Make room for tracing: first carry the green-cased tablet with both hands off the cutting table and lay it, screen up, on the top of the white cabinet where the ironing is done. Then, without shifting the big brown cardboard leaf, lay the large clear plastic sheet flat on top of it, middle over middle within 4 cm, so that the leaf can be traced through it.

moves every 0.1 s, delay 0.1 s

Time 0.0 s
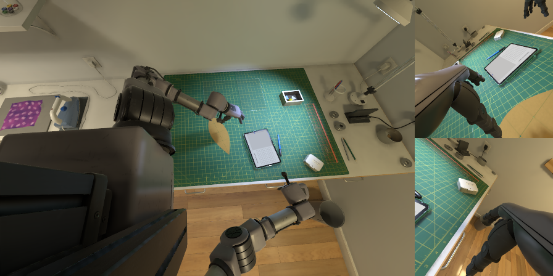C569 R613702251500600500600500508096t515488623i526605624m505606625r484606622l460602603e522629206 L535684345500600500400500492096t515512623i526395624m505394625r484394622l460398603e433610353 E586569

hold
E492499
E473495
E444491
E413485
E383481
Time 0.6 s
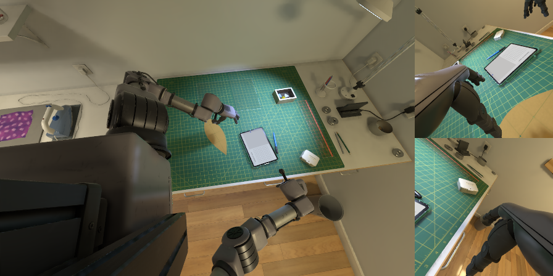C568 R611703262500600500599500517096t515488623i526605624m505606625r484606622l460602603e524630208 L524685347500600500401500483096t515512623i526395624m505394625r484394622l460398603e422611346 E581568

E361477
E346474
E340473
E343474
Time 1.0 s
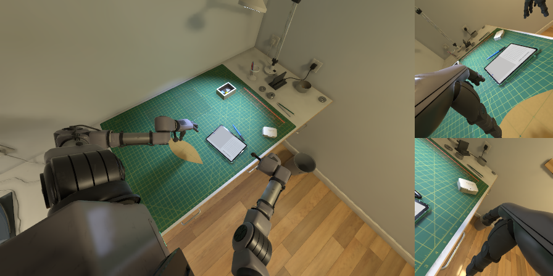C563 R579704314500600500575500566096t515488623i526605624m505606625r484606622l460602603e533631223 L460686342500600500425500434096t515512623i526395624m505394625r484394622l460398603e374612288 E549563

E354476
E376479
E404484
E438490
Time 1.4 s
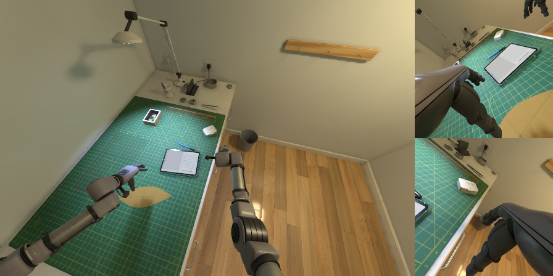C557 R513706344500600500521500598096t515488623i526605624m505606625r484606622l460602603e530634244 L401689295500600500479500402096t515512623i526395624m505394625r484394622l460398603e365615200 E512556

hold
hold
hold
hold
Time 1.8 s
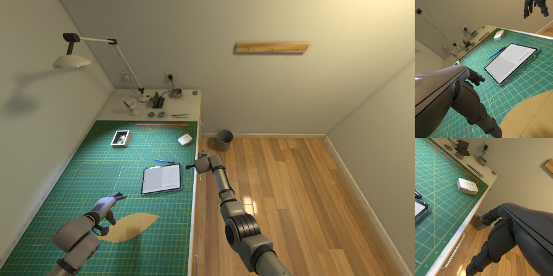C555 R489707343500600500500500600096t515488623i526605624m505606625r484606622l460602603e527634249 L389689273500600500500500400096t515512623i526395624m505394625r484394622l460398603e374615172 E500555

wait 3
Lm500502500
Lm500519499r501511501l500502501
Lm500544485r504542494l505524507
Lm500555462r505563467l511553495
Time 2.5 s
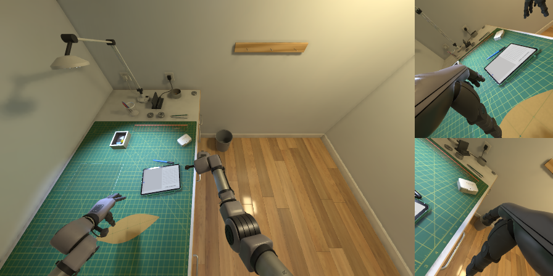C555 R488707343500600500500500600096t515488623i526605624m505606625r484606622l460602603e527634250 L389689272500600500500500400096t515512623i526395624m505406625r485401622l461400604e374615172 E500554

Li500501500m500541456r503551447l512560467
Lm500518469r501523457l507539453
Lr500504479l502511466
Li500499500m500501494r500501493l499499485
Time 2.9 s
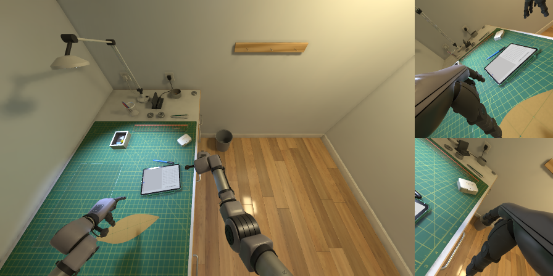C555 R488707343500600500500500600096t515488623i526605624m505606625r484606622l460602603e527634250 L389689272500600500500500400071t515512623i526396625m505456580r489460572l474464569e374615172 E500554

Lm500500495r500500495l500499494
Rm500498500 Lr500499496
Rm500481499r501490501l500498501 Ll500500498
Rm500456485r504458494l505476507
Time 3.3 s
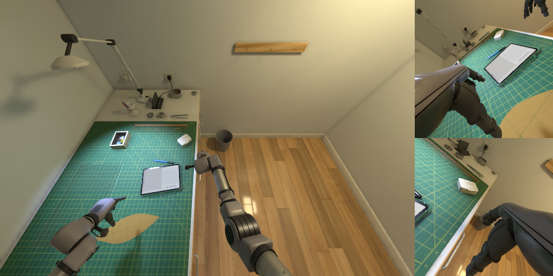C555 R488707343500600500500500600096t515488623i526605624m505605625r484606622l460602603e527634250 L389689272500600500500500400072t515512623i526395624m505456574r489460566l473463560e374615172 E500554

Rm500445462r505437467l511447495
Ri500499500m500459456r504449447l512440467
Rm500482469r501477457l507461453
Rr500496479l502489466
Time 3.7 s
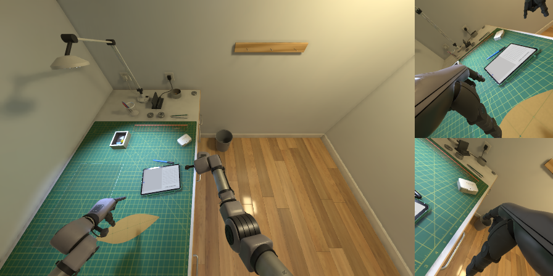C555 R488707343500600500500500600072t515488623i526604625m505546585r489540581l473540586e527634250 L389689272500600500500500400072t515512623i526395625m505456574r489460566l473462560e374615172 E500554

Ri500501500m500499493r500499493l499501485
Rr500500495l500501494
Rr500501496 B502497504
Rl500500498 B508491516
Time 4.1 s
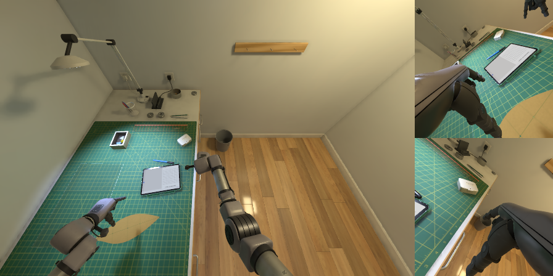C555 R488707343500600500500500600072t515488623i526605624m505543575r489539567l473537561e527634249 L389689272500600500500500400072t515512623i526395625m505456574r489460566l473462560e374615172 E500554

B517483532
B526475546
B533468557
B538464567
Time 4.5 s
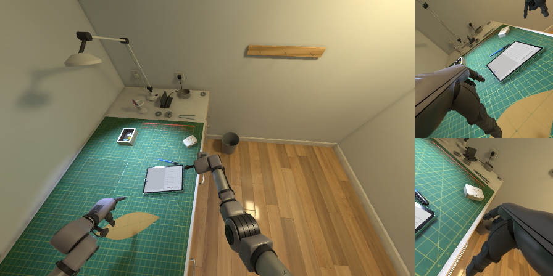C555 R488707343500600500500500600072t515488623i526605625m505543575r489540566l473538560e526634247 L389689272500600500500500400072t515512623i526395625m505456574r489460566l473462560e372615173 E500554

B540462572
B540462572
B537464567
B534467561
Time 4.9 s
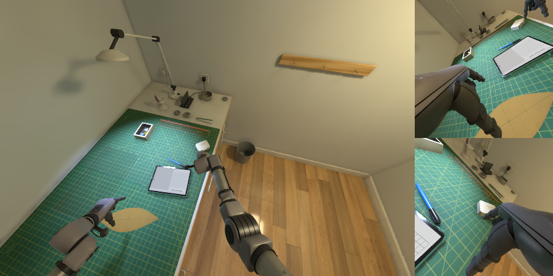C555 R488707343500600500500500600072t515488623i526605625m505543575r489540566l473538560e526634247 L389689272500600500500500400072t515512623i526395625m505456574r489460566l473462560e371615173 E500554

B528473551
B520480537
B512488522
B504494510
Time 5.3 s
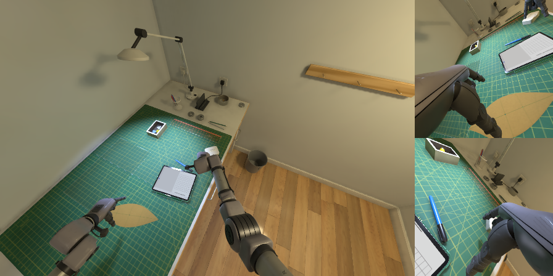C555 R488707344500600500500500600072t515488623i526605625m505543575r489540566l473538560e526634249 L389689272500600500500500400072t515512623i526395625m505456574r489460566l473462560e373615172 E500554

B502492512
B505481525
B510469542
B515459555
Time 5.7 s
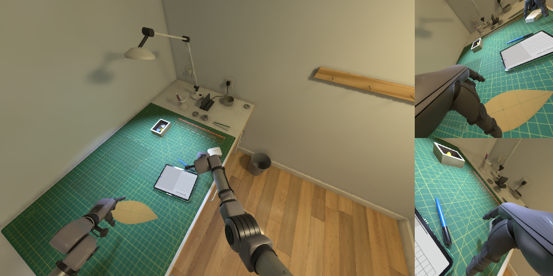C555 R488707343500600500500500600072t515488623i526605625m505543575r489540566l473538560e526634249 L389689272500600500500500400072t515512623i526395625m505456574r489460566l473462560e372615173 E500554

B518452565
B519448570
B519447572
B518450569
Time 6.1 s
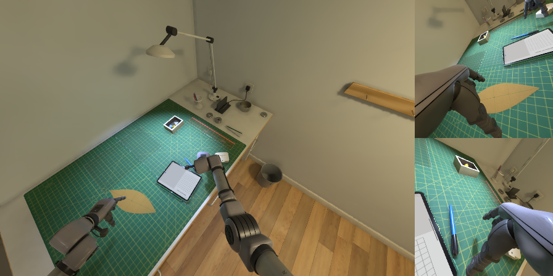C555 R488707343500600500500500600072t515488623i526605625m505543575r489540566l473538560e525634248 L389689272500600500500500400072t515512623i526395625m505456574r489460566l473462560e370615174 E500554

B516455562
B514462552
B510471540
B506482525
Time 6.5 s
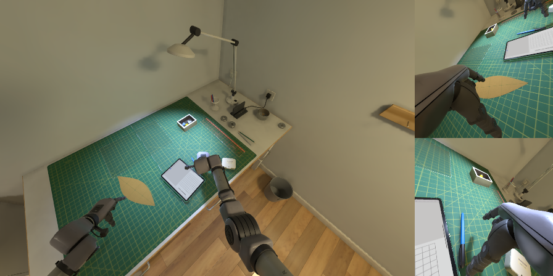C555 R488707343500600500500500600072t515488623i526605625m505543575r489540566l473538560e526634249 L389690272500600500500500400072t515512623i526395625m505456574r489460566l473462560e372615173 E500554

B502492511
B499492510
B497484522
B496470539
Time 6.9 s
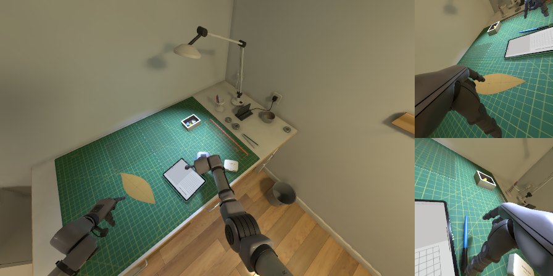C555 R488707344500600500500500600072t515488623i526605625m505543575r489540566l473538560e526634249 L389689272500600500500500400072t515512623i526395625m505456574r489460566l473462560e373615173 E500554

B495459552
B494450563
B494446569
B494446570
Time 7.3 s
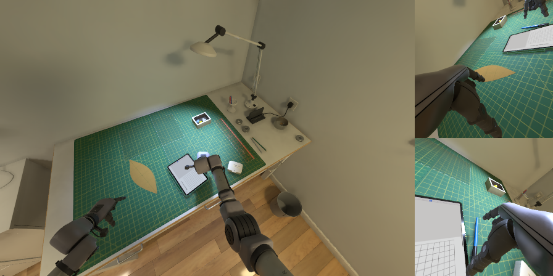C555 R488707343500600500500500600072t515488623i526605625m505543575r489540566l473538560e525634250 L389689272500600500500500400072t515512623i526395625m505456574r489460566l473462560e371615175 E500554

B494445571
B494450565
B495457556
B496467543
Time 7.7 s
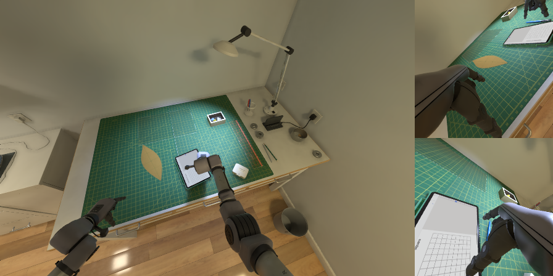C555 R488707343500600500500500600072t515488623i526605625m505543575r489540566l473538560e525634250 L389690272500600500500500400072t515512623i526395625m505456574r489460566l473462560e371615175 E500554

B497478530
B499490514
hold
hold
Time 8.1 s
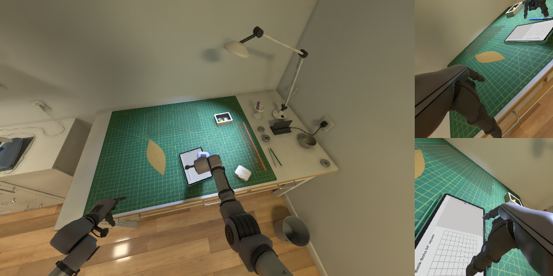C555 R488707343500600500500500600072t515488623i526605625m505543575r489540566l473538560e526634250 L389690272500600500500500400072t515512623i526395625m505456574r489460566l473462560e374615171 E500554

hold
hold
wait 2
R501499503501501500500
R503496508504502500500
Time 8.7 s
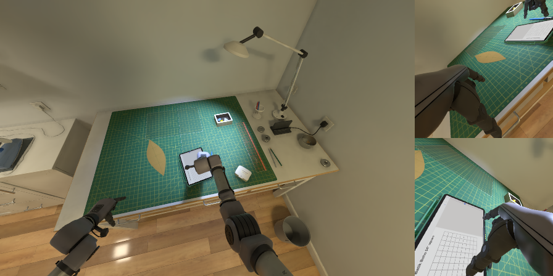C555 R488707343500600500500500600072t515488623i526605625m505543575r489540566l473538560e527634250 L389689272500600500500500400072t515512623i526395625m505456574r489460566l473462560e374615172 E500554

R506493514508503500500
R508490520511505500500
R509485525515506501500
R508479530518506502500
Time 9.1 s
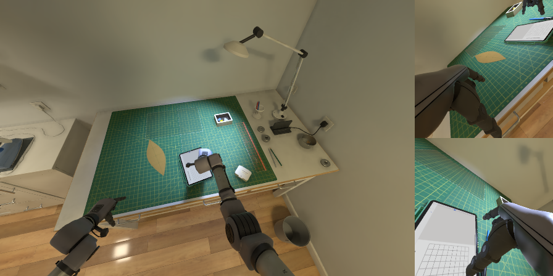C555 R491703351500599513506487599072t515488623i526605625m505543575r489540566l473538560e527634251 L389689272500600500500500400072t515512623i526395625m505456574r489460566l473462560e374615172 E500554

R508475532520504503500
R506469535523502504500
R504463535526500506500
R498459531526496508500
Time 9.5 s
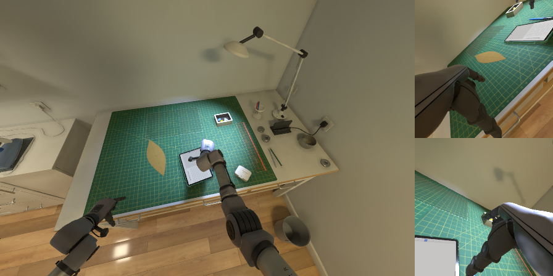C555 R494691367496590544512457589072t515488623i526605625m505543575r489540566l473538560e527632253 L389689272500600500500500400072t515512623i526395625m505456574r489460566l473462560e374615172 E500554

R493458526524491509500
R487457522522486510500
R483460514518482510500
R480464506513479509500e502495506
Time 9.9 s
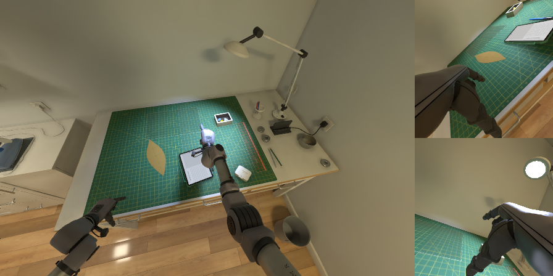C555 R489672378475569568507431572072t515488623i526605625m505543575r489540566l473538560e528630256 L389689272500600500500500400072t515512623i526395625m505456574r489460566l473462560e374615172 E500554

R479469501508477507500e500494506
R478474497502475505500
R483481493497476502500
R488488490491478499500
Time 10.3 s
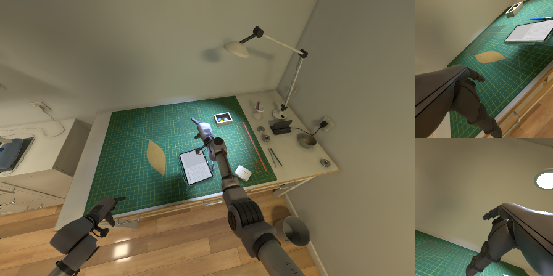C555 R479659378447559560490425565072t515488623i526605625m505543575r489540566l473538560e529627259 L389689272500600500500500400072t515512623i526395625m505456574r489460566l473462560e374615172 E500554

R494495488486481496500
R501500488483485493500
R508505488480490491500
R514505490478494490500
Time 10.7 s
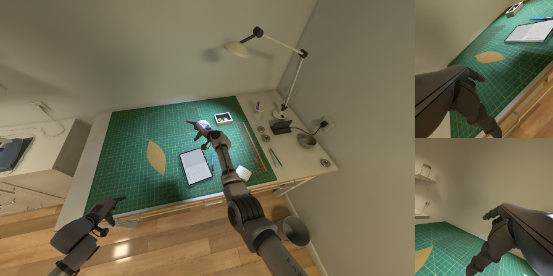C555 R477659372439573531467441574072t515488623i526605625m505543575r489540566l473538560e528624261 L389689272500600500500500400072t515512623i526395625m505456574r489460566l473462560e374615172 E500554

R519505491478498489500
R523504493480502488500
R524503493481506488500
R524501494483508489500
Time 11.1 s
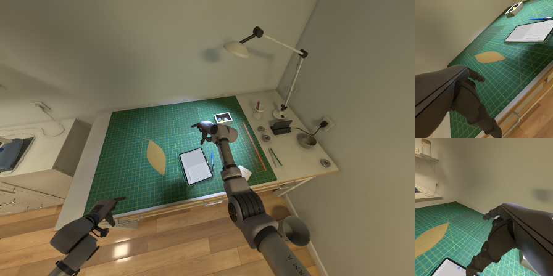C555 R486661367452588505460473587072t515488623i526605625m505543575r489540566l473538560e528620264 L389689272500600500500500400072t515512623i526395625m505456574r489460566l473462560e374615172 E500554

R522500496485508490500
R520499497488508491500
R517498497491507493500
R512499498494506495500
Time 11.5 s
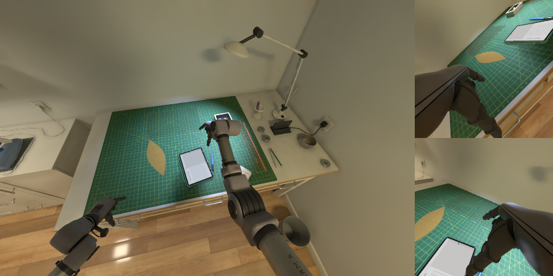C555 R496662365464593492469496595072t515488623i526605625m505543575r489540566l473538560e528618265 L389689272500600500500500400072t515512623i526395625m505456574r489460566l473462560e374615172 E500554

R508499499496504497500
hold
R501499500500500499500
hold
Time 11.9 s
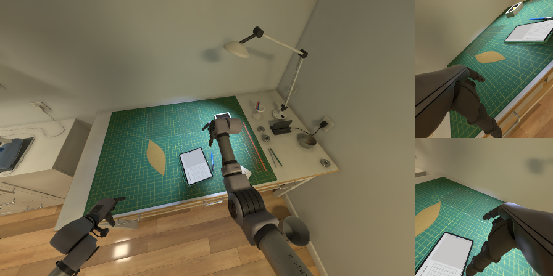C555 R499661364467594489474502596072t515488623i526605625m505543575r489540566l473538560e528618266 L389689272500600500500500400072t515512623i526395625m505456574r489460566l473462560e374615172 E500554

hold
L503498505500499499500
L506496512500497498500
L510492522501495497500
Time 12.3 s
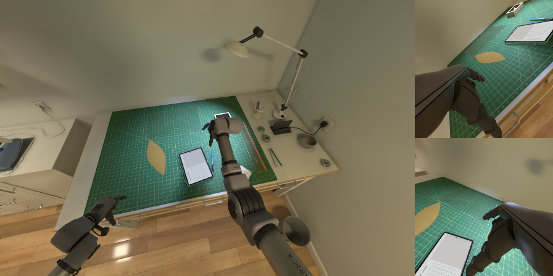C555 R499661364468594489474502596072t515488623i526605625m505543575r489540566l473538560e528618266 L390689274501600500501500400072t515512623i526395625m505456574r489460566l473462560e375616172 E500554

L515489530501493495500
L520485539501491493500
L522484544501490493500
L523483545502490493500
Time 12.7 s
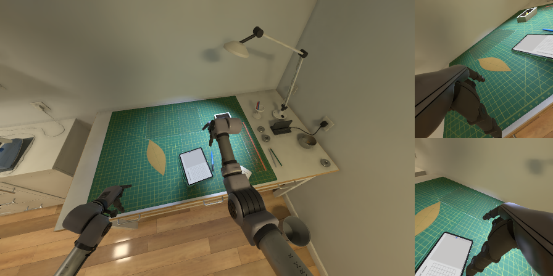C555 R499661364468594489474502596072t515488623i526605625m505543575r489540566l473538560e528618266 L397684288510600502513501401072t515512623i526395625m505456574r489460566l473462560e385632179 E500554

L525482546502490492500
L527482545501491493500
L529484542501492494500
L533484541501492495500
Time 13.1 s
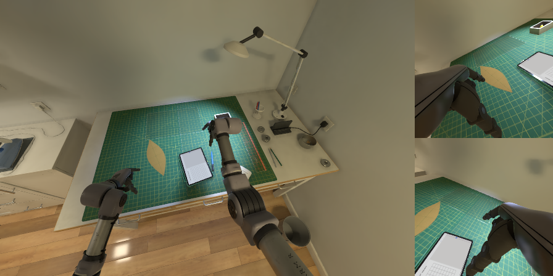C555 R499661364468594489474502596072t515488623i526605625m505543575r489540566l473538560e528618266 L408676307520598506527500404072t515512623i526395625m505456574r489460566l473462560e405648199 E500554

L535484537501493496500
L538484536501494496500
L540484535501495496500
L540485534501495497500
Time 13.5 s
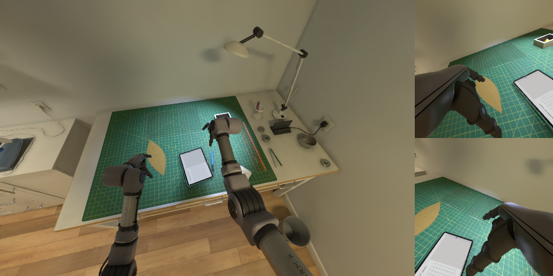C555 R499661364468594489474502596072t515488623i526605625m505543575r489540566l473538560e528618266 L424669324526596510536499407072t515512623i526395625m505456574r489460566l473462560e428653219 E500554

L539485533501495497500
L536486531501495497500
L529488525501496497500
L522491518501497498500
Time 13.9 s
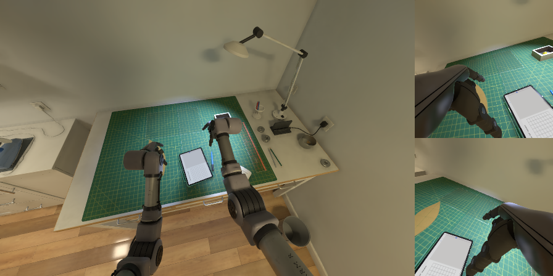C555 R499661364468594489474502596072t515488623i526605625m505543575r489540566l473538560e528618266 L440663337530595513543498410072t515512623i526395625m505456574r489460566l473462560e448649234 E500554

L513495512500498499500
L506498506
hold
hold
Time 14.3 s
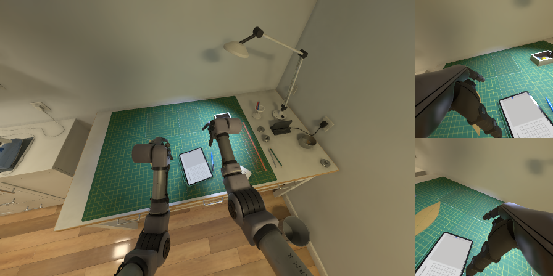C555 R499661364468594489474502596072t515488623i526605625m505543575r489540566l473538560e528618266 L445661342531594513545498411072t515512623i526395625m505456574r489460566l473462560e454646239 E500554

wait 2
R500503500 L500503500
R500508500e500507500 L500508500e500508499
R500513500e500514500 L500513499e500515499
R500518500e500520500 L500518499e500520500
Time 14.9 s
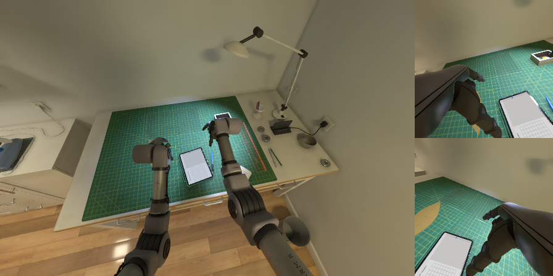C555 R499662364468594489474502596072t515488623i526605625m505543575r489540566l473538560e528618266 L445662342531594513545498411072t515512623i526395625m505456574r489460566l473462560e454646239 E500554

R500521500e500521500 L500521500e500521500
R500526500e500522500 L500526500e499522498
R500527500e501521500 L500527500e499522498
R500523500e500520500 L500523500e500521499
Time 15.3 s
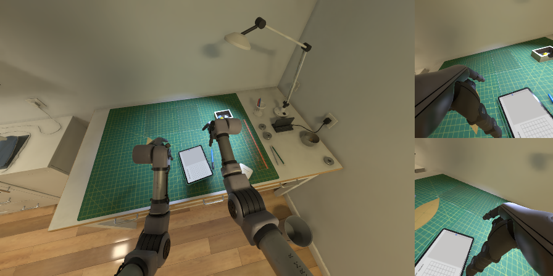C555 R499662364468594489474502596072t515488623i526605625m505543575r489540566l473538560e528618266 L445662342531594513545498411072t515512623i526395625m505456574r489460566l473462560e454646238 E500554

R500521500e500521500 L500520501e500521500
R500521500e500521500 L500520500e500521500
R500520500e500521500 L500520500e500521500
R500520500e500521500 L500521500e500521500
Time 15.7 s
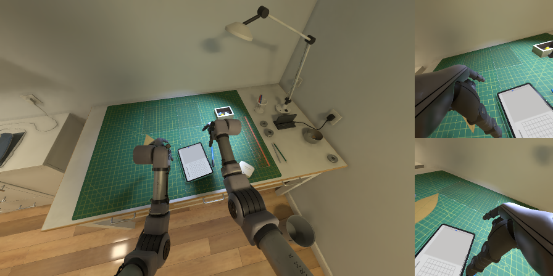C555 R499663364468594489473502596072t515488623i526605625m505543575r489540566l473538560e528618266 L445663342531594513545498411072t515512623i526395625m505456574r489460566l473462560e454646238 E500554

R500519500e500521500 L500519500e500521500
R500520500e500521500 L500520500e500521500
R500521500e500521500 L500521500e500521500
R500522500e500521500 L500522500e500522499
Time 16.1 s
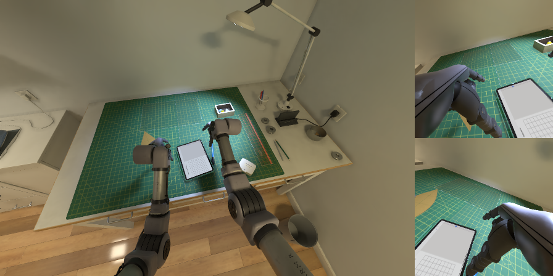C555 R499663364468594489474502596072t515488623i526605625m505543575r489540566l473538560e528618266 L445663342531594514545498411072t515512623i526395625m505456574r489460566l473462560e454646238 E500554

R500522500e500521500 L500522500e500522499
R500521500e500521500 L500521500e500521500
R500520500e500521500 L500519500e500521500
R500521500e500522500 L500520500e500521500
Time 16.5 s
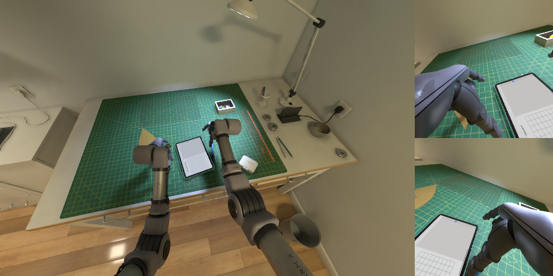C555 R499663364468594489473502596072t515488623i526605625m505543575r489540566l473538560e528618266 L445663342531594513545498411072t515512623i526395625m505456574r489460566l473462560e454646238 E500554

R500521500e500521500 L500521500e500521500
R500521500e500521500 L500522500e500522499
R500521500e500521500 L500521500e500522500
R500518500e500521500 L500518500e500521501
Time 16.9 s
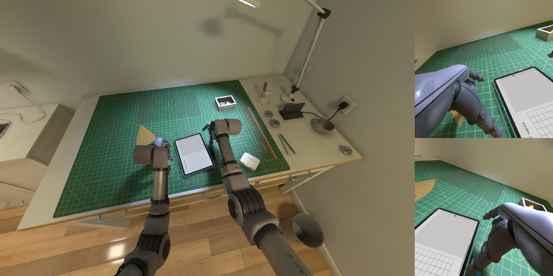C555 R499663364468594489473502596072t515488623i526605625m505543575r489540566l473538560e528618266 L445663342531594513545498411072t515512623i526395625m505456574r489460566l473462560e454646238 E500554

R500514500e499520500 L500514500e500520502
R500509500e499514500 L500509500e500513501
hold
hold
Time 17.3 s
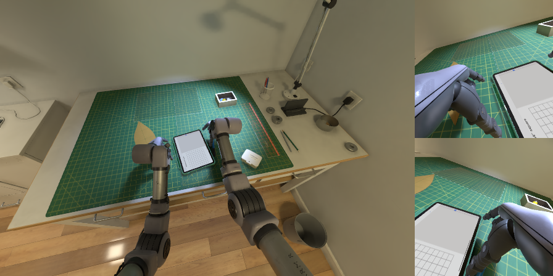C555 R499661364468594489474502596072t515488623i526605625m505543575r489540566l473538560e528617266 L445661342531594513545498411072t515512623i526395625m505456574r489460566l473462560e454646239 E500555

hold
hold
hold
R501505500 L501505501
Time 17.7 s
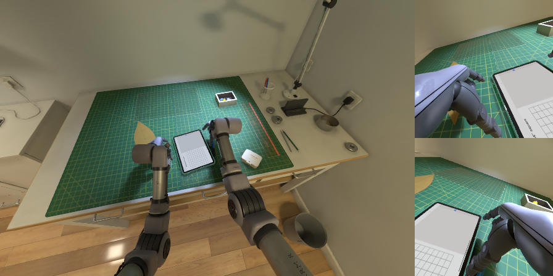C555 R499661364468594489473502596072t515488623i526605625m505543575r489540566l473538560e528617266 L445661342531594513545498411072t515512623i526395625m505456574r489460566l473462560e454646239 E500554

R501509501 L502509501
R501513501 L502513501
R501515501 L501515501
R501513500 L501513501
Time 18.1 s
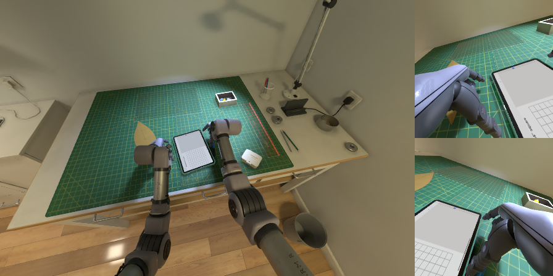C555 R499664365468594489473502596072t515488623i526605625m505543575r489540566l473538560e529617266 L446664342531594513545498411072t515512623i526395625m505456574r489460566l473462560e454646238 E500554

R501509500 L500509500
R501505500 L500505500
R500502500
hold
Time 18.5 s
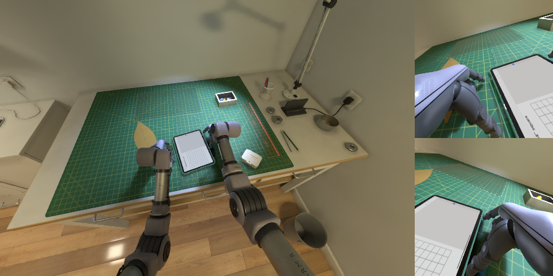C555 R500668365467594489473502596072t515488623i526605625m505543575r489540566l473538560e529617267 L446668342531594513545498411072t515512623i526395625m505456574r489460566l473462560e454647237 E500554

hold
hold
R500502500 L500503500
R500505500 L500505500
R500506500 L500506500
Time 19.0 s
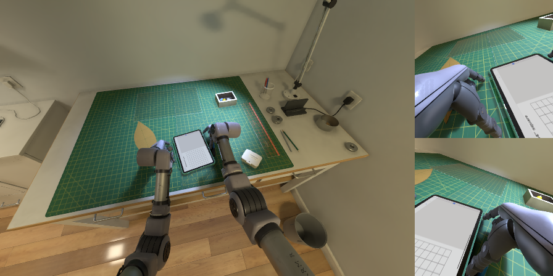C555 R499669365467594489474502596072t515488623i526605625m505543575r489540566l473538560e529617266 L446669342531594513545498411072t515512623i526395625m505456574r489460566l473462560e454647237 E500554

R500506500 L500506500
R500506500 L500506500
R500506500 L500506500
R500499499 L500500499
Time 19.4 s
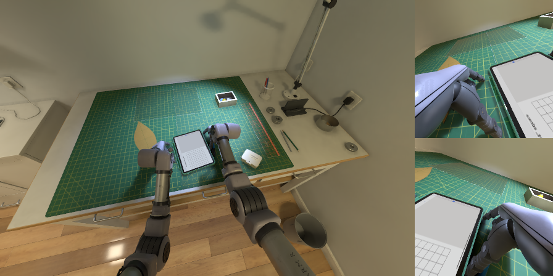C555 R499671365467594489474502596073t515486623i526605625m505543575r489540566l473538560e530617267 L446671343531594514545498411073t515514623i526395625m505456574r489460566l473462560e454647236 E500554

L500499498500500500500
Rt499502501 Lt499498501
Rt500501500
hold
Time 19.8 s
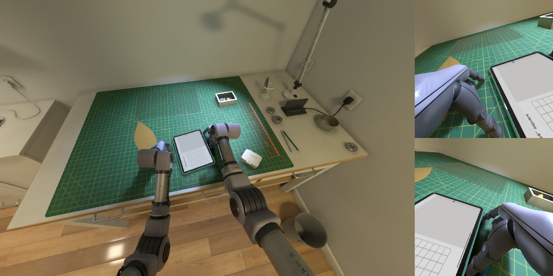C555 R499671365468594489473502596072t515487623i526605625m505543575r489540566l473538560e530617267 L446671342532594514545498411072t515513623i526395624m505456574r489460566l473462560e454647236 E500554

hold
R499501500 L502501501
R498501500 L504501501
R497501499 L504501501
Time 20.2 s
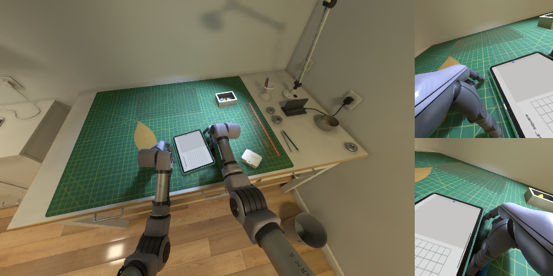C555 R499671365468594489473502596072t515487623i526605625m505543575r489540566l473538560e530617267 L446671343531594514545498411072t514512623i526395624m505456574r489460566l473462560e454647236 E500554

L504501501
R498501499
hold
Rt502502500 L500501500t501499500
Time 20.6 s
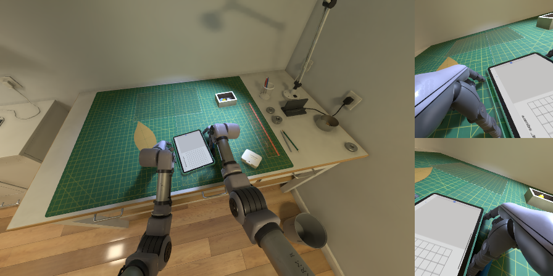C555 R499671365468594489473502596072t514487622i526605625m505543575r489540566l473538560e529617267 L448671343532594513544498410072t514512623i526395624m505456574r489460566l473462560e455647237 E500554

hold
Lt502499500
R496501498t503499500 L503501501
R494501497t502496499i500499500 L505501502t502499500
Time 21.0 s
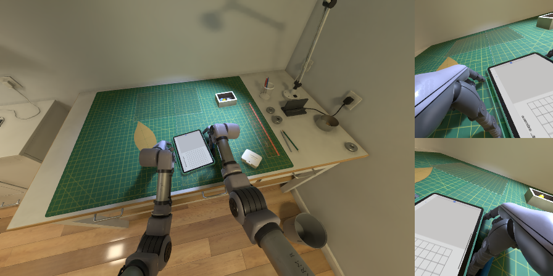C555 R499671364468594489473502596071t514488622i526605624m505543575r489540566l473538560e529617267 L448671343531594513545498410072t515512622i526395624m505456574r489460566l473462560e455647237 E500554

R493501497 L506500502i500501500
R492501496t504497499 L506500502
Lt503501499
Rt505497499 Lt504504499
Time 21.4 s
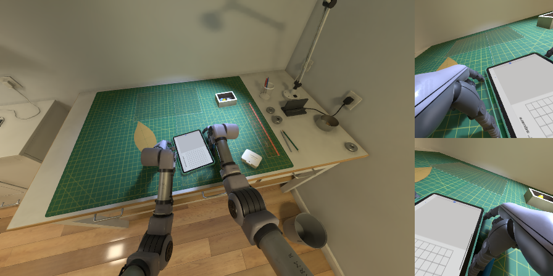C555 R498671364468594490474502597073t512487621i526606624m505543575r489540566l473538560e528617266 L448671344531594513545498411072t512513622i526395624m505456574r489460566l473462560e456646237 E500554

Rt506497499
Lt505504499
Rt507497499i500498501 L506501501t506504499
hold
Rt508496499 Lt507503499
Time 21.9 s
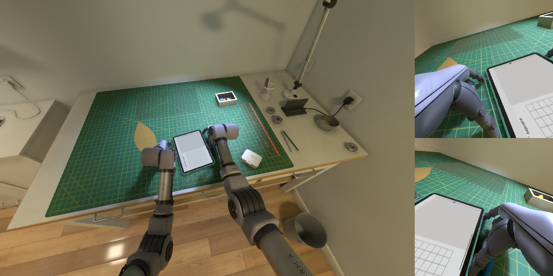C555 R498671364468594490475501597073t513486621i526605625m505543575r489540566l473538560e528618266 L448671344530594514545498411074t512514621i526395624m505456574r489460566l473462560e457646237 E500554

R492500496 L506500501
R491498496i500499500 L507498501t508503499i500501500
R490494496t509497499 L508493502i500502500
R490487497 L509487503t509503500i500503501
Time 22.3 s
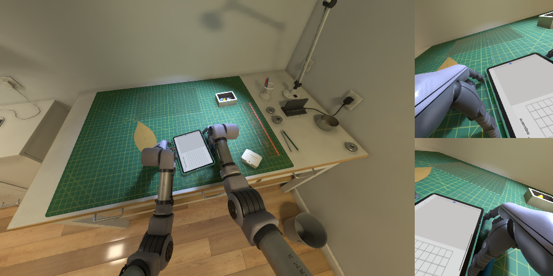C555 R498670364468594490475502597073t513486621i526604625m505543575r489540566l473538560e528618266 L449671343530594513545498411074t512515621i526396624m505456574r489460566l473462560e457646237 E500554

R489480497 L508479504i499503501
R489476497t510497499i500499500 L508474504t510502500i500505502
R488478497t511497500i500497501 L508476504t510501499i499506501
R489482497 L508481504t511501500i499506502
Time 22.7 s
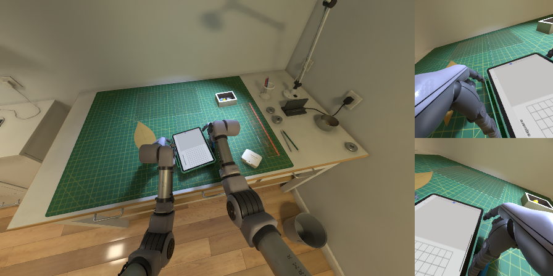C555 R498662364469595491475501597074t512485620i526604625m505543575r489540566l473538560e527618265 L449663343530594514546498411074t512517621i526398625m505456574r489460566l473462560e458645239 E500554

R489489497t512498500i500496501 L508488504i499506501
Ri499496501 L508493503t512500501
Rt513499500i500495501 Li499506501
R489498496i499495501 Lt512499500
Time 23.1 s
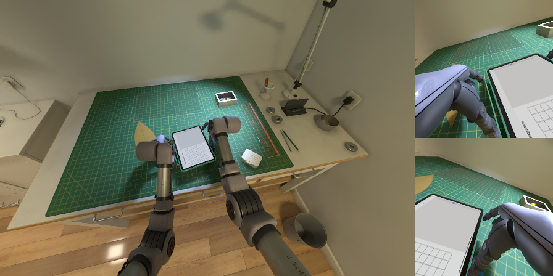C555 R498659364469595490475502597075t512483620i526602625m505543575r489540566l473538560e527618265 L449659343530594514546499411075t513518620i525401626m505456574r489460566l473462560e458644241 E500554

Rt514500500i500494501 Li499506502
R488499497 Lt512499501i499506502
Ri499493502 Li499507501
Rt513500501i499493502 L509498504t513499501
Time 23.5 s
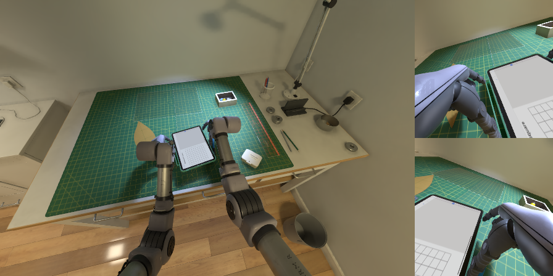C555 R498659364469595490475502597075t514481619i525600625m505543575r489540566l473538560e527618265 L448659343530595514546499411075t513519619i525402627m505456574r489460566l473462560e458644241 E500554

Ri499492502 Li500504500
Rt514501501
Rt514502501 Li500503501
Rt514503501 Li500504501
L509499504
Lt513498502
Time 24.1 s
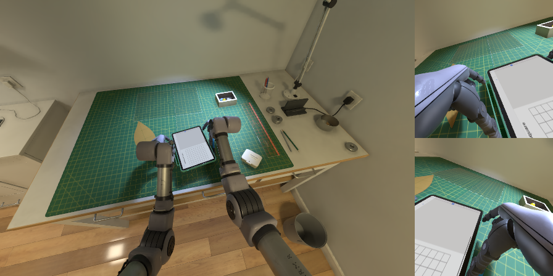C555 R498659364469595490475501597075t514480619i525598626m505543575r489540566l473538560e527618265 L449659343530595514545498411076t514520618i525403627m505456574r489460566l473462560e458644241 E500554

Rt514502501
Li499505501
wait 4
Li500504501
Lt514496502
Rt515502501
Li500503500
Lt514497501
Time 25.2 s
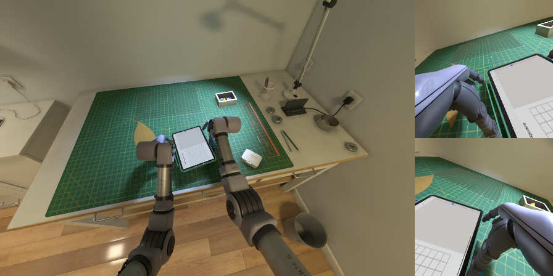C555 R498659364469595490475501597075t514480618i525598626m505543575r489540566l473538560e527618265 L449659343530595513545498411076t514521619i525404627m505456574r489460566l473462560e458644241 E500554

Li500503500
Lt513497501
hold
Li500504501
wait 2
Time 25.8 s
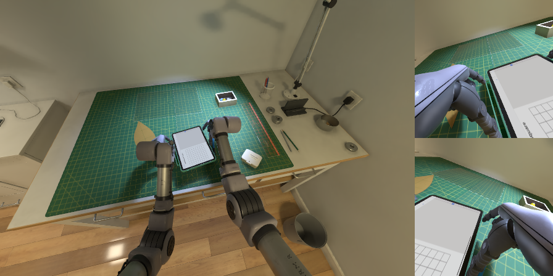C555 R498659364469595490474501597075t514480618i525598626m505543575r489540566l473538560e527618265 L449659343530595513545498411076t514520618i525403626m505456574r489460566l473462560e458644241 E500554

Li499505501
Lt513497502
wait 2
B500501500
B500505500
B501509500
B501513499
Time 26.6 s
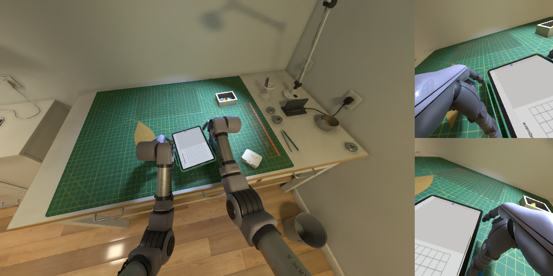C555 R499659364469595490474501597075t514480618i525598626m505543575r489540566l473538560e527618265 L449659343530594513545498411076t514521618i525404627m505456574r489460566l473462560e458644241 E500554

B501517499
B501521499
Li500505501 B502525500
B502529499
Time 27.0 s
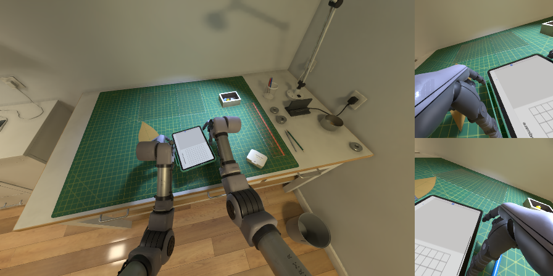C555 R499659364469595490474501597075t514481618i525598626m505543575r489540566l473538560e528618265 L449659343530595513545498411076t514521618i525404627m505456574r489460566l473462560e459644241 E500554

B502532499
B503536499
B503539499
B503543499
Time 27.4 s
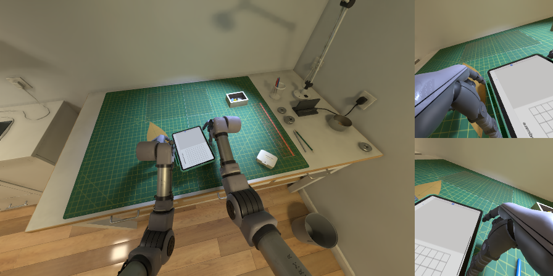C555 R499659364469595490474501597075t514480618i525598626m505543575r489540566l473538560e529617265 L449659343530595513545498411076t514521618i525404627m505456574r489460566l473462560e460644241 E500554

B503546498
B503549498
B504553498
B504555499
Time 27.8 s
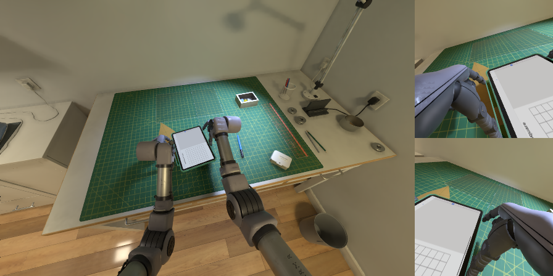C555 R499659364469595490474501597075t514480618i525598626m505543575r489540566l473538560e530618265 L449659343530595513545498411076t514521618i525404627m505456574r489460566l473462560e461644241 E500554

B504558498
Rt514502501 B504560498
B505562498
B505564498
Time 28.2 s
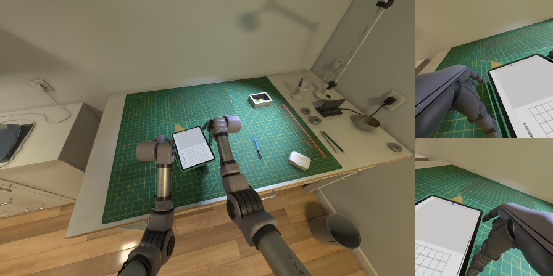C555 R498659364469595490474501597075t514480618i525598626m505543575r489540566l473538560e530618265 L449659343530595513545498411076t514521618i525404627m505456574r489460566l473462560e461644241 E500554

B505566498
B505569498
B505571498
B505573498
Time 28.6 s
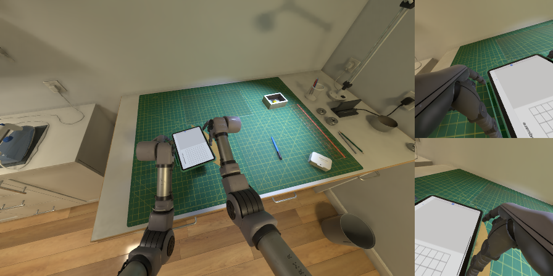C555 R499659364469595490474501597075t514480618i525598626m505543575r489540566l473538560e531618265 L449659343530595513545498411076t514521618i525404627m505456574r489460566l473462560e462644241 E500554

B505574497
B505574497
Lt512496502 B505574498
B505577498
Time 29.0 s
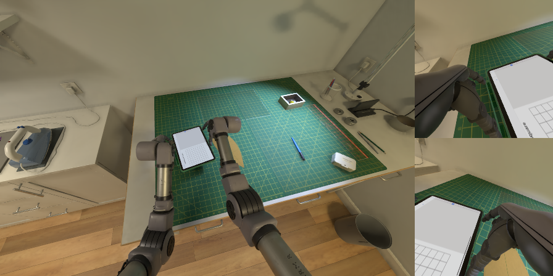C555 R499659364469595490474501597075t514480618i525598626m505543575r489540566l473538560e531618265 L449659343530594513545498411076t514521618i525404627m505456574r489460566l473462560e462644241 E500554

B506576498
Rt513502502 Li500504501 B506578497
B506577497
B505577497
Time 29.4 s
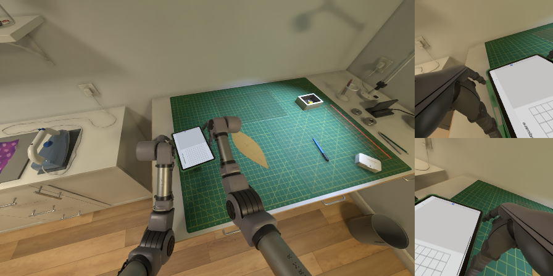C555 R498659364469595490474501597076t514480619i525598626m505543575r489540566l473538560e531618265 L448659344530595513545499411075t514520618i525403627m505456574r489460566l473462560e462644241 E500554

B505577498
B505575498
Li500503500 B505574498
B505574497
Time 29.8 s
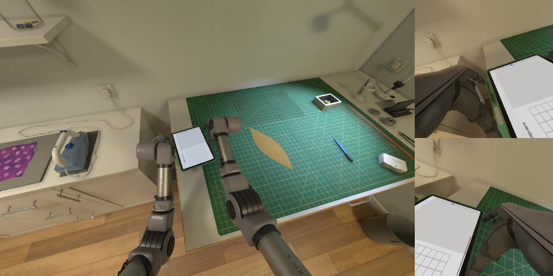C555 R498659364469595490474501597076t514480619i525598626m505543575r489540566l473538560e531617265 L448659343530595513545499411075t514520618i525403627m505456574r489460566l473462560e462644241 E500554

B506574498
B506571498
B505568498
Li500504501 B504567497
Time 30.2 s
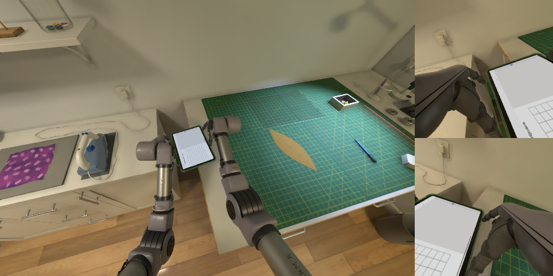C555 R498659364469595491474501597076t514480619i525598626m505543575r489540566l473538560e531618265 L448659344530595513545499411075t514520618i525403626m505456574r489460566l473462560e462644241 E500554

Li500505501 B504565498
B504562498
B505560498
Li499506501 B504558498
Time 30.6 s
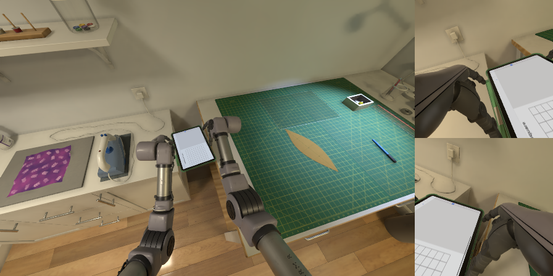C555 R498659364469595490474501597076t514480619i525598626m505543575r489540566l473538560e530617265 L448659344530595513545499411075t514520618i525403626m505456574r489460566l473462560e461644241 E500554

B504556498
B504552499
B504549499
B503546499
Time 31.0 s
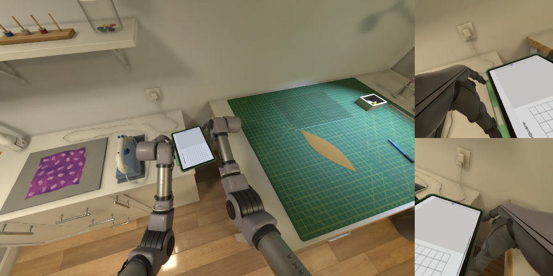C555 R498659364469595490474501597076t514480619i525598626m505543575r489540566l473538560e530617265 L448659343530595513545499411075t514520618i525403626m505456574r489460566l473462560e460644241 E500554

B503543498
B503539498
Lt513497502 B502535499
B502532499
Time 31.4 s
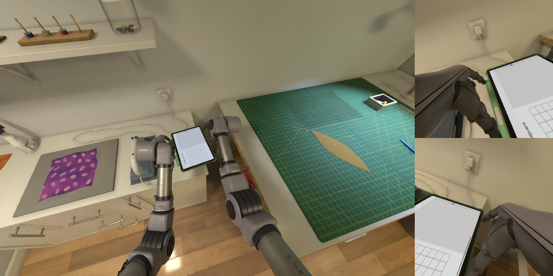C555 R498659364469595490474501597076t514480619i525598626m505543575r489540566l473538560e529617265 L448659344530595513545499411075t514520618i525403626m505456574r489460566l473462560e460644241 E500554

L509498503 B502529499
B502526499
B501521500
B501517500
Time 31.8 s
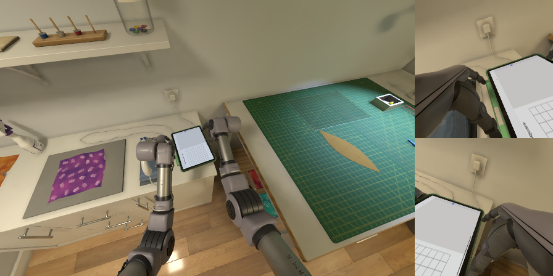C555 R498659364469595490474501597076t514480619i525598626m505543575r489540566l473538560e528617265 L448659343530595513545499411075t514520618i525404626m505456574r489460566l473462560e459644241 E500554

B501513500
B501509499
B500505499
hold
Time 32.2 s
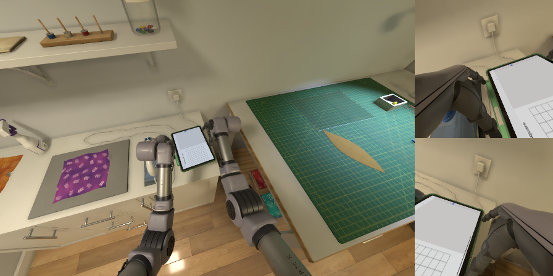C555 R498659364469595490474501597076t514480619i525598626m505543575r489540566l473538560e527617265 L448659343530595513545499411076t514520618i525404626m505456574r489460566l473462560e458644241 E500554

hold
hold
hold
hold
hold
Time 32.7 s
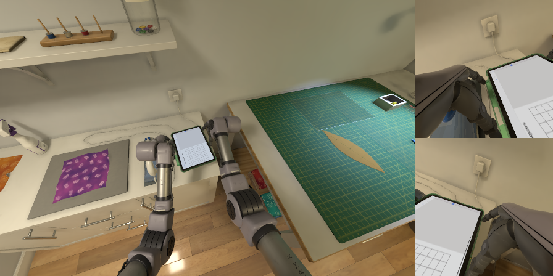C555 R498659364469595490474501597076t514480619i525598626m505543575r489540566l473538560e527617265 L448659343530595513545499411076t514520618i525404626m505456574r489460566l473462560e458644241 E500554

hold
hold
Lt512497502
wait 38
Ri499494501
hold
hold
hold
hold
Ri499493501
hold
hold
Ri499492502
hold
hold
hold
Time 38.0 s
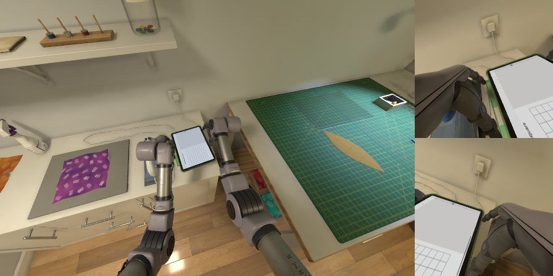C555 R498659364469595490474501597076t514480619i525598626m505543575r489540566l473538560e527617265 L448659343530595513545499411076t514521618i525404626m505456574r489460566l473462560e458644241 E500554

Lt512496502
R489501496499500502500i499493501 L510500504
R493505496499501502500 L512504505501502498500
R498512495499502502500i500494501 L515510507501504498500
R503519495499504502500 L519518510500506498500
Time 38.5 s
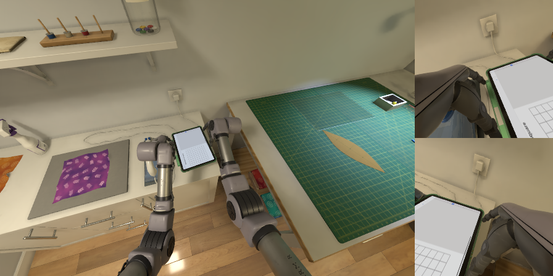C555 R500660364469595491476501597076t514480619i525598626m505543575r489540566l473538560e527618265 L449661344530594513544499410075t514521618i525404626m505456574r489460566l473462560e458644241 E500554

R506524495499505502500 L520523510500506498500
R505526495499505502500 L519524509501505498500
R502525495499504501500 L515524507501504498500
R496523497 L511522504
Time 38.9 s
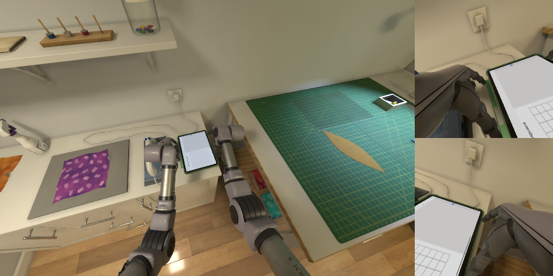C555 R506671363468594493483502598076t515480619i525598626m505543575r489540566l473538560e530623262 L454671347531594511537498407075t515520618i525404626m505456574r489460566l473462560e458644240 E500554

R492519498 L508518504
R490513498 L508512503
R490507498t512503501i499493501 L509506503
R489503498 Lt510497502
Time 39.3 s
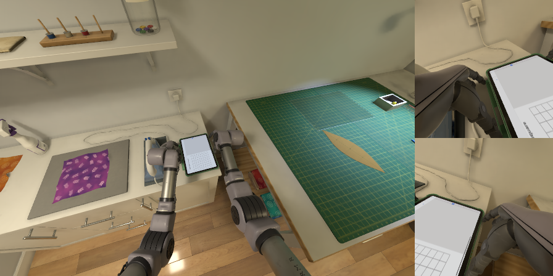C555 R507678363468595493483502599076t515480619i525598626m505543575r489540566l473538560e531624262 L455678347532594510536498407075t515520618i525404626m505456574r489460566l473462560e458645239 E500554

hold
R489500498499500502500t512502501 L508498503t510496502
hold
Ri499493502
Rt511502502
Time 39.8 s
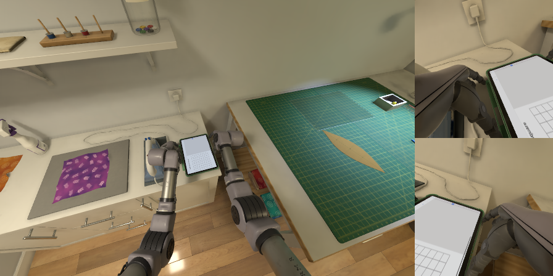C555 R507679363468594493484501599076t515480618i525598626m505543575r489540566l473538560e531624262 L455679347532594511536498407076t515521618i525404627m505456574r489460566l473462560e458645239 E500554

hold
Ri499494501 Lt509496502
R489501498t511503501 L508500503
R489503498i500496500 L509502503
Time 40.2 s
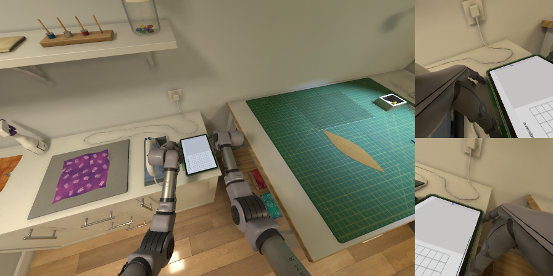C555 R507679363468594493484502599076t515479619i525597627m505543575r489540566l473538560e531624262 L455679347532594511536499407075t515521618i525404626m505456574r489460566l473462560e458645239 E500554

R489504497i500497500 L509503503t509496503
R489505497i500497500 L509504503
R489506498t511502502 L508504503
R489505498 L508504502
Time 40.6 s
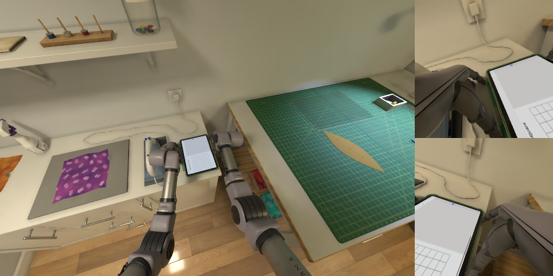C555 R507680363468594493484501599075t514481619i525599626m505543575r489540566l473538560e532624262 L455681347532594511536499407075t514521618i525404626m505456574r489460566l473462560e458645239 E500554

R489506497t511501501i499494501 L509506502
R500500500500500500500i499494502 L500500500500500500500
Ri499493502
Ri499494501
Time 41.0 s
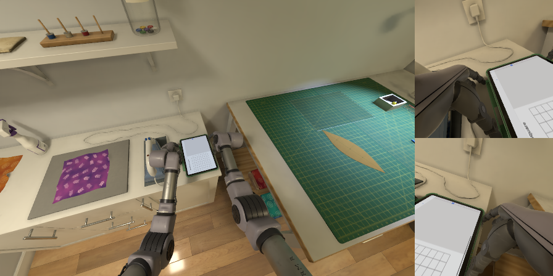C555 R507681363467594494483500599075t515481619i525597626m505543575r489540566l473538560e532624262 L454681347531594513536501407074t515520619i525404626m505456574r489460566l473462560e457646238 E500554

Li500504501
Rt507500500i500499500 Lt506499500
Rt506499500
Rt505499500
Ri500501500 Lt505500500i500502500
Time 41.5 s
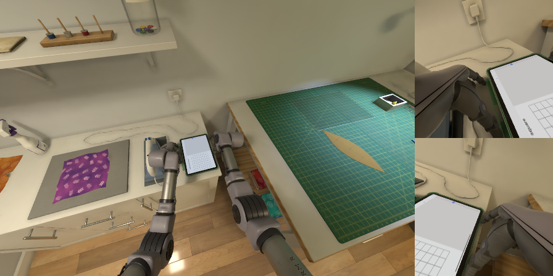C555 R507681363468595494483500598070t518483620i525593627m505543575r489540566l473538560e532624263 L454681347531594512535501406070t517517620i525406627m505456574r489460566l473462560e457646238 E500554

Rt504499500
R499499499 L502500500t504500500i500501500
R500498500t503499500i500501500 L501499500
R501497500i500502499 L499498500
R501493501i500502499 L498493500
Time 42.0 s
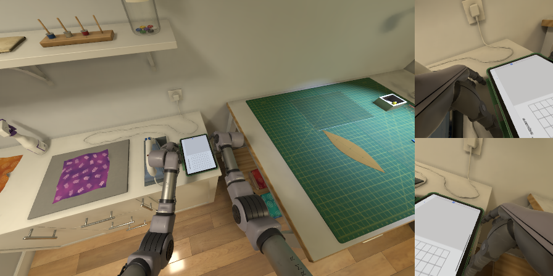C555 R507681363468594494483500599071t517483621i525595627m505543575r489540566l473538560e532624263 L454681347531594512535500406070t517516620i525405627m505456574r489460566l473462560e457646238 E500554

R501486501t502500499i501508498 L498485500t503501500
R501477501t500501500i501509498 L499476500t500500501i501492499
R501468500t497504502 L500467500t496497503i501489498
R501462500t496505503i500503499 L500462500t496496503i501491498
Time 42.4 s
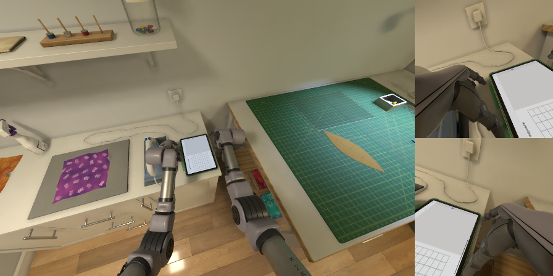C555 R508673363468594494484501599075t519483620i526603625m505543575r489540566l473538560e532624262 L453673347532594512536500407072t519516621i525402627m505456574r489460566l473462560e457645239 E500554

R500457501 L499458501t497497502
R500459501i500501500 L500459501t498499500i500498499
R500467500 L500467500
R500479499 L500479499
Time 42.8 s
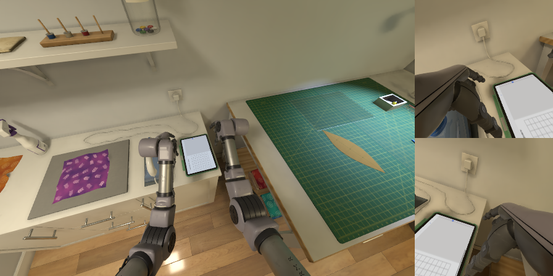C555 R508656364468594494484500599072t516488623i526605624m505543575r489540566l473538560e530623262 L453656347531594512536500407071t515513623i526397625m505456574r489460566l473462560e459642243 E500554

R500490500 L500491500
R500497500
hold
hold
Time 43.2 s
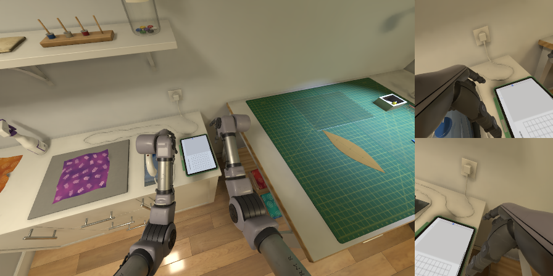C555 R508652363468594494484501599072t515488623i526605625m505543575r489540566l473538560e529622263 L453652347531594512536500407070t515512623i525399626m505456574r489460566l473462560e459641246 E500554

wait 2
B500497500
B502490501
B503482503
B504474504
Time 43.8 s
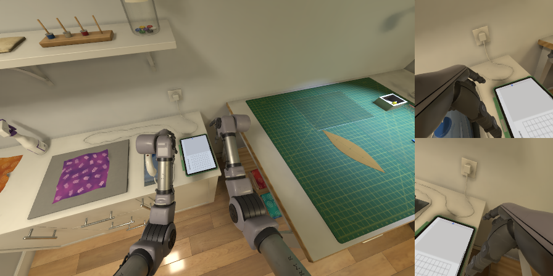C555 R508652363467594494484501599072t515488623i526605625m505543575r489540566l473538560e530622263 L453652347531594512536500407070t515512623i525399626m505456574r489460566l473462560e459641246 E500554

B505466504
B506459505
B507453506
L501500500 B509448507
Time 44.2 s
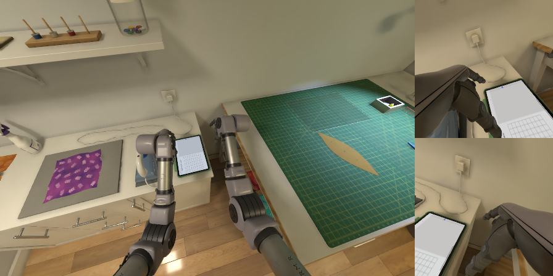C555 R508652363468594494484501599072t515488623i526605625m505543575r489540566l473538560e529622263 L453652347532594512536500407070t515512623i525399626m505456574r489460566l473462560e459641246 E500554

B510443508
B510438508
B510434508
B511432509
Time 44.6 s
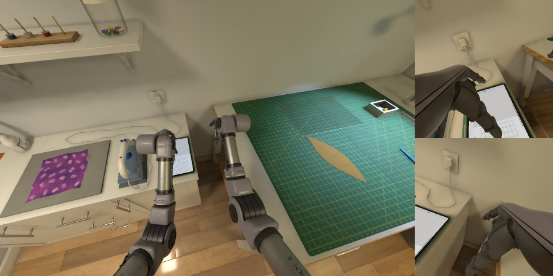C555 R508652363468594494484501599072t515488623i526605625m505543575r489540566l473538560e529622263 L453652347532594512536500407070t515512623i525399626m505456574r489460566l473462560e459641246 E500554

B512429510
B512429510
B511430509
B511429509
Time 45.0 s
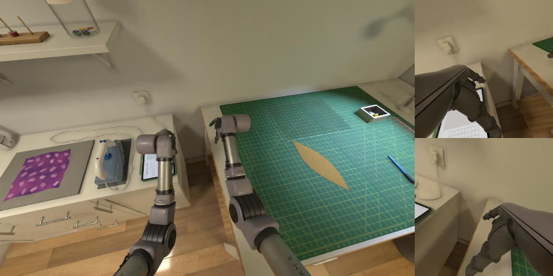C555 R508652363468594494484501599072t515488623i526605625m505543575r489540566l473538560e529622263 L454652347532594512536500407070t515512623i525399626m505456574r489460566l473462560e459641246 E500554

B511431509
B511433509
B510437508
B509442507
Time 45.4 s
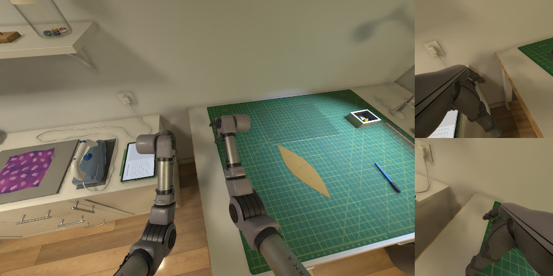C555 R508652363468594494484501599072t515488623i526605625m505543575r489540566l473538560e529622263 L453652347532594512536500407070t515512623i525399626m505456574r489460566l473462560e459641246 E500554

B508448507
B508452507
B507459505
B506465504
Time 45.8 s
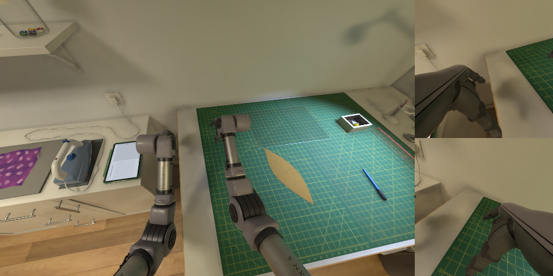C555 R508652363468594494484501599072t515488623i526605625m505543575r489540566l473538560e529622263 L454653347532594512536500407070t515512623i525399626m505456574r489460566l473462560e459641246 E500554

B504472504
B503481503
B502488502
B501495500
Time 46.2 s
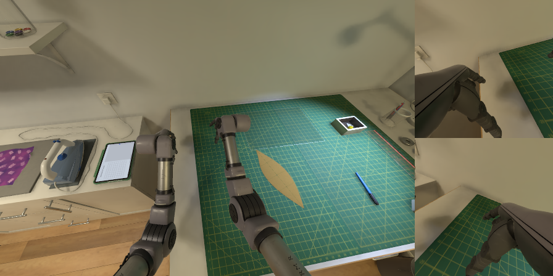C555 R508652363468594494484501599072t515488623i526605625m505543575r489540566l473538560e529622263 L454653347531594512536500407070t515512623i525399626m505456574r489460566l473462560e459641246 E500554

B500495500
B500489502
B500480503
B500472504
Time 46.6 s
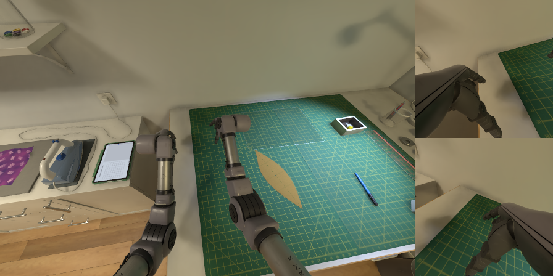C555 R507652363467594494484501599072t515488623i526605625m505543575r489540566l473538560e530622263 L453652347531594512536500407070t515512623i525399626m505456574r489460566l473462560e459641246 E500554

B501465505
B501459506
B501452507
B501446507
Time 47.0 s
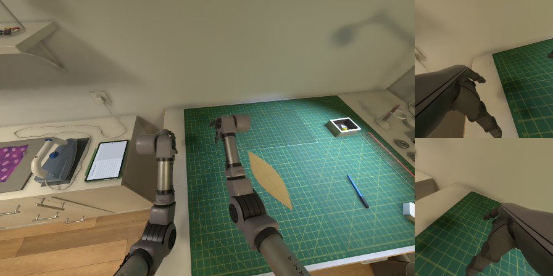C555 R508652363468594494484501599072t515488623i526605625m505543575r489540566l473538560e530622263 L453652347531594512536500407070t515512623i525399626m505456574r489460566l473462560e459641246 E500554

B502441508
B502437509
B502434509
B502432509
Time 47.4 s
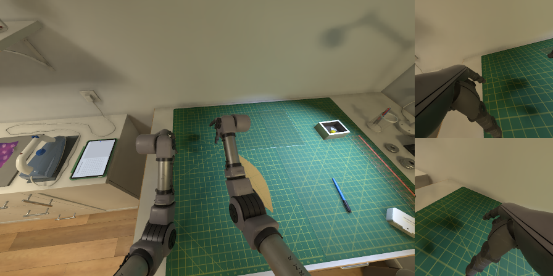C555 R508652363468594494484501599072t515488623i526605625m505543575r489540566l473538560e529622263 L453652347532594512536500407070t515512623i525399626m505456574r489460566l473462560e459641246 E500554

B502428510
B502429510
B502428510
B502428511
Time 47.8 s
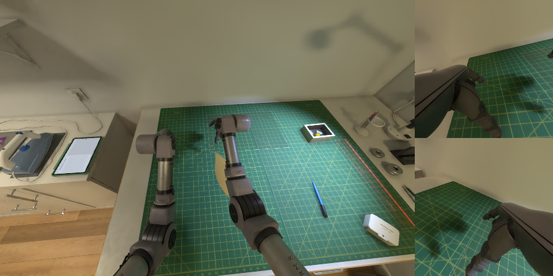C555 R508652363468594494484501599072t515488623i526605625m505543575r489540566l473538560e529622263 L454652347532594512536500407070t515512623i525399626m505456574r489460566l473462560e459641246 E500554

B502430510
B501432509
B501435509
B502439509
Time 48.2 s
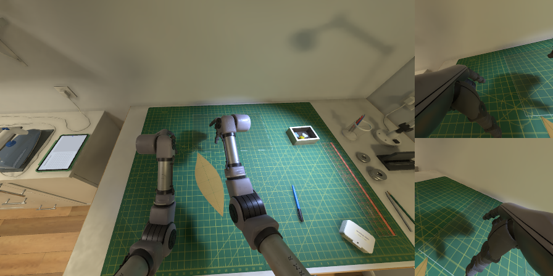C555 R508652363468594494484501599072t515488623i526605625m505543575r489540566l473538560e529622263 L453652347531594512536500407070t515512623i525399626m505456574r489460566l473462560e459641246 E500554

B502444508
B501449507
B501456506
B501463505
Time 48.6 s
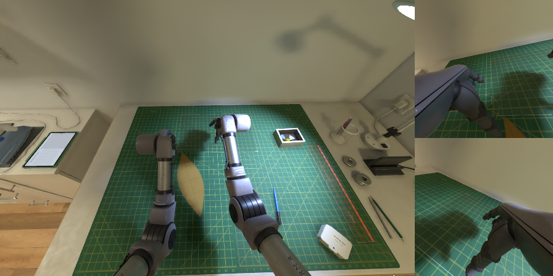C555 R508652363468594494484501599072t515488623i526605625m505543575r489540566l473538560e529622263 L454652347532594512536500407070t515512623i526399626m505456574r489460566l473462560e459641246 E500554

B501469504
B500476503
B500484503
B500493502
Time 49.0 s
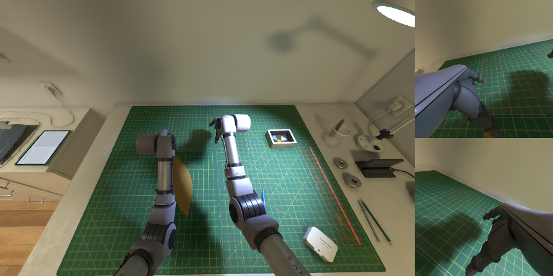C555 R508652363468594494484501599072t515488623i526605625m505543575r489540566l473538560e529622263 L454652347532594512536500407070t515512623i526398626m505456574r489460566l473462560e459641246 E500554

hold
hold
hold
hold
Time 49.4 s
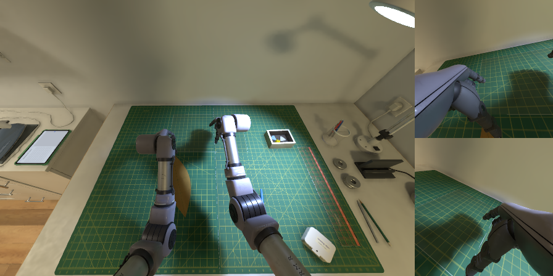C555 R508652363468594494484501599072t515488623i526605625m505543575r489540566l473538560e530622263 L453652347531594512536500407070t515512623i526398626m505456574r489460566l473462560e459641246 E500554

Lt501500500
Lt521487503i501491497m500500508r500500502
Lt551458496i503474487m500486535r500500519l500501508
Lt559428477i504466479m500441550r498470549l499491530
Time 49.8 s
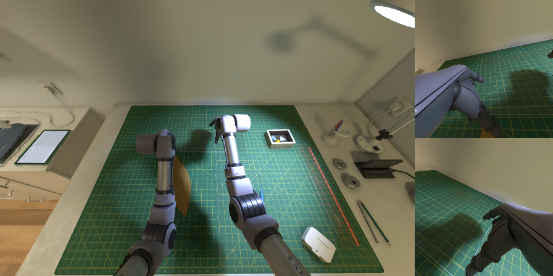C555 R508652363468594494484501599072t515488623i526605625m505543575r489540566l473538560e529622263 L453652347531594512536500407069t520510624i526397625m505457576r489460566l473462560e459641246 E500554

Lt533412457i504470477m500398522r494418544l491453543
Lt495423457m500410495r491400511l483419518
Li501493493r493425481l485429497
Lt483481490i501496495m500486489
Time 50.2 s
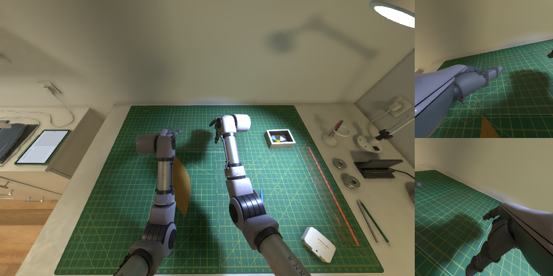C555 R508652363468594494484501599072t515488623i526605625m505543575r489540566l473538560e529622263 L453652347532594512536499407039t577418586i530363604m505364616r483387619l465419605e459641246 E500554

Lt492494497i500499498m500493494r499491492l498490492
Rt500501500 Lt493496498m500495495l499495495
Rt518512503i501507497m500500507r500499502 Li501496495
Rt549540496i502521489m500514535r500500519l500499508 Li501494493
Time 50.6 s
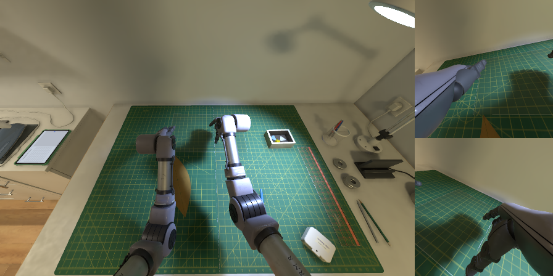C555 R508652363468594494484501599071t515488623i526605625m505543575r489540566l473538560e529622263 L453652347531594512536500407028t559398575i530363604m505348603r480355598l456380588e459641246 E500554

Rt559570478i503529482m500559550r498530550l499509530
Rt536588458i504531475m500602523r493583544l491547543
Rt493580455m500590495r491601510l483581518
Rr493575481l485571497 Li500501500
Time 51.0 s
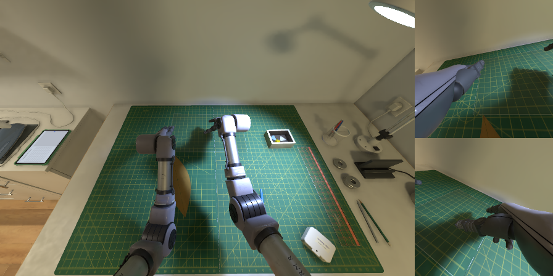C555 R508652363468594494484501599047t580554604i529632609m505599627r487569617l472547592e529622263 L453652347531594512536500407028t555396574i530359600m505347602r480355598l456378586e459641246 E500554

Rr497530480
Rm500507493r499508492l498510492 Li500501500
Rt496502499m500506495l499505495 Li501495494
R504502499500499499500 L500502501500503501500
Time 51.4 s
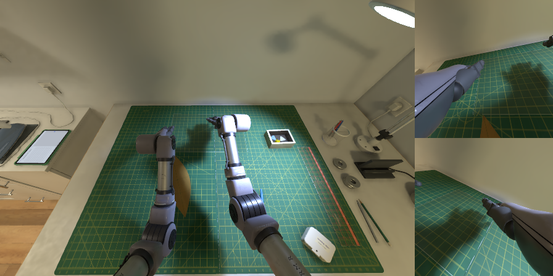C555 R508652363468594494484501599027t557603575i530640601m505649606r480643599l457618589e529622263 L453652347531594512536500407026t555396574i530362604m505347602r480355598l456378586e459641246 E500554

R509505497501499497500t499501500 L500505503500506503500
R515508495501498495500 L499508504500510505500
R519511493501497494500 L499510505500513507500i500501500
R523512493502496493500 L499512507500515507500
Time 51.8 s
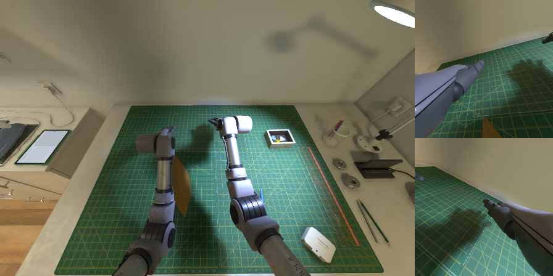C555 R512654362472596494482500598028t556604574i530640601m505654602r480644598l456622586e531624262 L453655348528595509528501404028t555396574i530359600m505347602r480355598l456378586e458641246 E500554

R525514492502495493500t501500500 L499513507500517508500
R525513492502496493500 L499513507501517508500i501495494
R525514492502496492500 L500513507501516508500
R525514492502496492500 L500513506500516508500
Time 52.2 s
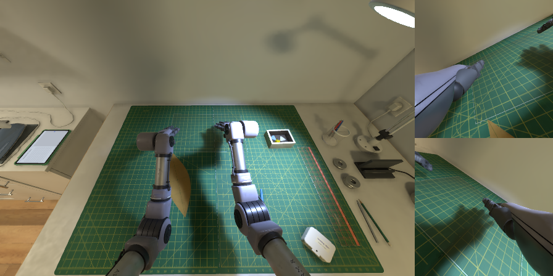C555 R522660359482598496476499597028t557603574i530640601m505654602r480644598l456622586e534629259 L453660351518598503503503400027t555396574i530362603m505347602r480355598l456378586e454639249 E500554

R525513493502496493500t498501500 L500512506500517508500
R525514493502496493500 L499513507500517508500i500501500
R523514493502496493500 L499513506501515507500i500497496
R518515494501497494500t501500500 L499514505501512506500
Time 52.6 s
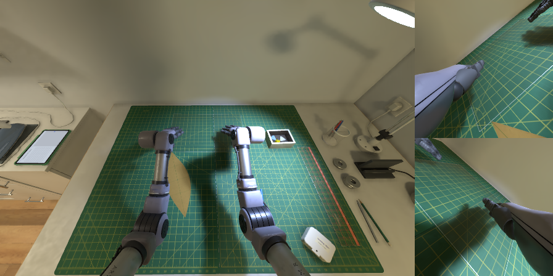C555 R534666356493600499470499595028t556604574i530640601m505654602r480644598l456622586e539633256 L452666353507600500478501402028t555396574i530360601m505347602r480355598l456378586e452637253 E500554

R513515495501498496500 L500516503500508504500
R507517497 L500516502500504502500
R503518499500500499500t499500500 L500517500500502501500
R500517500 L500517499i500501500
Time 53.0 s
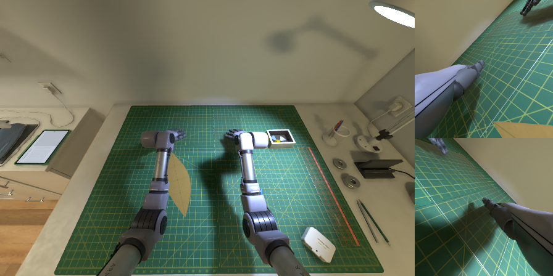C555 R540673354499600500467500594028t557603574i530640601m505654602r480644598l456622586e542636253 L452672355500600500465500406028t555396574i530359600m505347602r480355598l456378586e451636254 E500554

R499515500t498501500 L500516500i500497497
R500513500m500496503 L500513500
R500512498t499500500i500502497m500496504 L500512498i500497496
R500510497t499500500i500502497m500497503 L501510497r500500499
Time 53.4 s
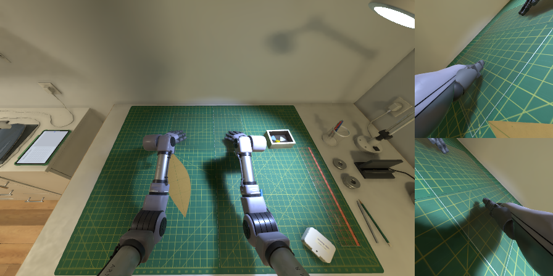C555 R540677355499600502467498594030t556604574i530642599m505656599r480644598l456622586e542637252 L451678356501600502465502406030t555396574i530357598m505344599r480355597l456378586e451637253 E500554

Li500500499
Rt501500500i500501497 Li500503503m500504505r500501501
Ri500501497 Li500500498
Ri500501497m500496505 Li500503502m500505506 B501502500
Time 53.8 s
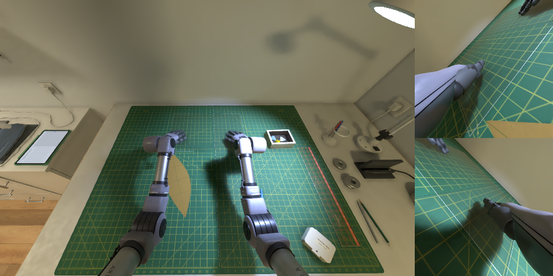C555 R540678355499600504467496594031t555604574i530643597m505657598r480645597l456622586e542638251 L452678356501600504465504406031t555396574i530357597m505343598r480354596l456378586e451637252 E500554

Ri500500497m500495506 Li500500497m500505507r500501502 B506509501
Ri500500497 Lm500506507 B513518502
Rm500494507r500499502 Li500502499m500507508 B517523503
Ri500499499 Li500502500m500509510r500501502 B514520503
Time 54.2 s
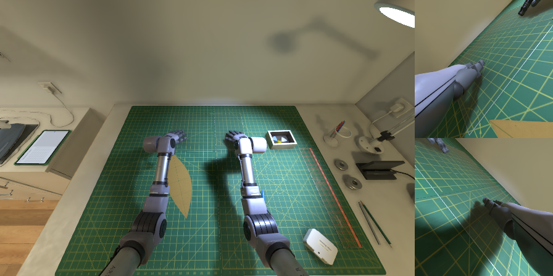C555 R541678355499600504468496595032t556604574i530644595m505657597r480645596l456622586e542638251 L452678356502600504464505407032t555396574i530356595m505342597r480353596l456378586e450637252 E500554

Ri500499502m500493508 L498506496i500501501r500502503 B507511502
Ri500499503r500500501 Li500500501m500509510 B501508500
Rm500493508 Li500500502m500509511r500501501 B499514500
Ri500500502r500498502 Li500500502m500510511r500501501 B499524500
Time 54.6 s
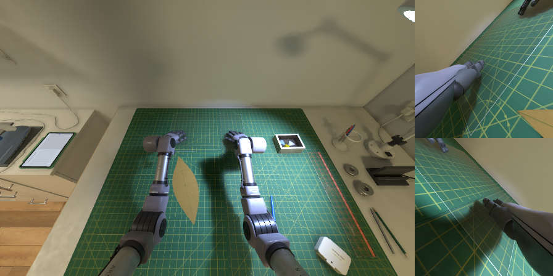C555 R540678355499600504468496595031t556604574i530643595m505657597r480646596l456622586e542638251 L452678356501600504464504407031t555396574i530357595m505343598r480354597l456378586e450637252 E500554

R494507495i500498503m500492509r500498502 Lm500511512r500502501 B500535500
Ri500499502m500492509r500498502 Li500501502m500510511r500501500 B500545500
Ri500499501m500492509r500499500 Li500501502m500512513r500503502 B500553500
Rm500492509 Lm500513514 B500559501
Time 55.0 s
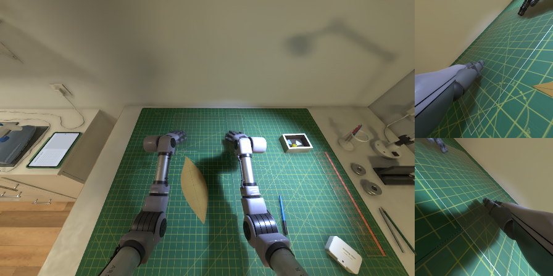C555 R541678355500600504468496595030t556604574i530643597m505655599r480644599l456622586e542638251 L453678356501600504464504407031t555396574i530357596m505344598r480355596l456378586e450637252 E500554

Rm500492510r500500499 Lm500514514r500501501 B500563501
Rm500491510r500500498 Lm500514514 B501566500
R496508495495498499500m500490511 Lm500514514 B501568500
Rr500501498 Lm500514514 B500568500
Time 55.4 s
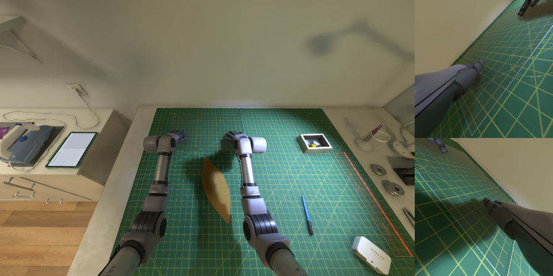C555 R541678355500600504468496595030t556604574i530643597m505655600r480644599l456622586e542638251 L452678356501600504464504407030t555396574i530357597m505345599r480356597l456378586e450637253 E500554

R497509494r500501497 Lm500515515r500500501 B500568500
R498509494r500502496 B500567500
Rr500503495 B500563501
Rr500504493 Lm500516515r500499500 B500558501
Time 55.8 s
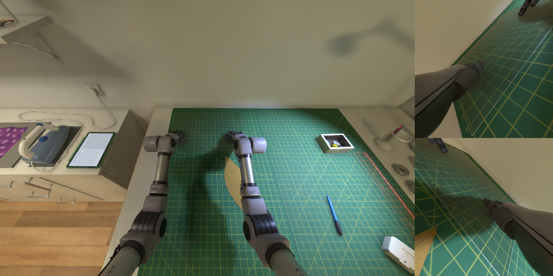C555 R540678355500600505468495595030t556604574i530643597m505655601r480643599l456622586e542638251 L452678356501600505464505407030t555396574i530357597m505345600r480356598l456378586e451637252 E500554

Rr500504492 Li500500499 B500552500
Rr499505492 Lm500516515 B500544500
Ri500501499r500501497 B500535500
Rr500498504 Lr500501500 B501527500
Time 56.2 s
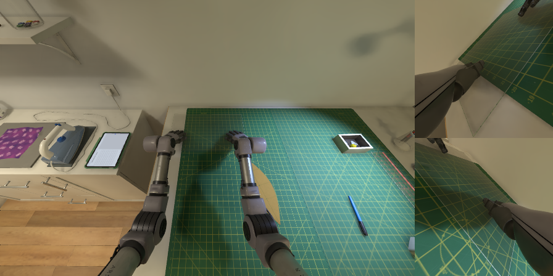C555 R540678355499600505468495595030t556604574i530643597m505655600r480647593l456622586e542638251 L452678356501600505464505407029t555396574i530358597m505346601r480355597l456378586e451637252 E500554

Rm500489511r500497504 Lm500516515 B500516500
Rr500497504 B500507500
Rr500498502 B498509500
Ri500499501m500487512 B494520500
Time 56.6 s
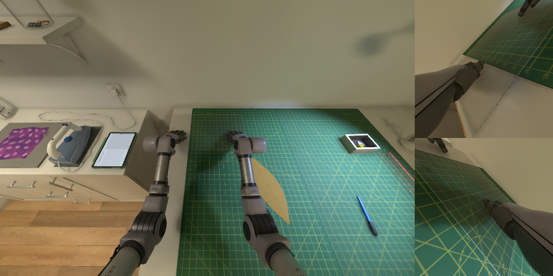C555 R540678355500600505468496595031t556604574i530644596m505655600r480645596l456622586e542638251 L452678356501600505464505407029t555396574i530357597m505346601r480356598l456378586e451637252 E500554

Rm500487513 B492529500
B493527500
Rm500487513 Lm500517516 B495515500
B490504500
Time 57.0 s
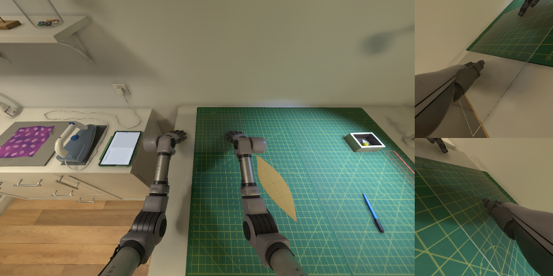C555 R540678355499600504468496595030t556604574i530643597m505655600r480645597l456622586e542638251 L452678356501600505464505407029t555396574i530357597m505346601r480356597l456378586e451637252 E500554

B480501500
Rm500486514 B474503500
B478503500
B488502500
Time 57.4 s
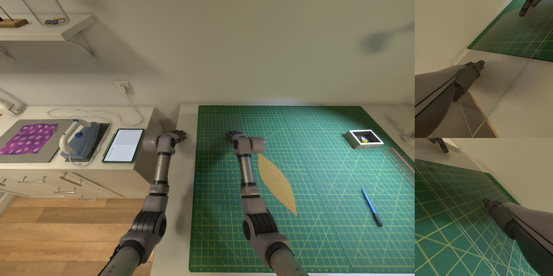C555 R540678355500600504467496594030t556604574i530643597m505655600r480645597l456622586e542638251 L452678357501600505464505407029t555396574i530357597m505346602r480356597l456378586e451637253 E500554

Rm500484516 B493500499
B489500499
Rm500484515 B480500500
Rm500484515 B471500500
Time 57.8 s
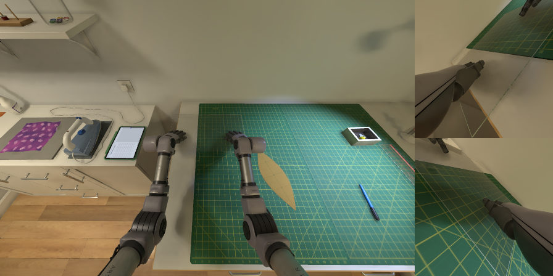C554 R540678356499600504467496594030t556604574i530643597m505654601r480645597l456622586e542638251 L452677357501600505465505407029t555396574i530357597m505347602r480356597l456378586e451637252 E500554

B464500500
B457500500
B450500500
Rm500483515 B445500500
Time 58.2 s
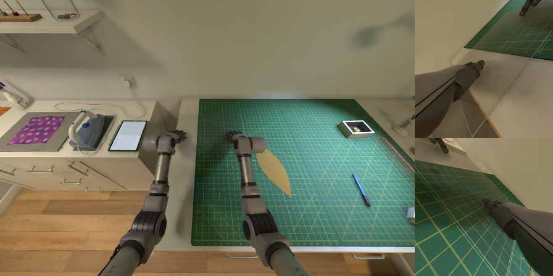C555 R540678356499600504467496594030t556604574i530643597m505654601r480645597l456622586e542638251 L452677357501600505465505406029t555396574i530357597m505347602r480356597l456378586e451637252 E500554

B440500499
B437500499
Rm500483516 B433500500
B432500500
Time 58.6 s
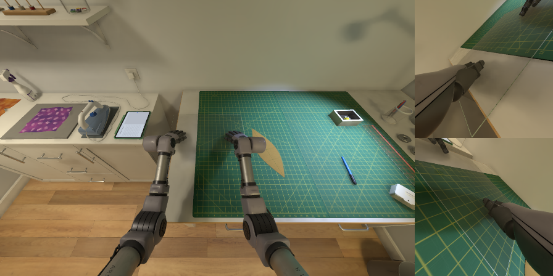C555 R540678356499600504467496594029t556604574i530643597m505653602r480645597l456622586e542638251 L452677357501600505465505407029t555396574i530357597m505347602r480356597l456378586e451637252 E500554

Lm500517515 B428500500
B427500499
B427500499
B428500500
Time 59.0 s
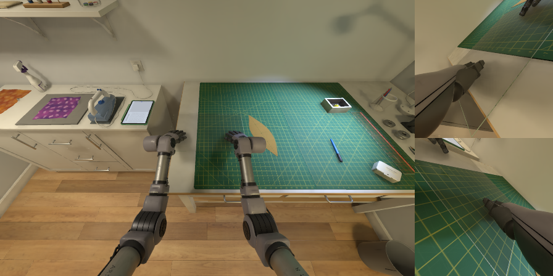C555 R540678356499600504467496594030t556604574i530643597m505654601r480645597l456622586e542638251 L452677357501600505465505406029t555396574i530357597m505347602r480356597l456378586e451637252 E500554

B430500500
Rm500482516 B435500500
B439500500
B443500500
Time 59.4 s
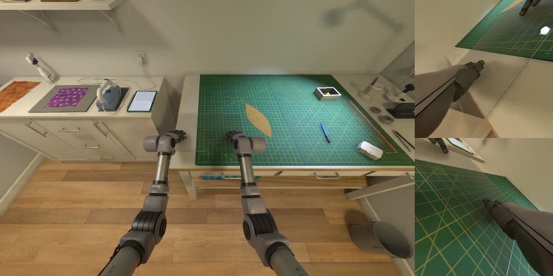C555 R540678355499600505467495594030t556604574i530643597m505654601r480645597l456622586e542638251 L452678356501600505465505406029t555396574i530357597m505346601r480356597l456378586e451637252 E500554

B447500499
B452500499
B458500500
Rm500482516 B466500500
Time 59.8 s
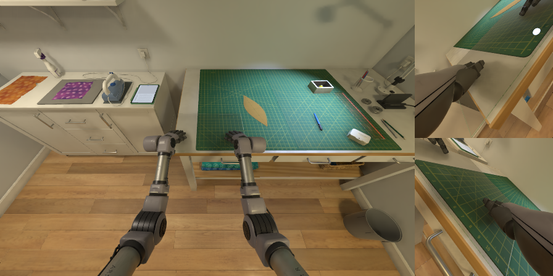C555 R540678356499600505467495594029t556604574i530643597m505654602r480645597l456622586e542638251 L452678357501600505465505407029t555396574i530357597m505346601r480356597l456378586e451637252 E500554

B474500500
B482500500
B489500500
hold
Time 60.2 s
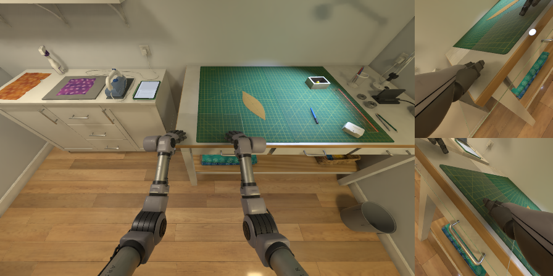C555 R540678356499600505467495594029t556604574i530643597m505654602r480645597l456622586e542638251 L452678357501600505465505407029t555396574i530357597m505346601r480356597l456378586e451637252 E500554

Lm500518516
Rm500482516
hold
hold
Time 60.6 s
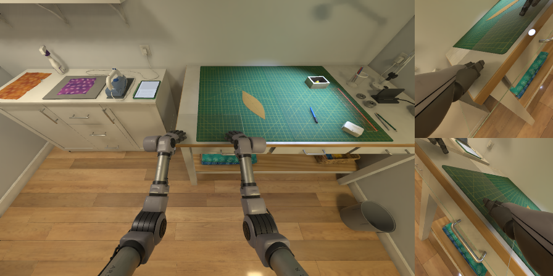C555 R540678355499600505467495594029t556604574i530643597m505653602r480645597l456622586e542638251 L452677356501600505465505407029t555396574i530357597m505347602r480356597l456378586e451637252 E500554

R500497497500500500500 L500497497500500500500
R501491496 L500491496
R503484494497500499500m500486511 L497484494497500501500m500514511
R507476495495500499500m500495504 L493476495495500501500m500509507
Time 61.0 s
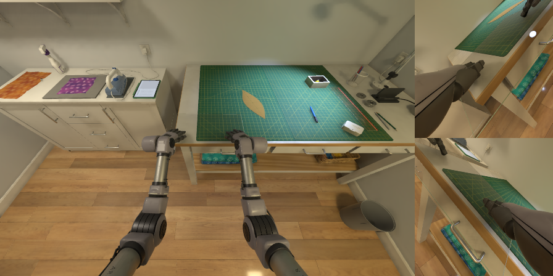C555 R540674355499600507466493594023t556604574i530643597m505641614r480645597l456622586e542638250 L452674356501600507464507407023t555396574i530357597m505359613r480356597l456378586e451638252 E500554

R512469494495500499500m500504497 L488469494495499501500m500495497
R516468491496500499500m500513489 L484467491496499501500m500484487
R514473491497499500500m500514488 L485474490497499501500m500485486
R509483493497499500500m500510491 L490483493497500500500m500490490
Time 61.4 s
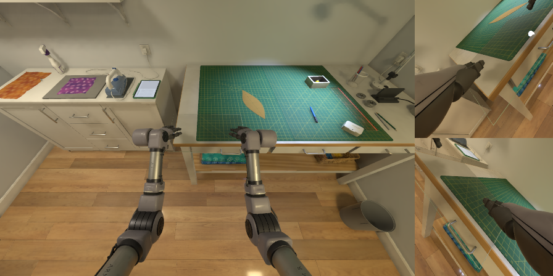C555 R545662351500600502466498594025t556604574i530643597m505645610r480645597l456622586e544637252 L446662353500600502465502406026t555396574i530357597m505353609r480356597l456378586e448637254 E500554

R506491496m500505494 L495491497498500500500
R502497499m500502497 Lm500498498
hold
hold
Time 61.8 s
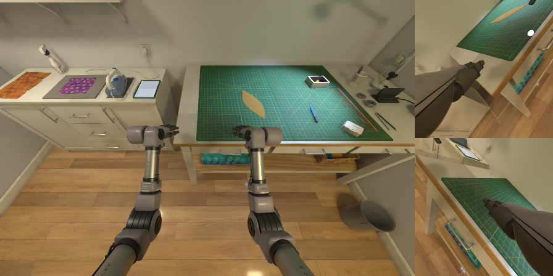C555 R547658350500600500466500594029t556604574i530643597m505653602r480645597l456622586e546637253 L444658351500600500466500406029t555396574i530357597m505347602r480356597l456378586e446636254 E500554

Lt501500500
Lt511507504i499504506m500502502r500500501
Lt523532520i499511513m500511510r501505506l500501501
Lt514562538i497526522m500524517r502515513l501506507
Lt481585546i497528520m500533517r503524517l503513513
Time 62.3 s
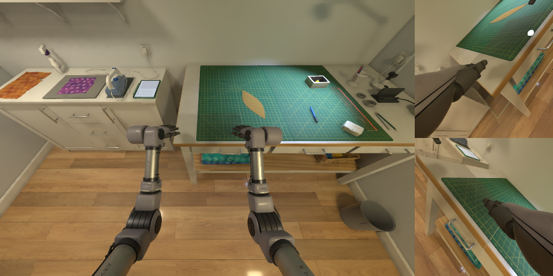C555 R547658350500600500466500594029t556604574i530643597m505653602r480645597l456622586e546637254 L444658351500600500466500406034t566404579i530361602m505350606r480356599l456378586e446636255 E500554

Lt440586531m500533512r503531518l503515514
Lt449555514i498515507m500522507r502522511l502510508
Lt466530499m500512503r501513506l501506504
Lt487512497r500505502l501504503
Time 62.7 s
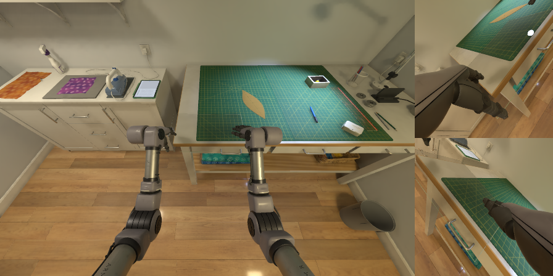C555 R547658350500600500466500594029t556604574i530643597m505653602r480645597l456622586e546637254 L444658351500600500465500406096t528500626i526389622m505389624r483389620l459394601e446636255 E500554

hold
Rt510493504i499496505m500498502 Lr500501500
Rt522468520i498488512m500487511r501494506l500499501
Rt514438538i497473522m500474518r502484514l501494507
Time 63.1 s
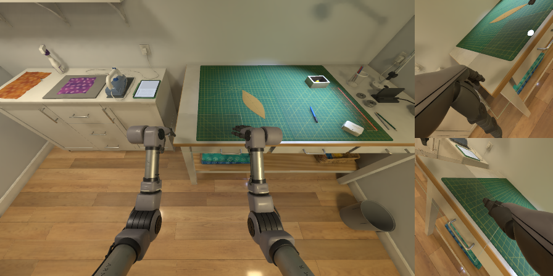C555 R547658350500600500466500594030t558603575i530642598m505653602r480645597l456622586e546637253 L444658351500600500465500406096t515512623i526395624m505394625r484394622l460398603e446636255 E500554

Rt480415546i497473520m500463519r502478517l503487513
Rt442414531m500467512r503476515l503485514
Rt446442513i498486507m500479506r502483509l502490509
Rt470470499r502485506l501494504
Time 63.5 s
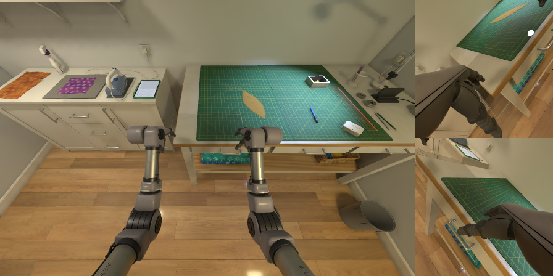C555 R547658350500600500466500594081t551518624i527613621m505615624r482622615l458610597e546637253 L444658351500600500466500406096t515512623i526395624m505394625r484394622l460398603e446636255 E500554

Rt487489497r501490504l501495503
Rt494501500i500497501m500498500r501492502l501496503 L500500499t500497501i500505501m500502500r500502500l500501501
R500500497502501501500t495507501i499495502m500495500r501493501l501494503 L501500496502499499500t500493501i499508501m500505500r500505500l501503502
R499499492505502502500t498511501i499492501m500491500r501491500l501493504 L502499492505498498500t500490501i499510501m500508500r501508500l501506503
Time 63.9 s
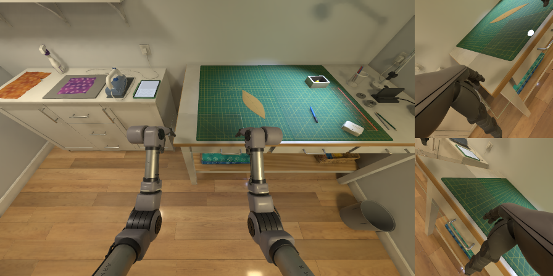C555 R547658350500600500466500594096t517489624i526606624m505606626r484606622l460603603e546637253 L444658351500600500465500406096t515512623i526396625m505394625r484394622l460398603e446636254 E500554

R498499483509504503500t500511500i499490501m500489500r501490500l502492504 L504499484509497497500t500489500i499510500m500510500r501510500l502507504
R497499478513505504500t500510500i499491500m500489500r501489500l501493503 L505499478512496496500t500490500i499510500m500511500r501511500l502508504
R498500475515505504500t500510500m500489500r501490500l502492503 L506500475515496495500t500490500i499510500m500511500r501511500l502508503
R498500476515505505500t500510500i500496499m500489500r501489500l502491502 L506500475516496495500t500490500i499510500m500511500r501510500l502509502
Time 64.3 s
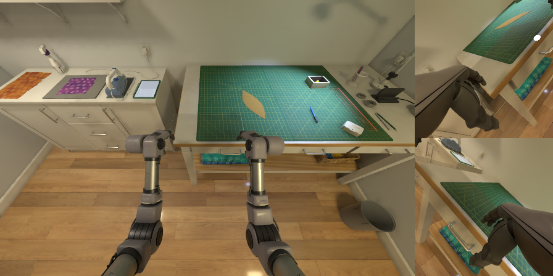C555 R546658345496599513471487595076t515503625i525593627m505594626r485594622l462593608e544644243 L446658346504599512470513406076t515498624i524410626m505405625r485406622l462406607e448643244 E500554

R498504478516504505500t500511500i499493500m500489500r501489500l502490501 L504504477516497495500t500489500i499511500m500511500r501510500l502509501
R499509482517502505500t500510500i499491500m500489500r501489500l502490500 L502509481517498495500t500488500i499511500m500511500r501511500l502510500
R500514486517501505500t500509500i499490500m500489500r501489500l502490499 L500514486517499495500t500489500i500505500m500511500r501511500l502509500
R501518490517500504500t500503500i499491500m500495500r500495500l501497500 L500518490517500495500t500492500i500505500m500505500r500505500l501504500
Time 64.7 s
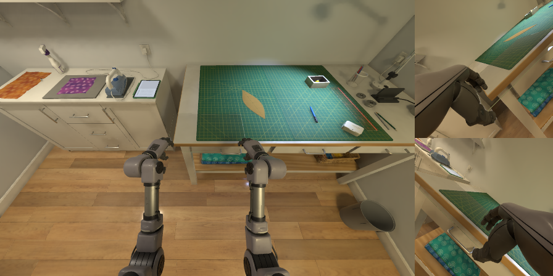C555 R545659336491593536478463590052t515516625i524585626m505580626r486581622l465580610e542652224 L448659337509593536476537410050t515486624i523423626m505419625r486419622l465419609e450652225 E500554

R501521495516500504500t500502500i499491500m500495500r500495500l501497500 L499521495516500495500t500498500i500504500m500505500r500505500l501505500
R500523499515500504500t500503500i500495500m500497500r500497500l501497500 L499522499515500495500t500502500i500501500m500501500r500504500l501504500
R500520504513500503500t500500499m500499499 L499520505513500496500t500495499i500504499m500503499l501504500
R501516509510500503500t500506499i500495499m500497499 L499517509510500498500t500499500i500501500m500502500r500501500l500501500
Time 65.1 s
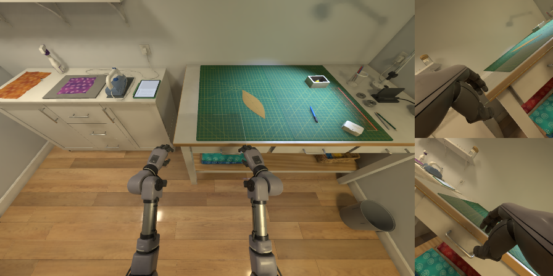C555 R545667334486581557481441579039t515520625i523575626m505573626r487573622l466574609e545656210 L448666335516581557479559422037t515480624i523428626m505427625r487427622l466426609e446656211 E500554

R501510515507500502500t500501500i500497499m500499500 L500510515507500498500t500498500i500502500m500501500l500501500
R501507518504500501500 L500506518504500499500t500493499i500504500m500503500
R500503519 L500503519t499500500i500499500m500501500
R500501518501500500500 L500501518501500500500t500501500
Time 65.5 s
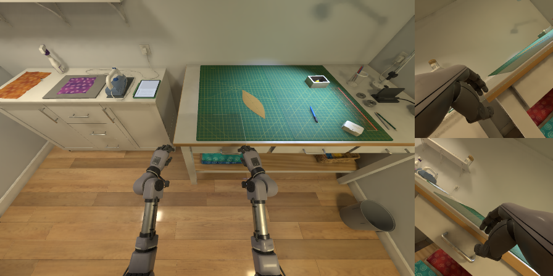C555 R546671340484574566483432572034t515523624i523571625m505571625r487572622l467572609e548656212 L448671341518574565481568429032t515476624i522430625m505429625r487428622l467428609e444656213 E500554

R500500517 L501501517m500499500
R500501515 L500500515i500499500
R500501511 L500500511
R500500507 L500500507
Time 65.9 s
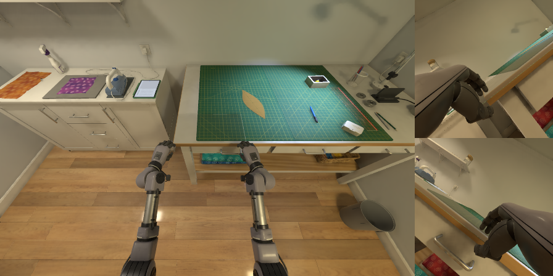C555 R546672348483573566483432571034t515522625i523571625m505571625r487572622l467572609e549654219 L448672348518573566481568429033t515477624i523428625m505429625r487428622l467428609e444654220 E500554

R500500503
L500500501
hold
hold
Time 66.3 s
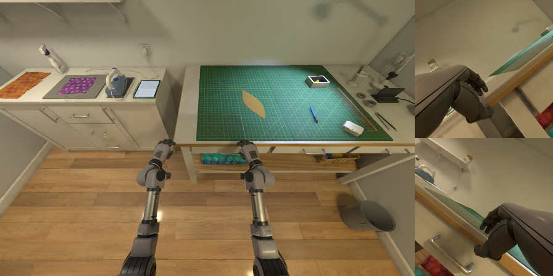C555 R546672350484573566483432571034t515522625i523571625m505571625r487572622l467572609e549654221 L448672350518573566481568429034t515477624i523429625m505429625r487428622l467428609e444654222 E500554

Rt500504500i500498500m500496500r500496500l501497500 Lt500497500i500504500m500503500r500504500l501503500
Rt500505500i500496500m500495500r500495500l501495500 Lt500496500i500505500m500505500r500505500l501505500
Rt500505500m500495500r500495500l501495500 Li499505500r500505500
Rt500505500i500496500m500495500r500495500l501495500 Lt500497500i499505500m500505500r500505500l501505500
Rt500505500i500496500m500495500r500495500l501495500 Lt500497500i499505500m500505500r500505500l501505500
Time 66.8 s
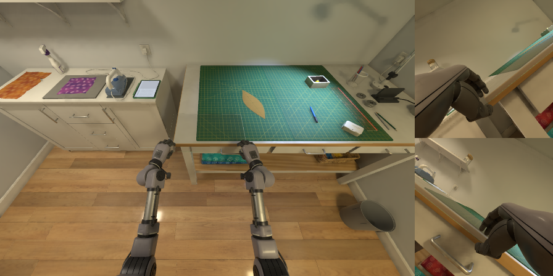C555 R546672350484573566483432571025t515527625i522568625m505566625r487567622l468567609e549654221 L448672350518573566481568429025t515474624i522434625m505433625r487433622l468432609e444654222 E500554

Rt500505500i500496500m500495500r500495500l501495500 Lt500497500i499506500m500505500r500505500l501505500
Rt500505500i500496500m500495500r500495500l501495500 Lt500497500i499506500m500505500r500505500l501505500
Rt500505500i500496500m500495500r500495500l501495500 Lt500496500i499506500m500505500r500505500l501505500
Rt500500499i500496500m500499499r500495500l501495500 Lt500496500i499506500m500505500r500506500l501506500
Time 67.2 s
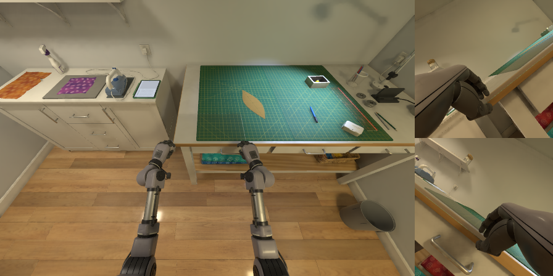C555 R546672350484573566483432571016t515531625i522563625m505561626r488561622l469561609e549654221 L448672350518573566481568429016t515471624i522440626m505440625r488439622l469439610e444654222 E500554

Rt500500499i500496500m500500499r500495500l501495500 Lt499500500i500502499m500501500r501506500l501506500
Ri500496500r500495500l501495500 Lt501489497i500506498m500502499r500505500
Ri500496500r500495500l501495500 Lt502478492i499510495m500505497
Ri500495500r500500499 Lt503471488i499513494m500507496r500504498
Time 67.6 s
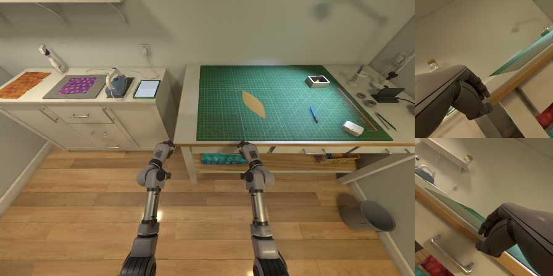C555 R546672350484573566483432571015t515530624i521558625m505561625r489555622l470555609e549654221 L448672350518573566481568430012t515470624i521444625m505441626r489445622l470445610e444654222 E500554

Ri500495500r500501499 Lt503474489r500506497
Rt501511497i500496498m500498499r500498499l500502500 Lt503475491m500507497
Rt502522493i499491496m500495498r500498499 Lt503476491i499513495
Rt503529488i499486493m500493497r500497499 Lr500505498
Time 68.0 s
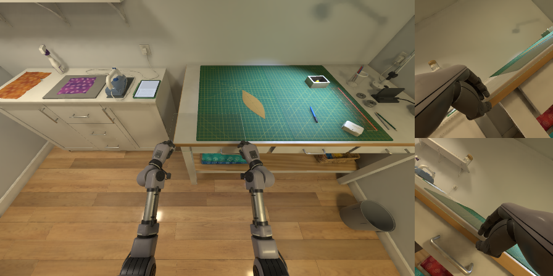C555 R546672350484573566483432571012t515532624i521557626m505560625r489555621l471553609e549654221 L448672350518572567481570431010t515467623i521444625m505441625r489445622l470446609e443654221 E500554

Rt503526490r500496498
Ri499484493m500493497
hold
R500502500498500500500m500494498r500497499
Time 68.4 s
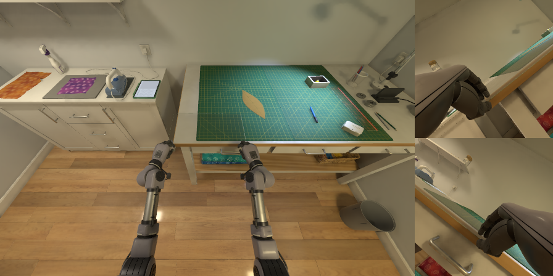C555 R546672350483572567483431570009t515534624i521557625m505558624r489555621l470555609e549654220 L448671350518572567481570431009t515467623i521444625m505441624r489445622l470446609e443654221 E500554

hold
hold
R500498500 L500498500497500500500
R500493500497500499500 L500493501
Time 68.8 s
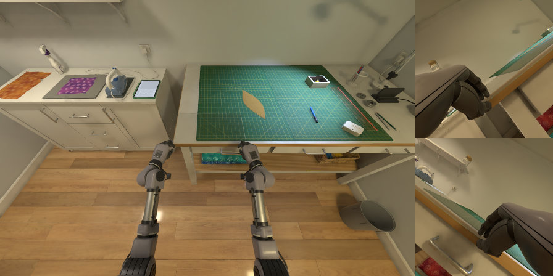C555 R546672350483572568483430570008t515534624i521556625m505558624r489555621l470555609e550654220 L448672350518572567481570431009t515467623i521444625m505441624r489446622l470446609e443654221 E500554

R500484501496500499500 L500485502496500500500
R500476503 L500477503
R500468506 L500469505
R500462508499500500500 L500462508t502480492i499513495m500507497r500505498
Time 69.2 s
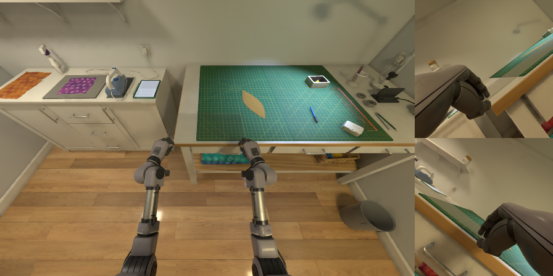C555 R546664350484573566483432571005t515537623i521556625m505558624r489554621l470555609e549654222 L448664351518573566482568429006t516464623i521444625m505442624r489446621l470446609e444653223 E500554

R500459511500500500500t503520492i499484493m500494498r500497499 L500459511500500500500
R500458513502500500500 L501459513502500500500i499516494m500508497r500505498l500502500
R500458516504500501500t502516494i499483493m500494498r500497499l500499500 L501459516504500499500
R500460518505500501500 L500460518506500499500
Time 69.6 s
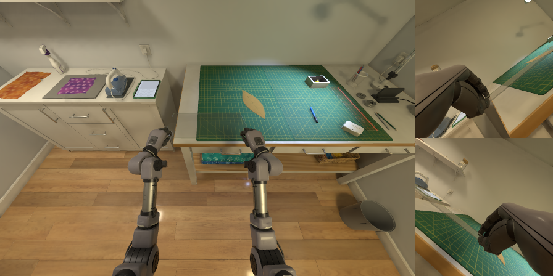C555 R546646355483571568483430569000t515542621i521555624m505555623r489552620l470555609e547651228 L448646356518571568482570431000t515460621i521446625m505447623r489450620l471446610e445651229 E500554

R500460520507500501500t502516493i499483493r500498499l500498500 L500459521508500498500t502483493i499515493m500504499l500502500
R501460521509500502500 L500460521509500497500
R501459518510500503500 L500459518510500497500
R501459514511500503500 L500459514510500497500t503484494i499516493l500501500
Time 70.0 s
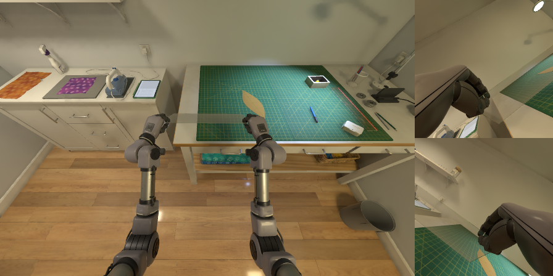C555 R546628364481563576485422561000t515542622i521554625m505553623r489550620l471553609e548647238 L448629365521562575484578440000t515458621i521447625m505448623r489451620l471448610e445647239 E500554

R500460509511500502500t502516493i499483492m500497499l500499500 L499460509510500497500
R500462505510500502500 L499462505510500498500
R500471501507500502500 L500470502508500498500t502484494i499518492m500505498r500502499l500501500
R500481500505500501500 L500481500505500499500
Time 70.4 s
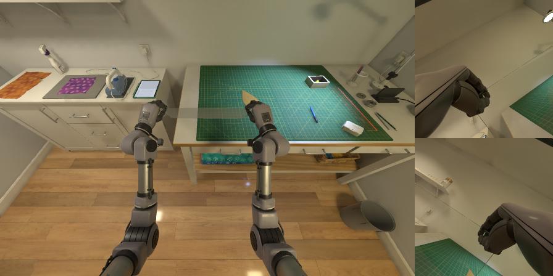C555 R546611368480550584488414549000t515543621i521554625m505553623r489551620l471552609e548644244 L448611369522550584487586451000t516457621i521447625m505448623r489450620l471449610e444643245 E500554

R500491500 L500491499
R500497500
R500499500501499501500t502515495i499482492 L500500500501500499500
hold
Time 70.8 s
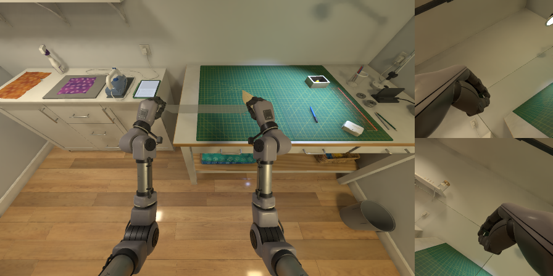C555 R546608368479548585489412546000t515543621i521554625m505553623r489551620l471552609e548643245 L448608369523548585488588454000t516457622i521447625m505448624r489450620l471450610e444643246 E500554

hold
B501500499
B506503494
R500500500 B516509484
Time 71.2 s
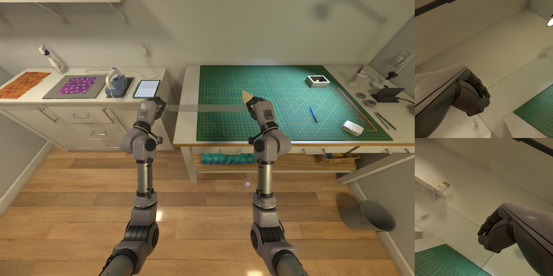C555 R546608368479547586489412546000t515543622i521554625m505553623r489551620l471552609e549643245 L448608369523547585489588454000t516457622i521447625m505448624r489450620l471450610e444643245 E500554

Ri498481490m500496498 B528516473
B540521463
B548525456
B552527451
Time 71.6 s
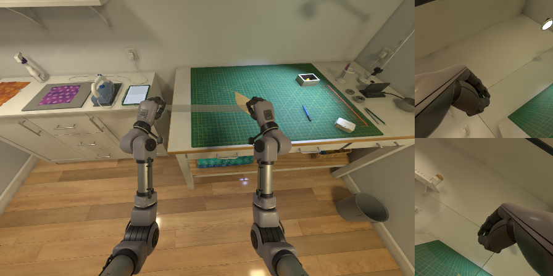C555 R546608368478547586489412546000t515543622i521554625m505553623r489551620l471552609e549643243 L448608369523547585489588454000t516458622i521447625m505448624r489450620l471450610e445643242 E500554

B556529447
B556528446
B552526450
B545523457
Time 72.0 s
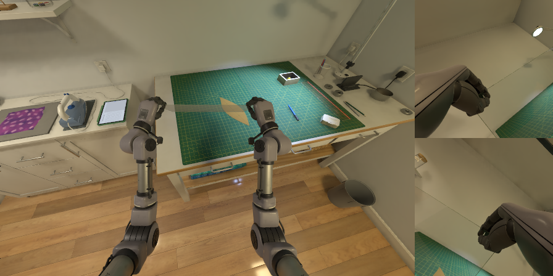C555 R546608368478547586489412546000t515543622i521554625m505553623r489551620l471552609e550643243 L448608369523547585489588455000t516458622i521447625m505448624r489450620l471450610e445643242 E500554

Lt502485494i498519491l500501500 B536519466
B526514475
Rt501514494 B515508486
L501501498 B507505493
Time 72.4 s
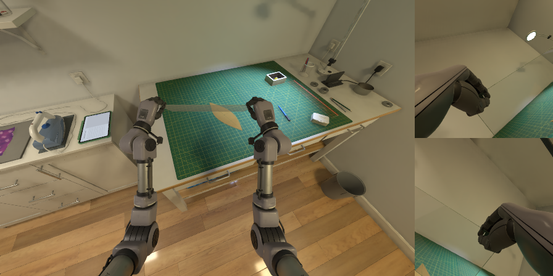C555 R546607368478547586489412546000t515543622i521554625m505553623r489551620l471552609e549643244 L448608369523547585489588455000t516458622i521447625m505449624r489450620l471451610e444643244 E500554

B507508490
B514518481
B524528469
B532536460
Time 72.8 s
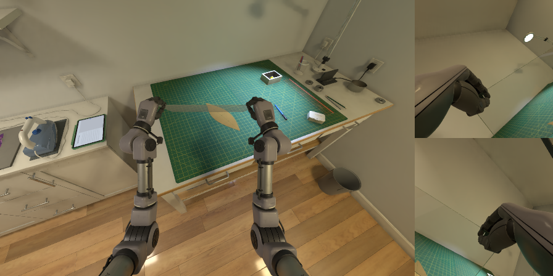C555 R546608367479547586489412546000t515543622i521554625m505553623r489551620l471552609e550643244 L448608368523547585489588454000t516458622i521447625m505449624r489450620l471451610e445643244 E500555

B538541454
B541545450
B543547448
B543546448
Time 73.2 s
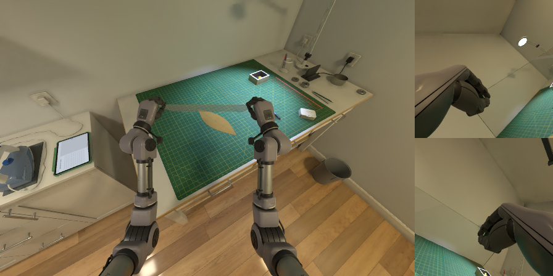C555 R546608368478547586489412546000t515543622i521554625m505553623r489551620l471552609e551643244 L448608369523547585489588454000t516458622i521447625m505449624r489450620l471451610e446643242 E500554

Rt501513494i498480490 Lt501485494r500501500 B539542453
B533536459
B526529466
B518520477
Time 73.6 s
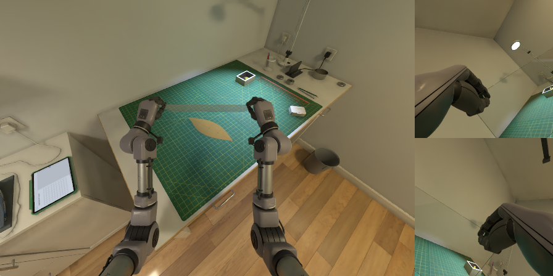C555 R546608368478547586489412546000t515543622i521553625m505552623r489551620l471552609e550643244 L448608369523547585489588454000t515458622i521447625m505449624r489450620l471451610e445643244 E500554

B509511488
hold
hold
R501500499500500499500
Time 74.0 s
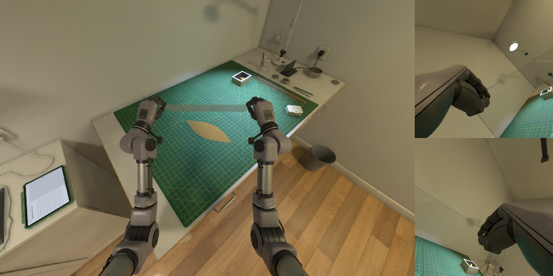C555 R546608368479547586489412546000t515543622i521553625m505552623r489551620l471552609e549643245 L448608369523547585489588454000t515458622i521447625m505449624r489450620l471451610e444643246 E500554

Li498520490m500504498r500502499
hold
R500500500
hold
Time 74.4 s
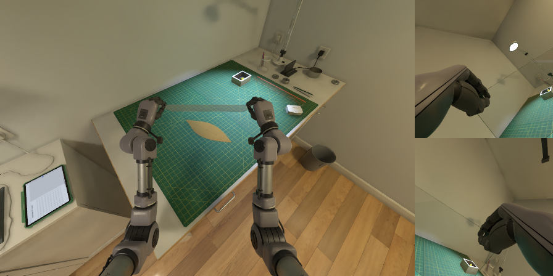C555 R546608368479547586489412546000t515543622i521553625m505552623r489551620l471552609e549643245 L448608369523547585489588454000t515458622i521447625m505449624r489450620l471451610e444643246 E500554

hold
R501504501t501511496i499483492m500498499 L501504501t502487495i499517492m500503499
R502510502t500509497i499484492r500500501 L502509501501500500500t501490496i499516492m500502499r500501500
R504517503501499500500t500507498i499486494m500499500 L504517502t501492497i499515493
R505522503t500506498i499487494 L504522502t501494498i499514494
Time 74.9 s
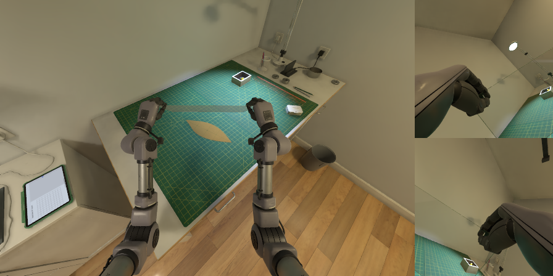C555 R546610368479547586489412546000t515542622i521553625m505552623r489551620l471552609e549643244 L448610369523547585489588455000t515458622i521447625m505448624r489450620l471451610e444643245 E500554

R504526501499499500500i499486494 L504525499499500501500m500501499
R502525497497500499500t500506498m500499499 L502525496496500502500t500494498m500501500
R501525491494500498500t500505499 L501525490494500502500
R500526484491500498500i499487494 L500526484492500502500t500494498i499513494
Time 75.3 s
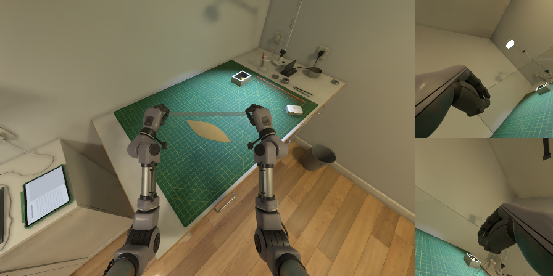C555 R548620368479548585488413547000t515541622i521553625m505552623r489551621l471552609e552645241 L450620369522549584488587453000t516459622i521448625m505449624r489451620l471451610e445645242 E500554

R500529479490500498500m500501500 L501529479490500503500i499512495
R500532477489500497500t500508498i499488495m500500501l500498500 L500532477489500503500t500493498i499513495l500501500
R500534478490499497500 L500534477489500502500
R499536480491499498500 L500536479491500502500
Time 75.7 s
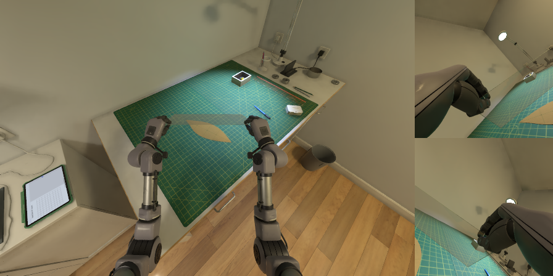C555 R548632360481561577485420559000t515539624i521551624m505553623r489551621l471552609e551649234 L450632360520561577485580441000t515461623i521449625m505449624r489451620l472451610e447649234 E500554

R500536482492500498500t501511496m500498499l500499500 L500536483493500502500t501490497i499511495m500502499r500499500
R500535485493500498500 L500536486494500502500
R500534489495500498500 L500534488494500502500
R500530492496500499500 L500531491495500502500
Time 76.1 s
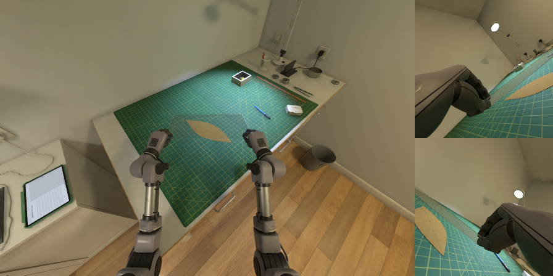C555 R548648352482570569483428568000t515538624i521551625m505551623r489551621l471550610e550653225 L450648352518569570483572433000t515463624i521449625m505450624r489450620l472452610e448653225 E500554

R500527493495500499500m500499500l500499500 L500527494495500501500t500487496
R500523495495500499500t501515495i499489496 L500523495495501501500i499510496
R500519497495500498500i499490496 L500520497496501501500
R500517498495500498500t501518494 L500517498496500501500i499509496m500503499
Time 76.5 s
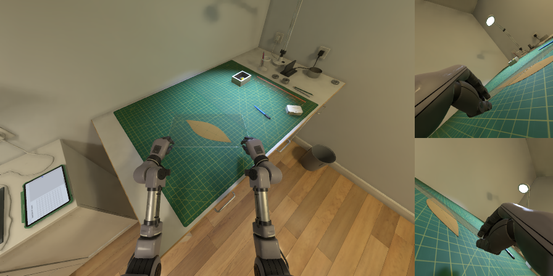C555 R548660349483573566482432571004t515533625i521551625m505553624r489551621l471549610e550654221 L450660349517573566482568429005t515468625i521449625m505447624r489450620l472452610e448654222 E500554

R500512499496500499500 L500512498496500501500
R500508499497499499500 L500508499
R500505499497499499500 Lt501480494
hold
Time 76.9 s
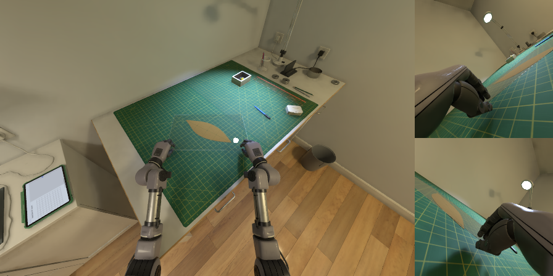C555 R548665348484575564481434573007t515531625i521552625m505554624r489551621l472549610e550654221 L450665348516575564482566428008t515470626i521448625m505446624r489450620l472452610e447654221 E500554

hold
R500501500497500499500t500516496i499492497m500497499 L500501500496500501500t500484496i500507498m500504500
R500501500495500499500t500505499i500497499m500499500 L500501500494500502500t500495499i500502499m500501500
R500501500493500498500t500499500i500501500m500501500 L501501500491500502500t500501500i500500499m500500499
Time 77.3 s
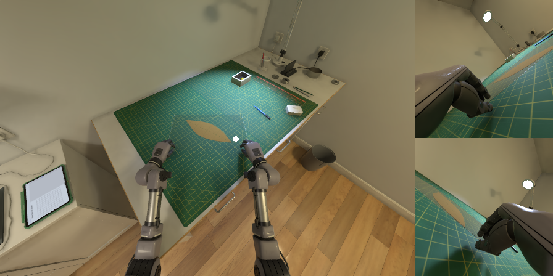C555 R548666348484577562481436574009t515530626i521553626m505555625r489551621l472549610e550654221 L450666348516576563481565426009t515470626i521447626m505445625r489450620l472452610e448654221 E500554

R500501500491500498500t500501500i500499500m500499500 L501501500489501503500t500499499i500501499m500501499
R499500500489500498500i500500499m500500499r500501500l500501500 L501501501488501503500t500498500i500501500m500501500
R499501500489500497500t500502500 L500501500488500503500t500498500i500501500m500501500r500499500l500499500
R499501500489500497500t500500499i500502499m500502499r500503500l499503500 L501501500489500503500t500500499i500499500m500499500r500497500l499497500
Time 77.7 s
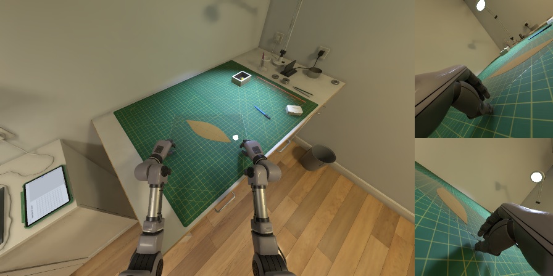C555 R548666348487584552480446582013t515527626i521554626m505556625r489551621l471549609e549653224 L450666348513585551479553418014t515474626i521445626m505444625r489450620l472452610e449653225 E500554

R499502500490500497500t500502499i500500499m500501500r500501500l500501500 L501502499489500503500t500498499i500500499m500500499r500498500l500498500
R499502500490500497500t501498498i500503499m500504500r500504500l499504500 L501502500490500502500t500501499i500497499m500497499r500495500l499495500
R499500500491500498500t501496499i501509501m500507501r499511501l499506500 L501501501491500502500t500504499i501490499m500492500r499492500l498492500
R499499501492500498500t501492499i501512501m500509501r499510500l496517501 L501500500492500503500t500506499i501488500m500490501r499486501l497485500
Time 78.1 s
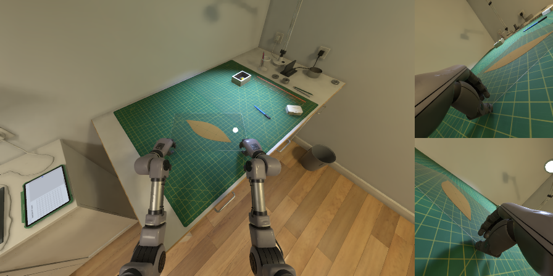C555 R548667347490592539478460589015t515528625i521557624m505559624r489554621l471552609e547651229 L450667347510592538477539411015t515472625i521443625m505441624r489446620l471448609e451651230 E500554

R499500500492500498500t500501500i500505501m500503501r499507501l498507500 L501500499492500502500t499500499i500496500m500498501r499493501l499494500
R499499498493500498500t499500500i500503500m500503500r500506500l499507499 L501499498493500501500t499500499i500498500m500499500r499494501l498492500
R499497497495500499500t499498500i500505500m500505500r499508501l499506499 L500497498495500501500t500503500i500496500m500496500r500494501l498493500
R500494495t500497500l498508500 L500494495i501494500m500494500r499493500
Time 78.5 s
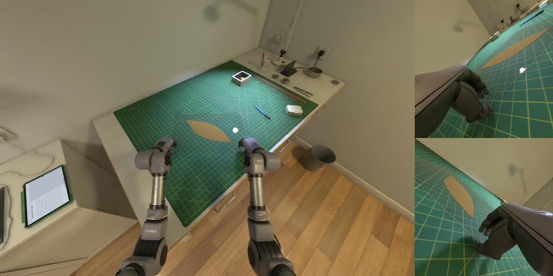C555 R547667346493595529477470593025t515525624i522565626m505565625r488565621l469563609e546649233 L450667346508596528476529407024t515474624i522435625m505436625r488435621l468436610e452649234 E500554

R500491494t500501500i500501500m500501500r500501500l499503500 L500491494499500501500t500501500i500497500m500497500r500497500
R501485492t500499500i500502500m500502500r500502500l499503500 L499485492t500502500i500496500m500496500r500496500l499495500
R503476491 L497477491i500498500r500498500l499496500
R506467492t500495500i501505500m500506500r500505500l499506500 L494467492t500505500i501494500m500494500r499494500l499494500
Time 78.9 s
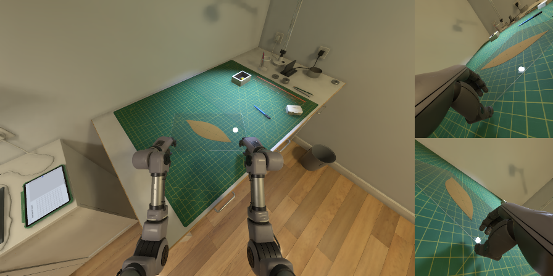C555 R548662343493596528477471593031t515524624i523570626m505570625r487570622l467570609e545649233 L450662343507596526476527407033t515478624i523430625m505430625r487429622l467429610e453649234 E500554

R509459494t500492500i501508500m500508500r499507500l498508500 L491459494t500508500i501492500m500493500r499492500l498493500
R511455496t500492500i501508500m500508500r499508500l498508500 L489455496m500493500l499493500
R512456497 L488456497
R510465498 L490464498
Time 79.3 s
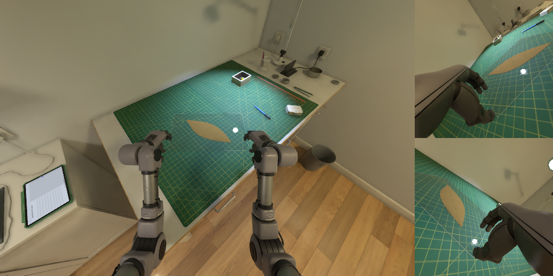C555 R552644341493596528477471593048t515516624i523578626m505578625r486578622l465579609e548648237 L446644341506596527476527407049t515485624i523422625m505422625r486421622l465421610e450647238 E500554

R506479499 L494478499
R503489499 L497489499
R502496499
hold
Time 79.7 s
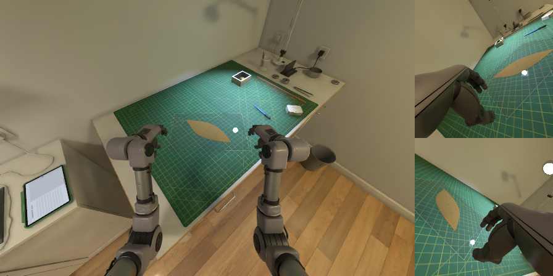C555 R554636340493596528477471593050t515514624i523579626m505580625r486580622l465580609e551645242 L444636340507596526476527407050t515486624i523421625m505420625r486421622l465420610e447644243 E500554

hold
hold
hold
hold
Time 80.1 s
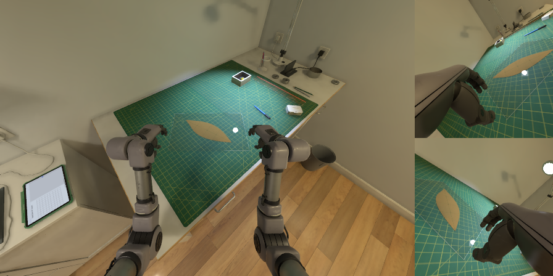C555 R554636340493596528477471593050t515514624i523579626m505580625r486580622l465580609e552645242 L444636340507596526476527407050t515486624i523421625m505420625r486421622l465420610e447644243 E500554

hold
hold
hold
hold
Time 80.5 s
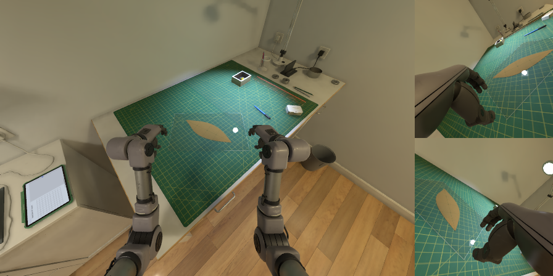C555 R554636340493596528477471593050t515514624i523579626m505580625r486580622l465580609e552645242 L444636340507596526476527407050t515486624i523421625m505420625r486421622l465420610e447644243 E500554

done
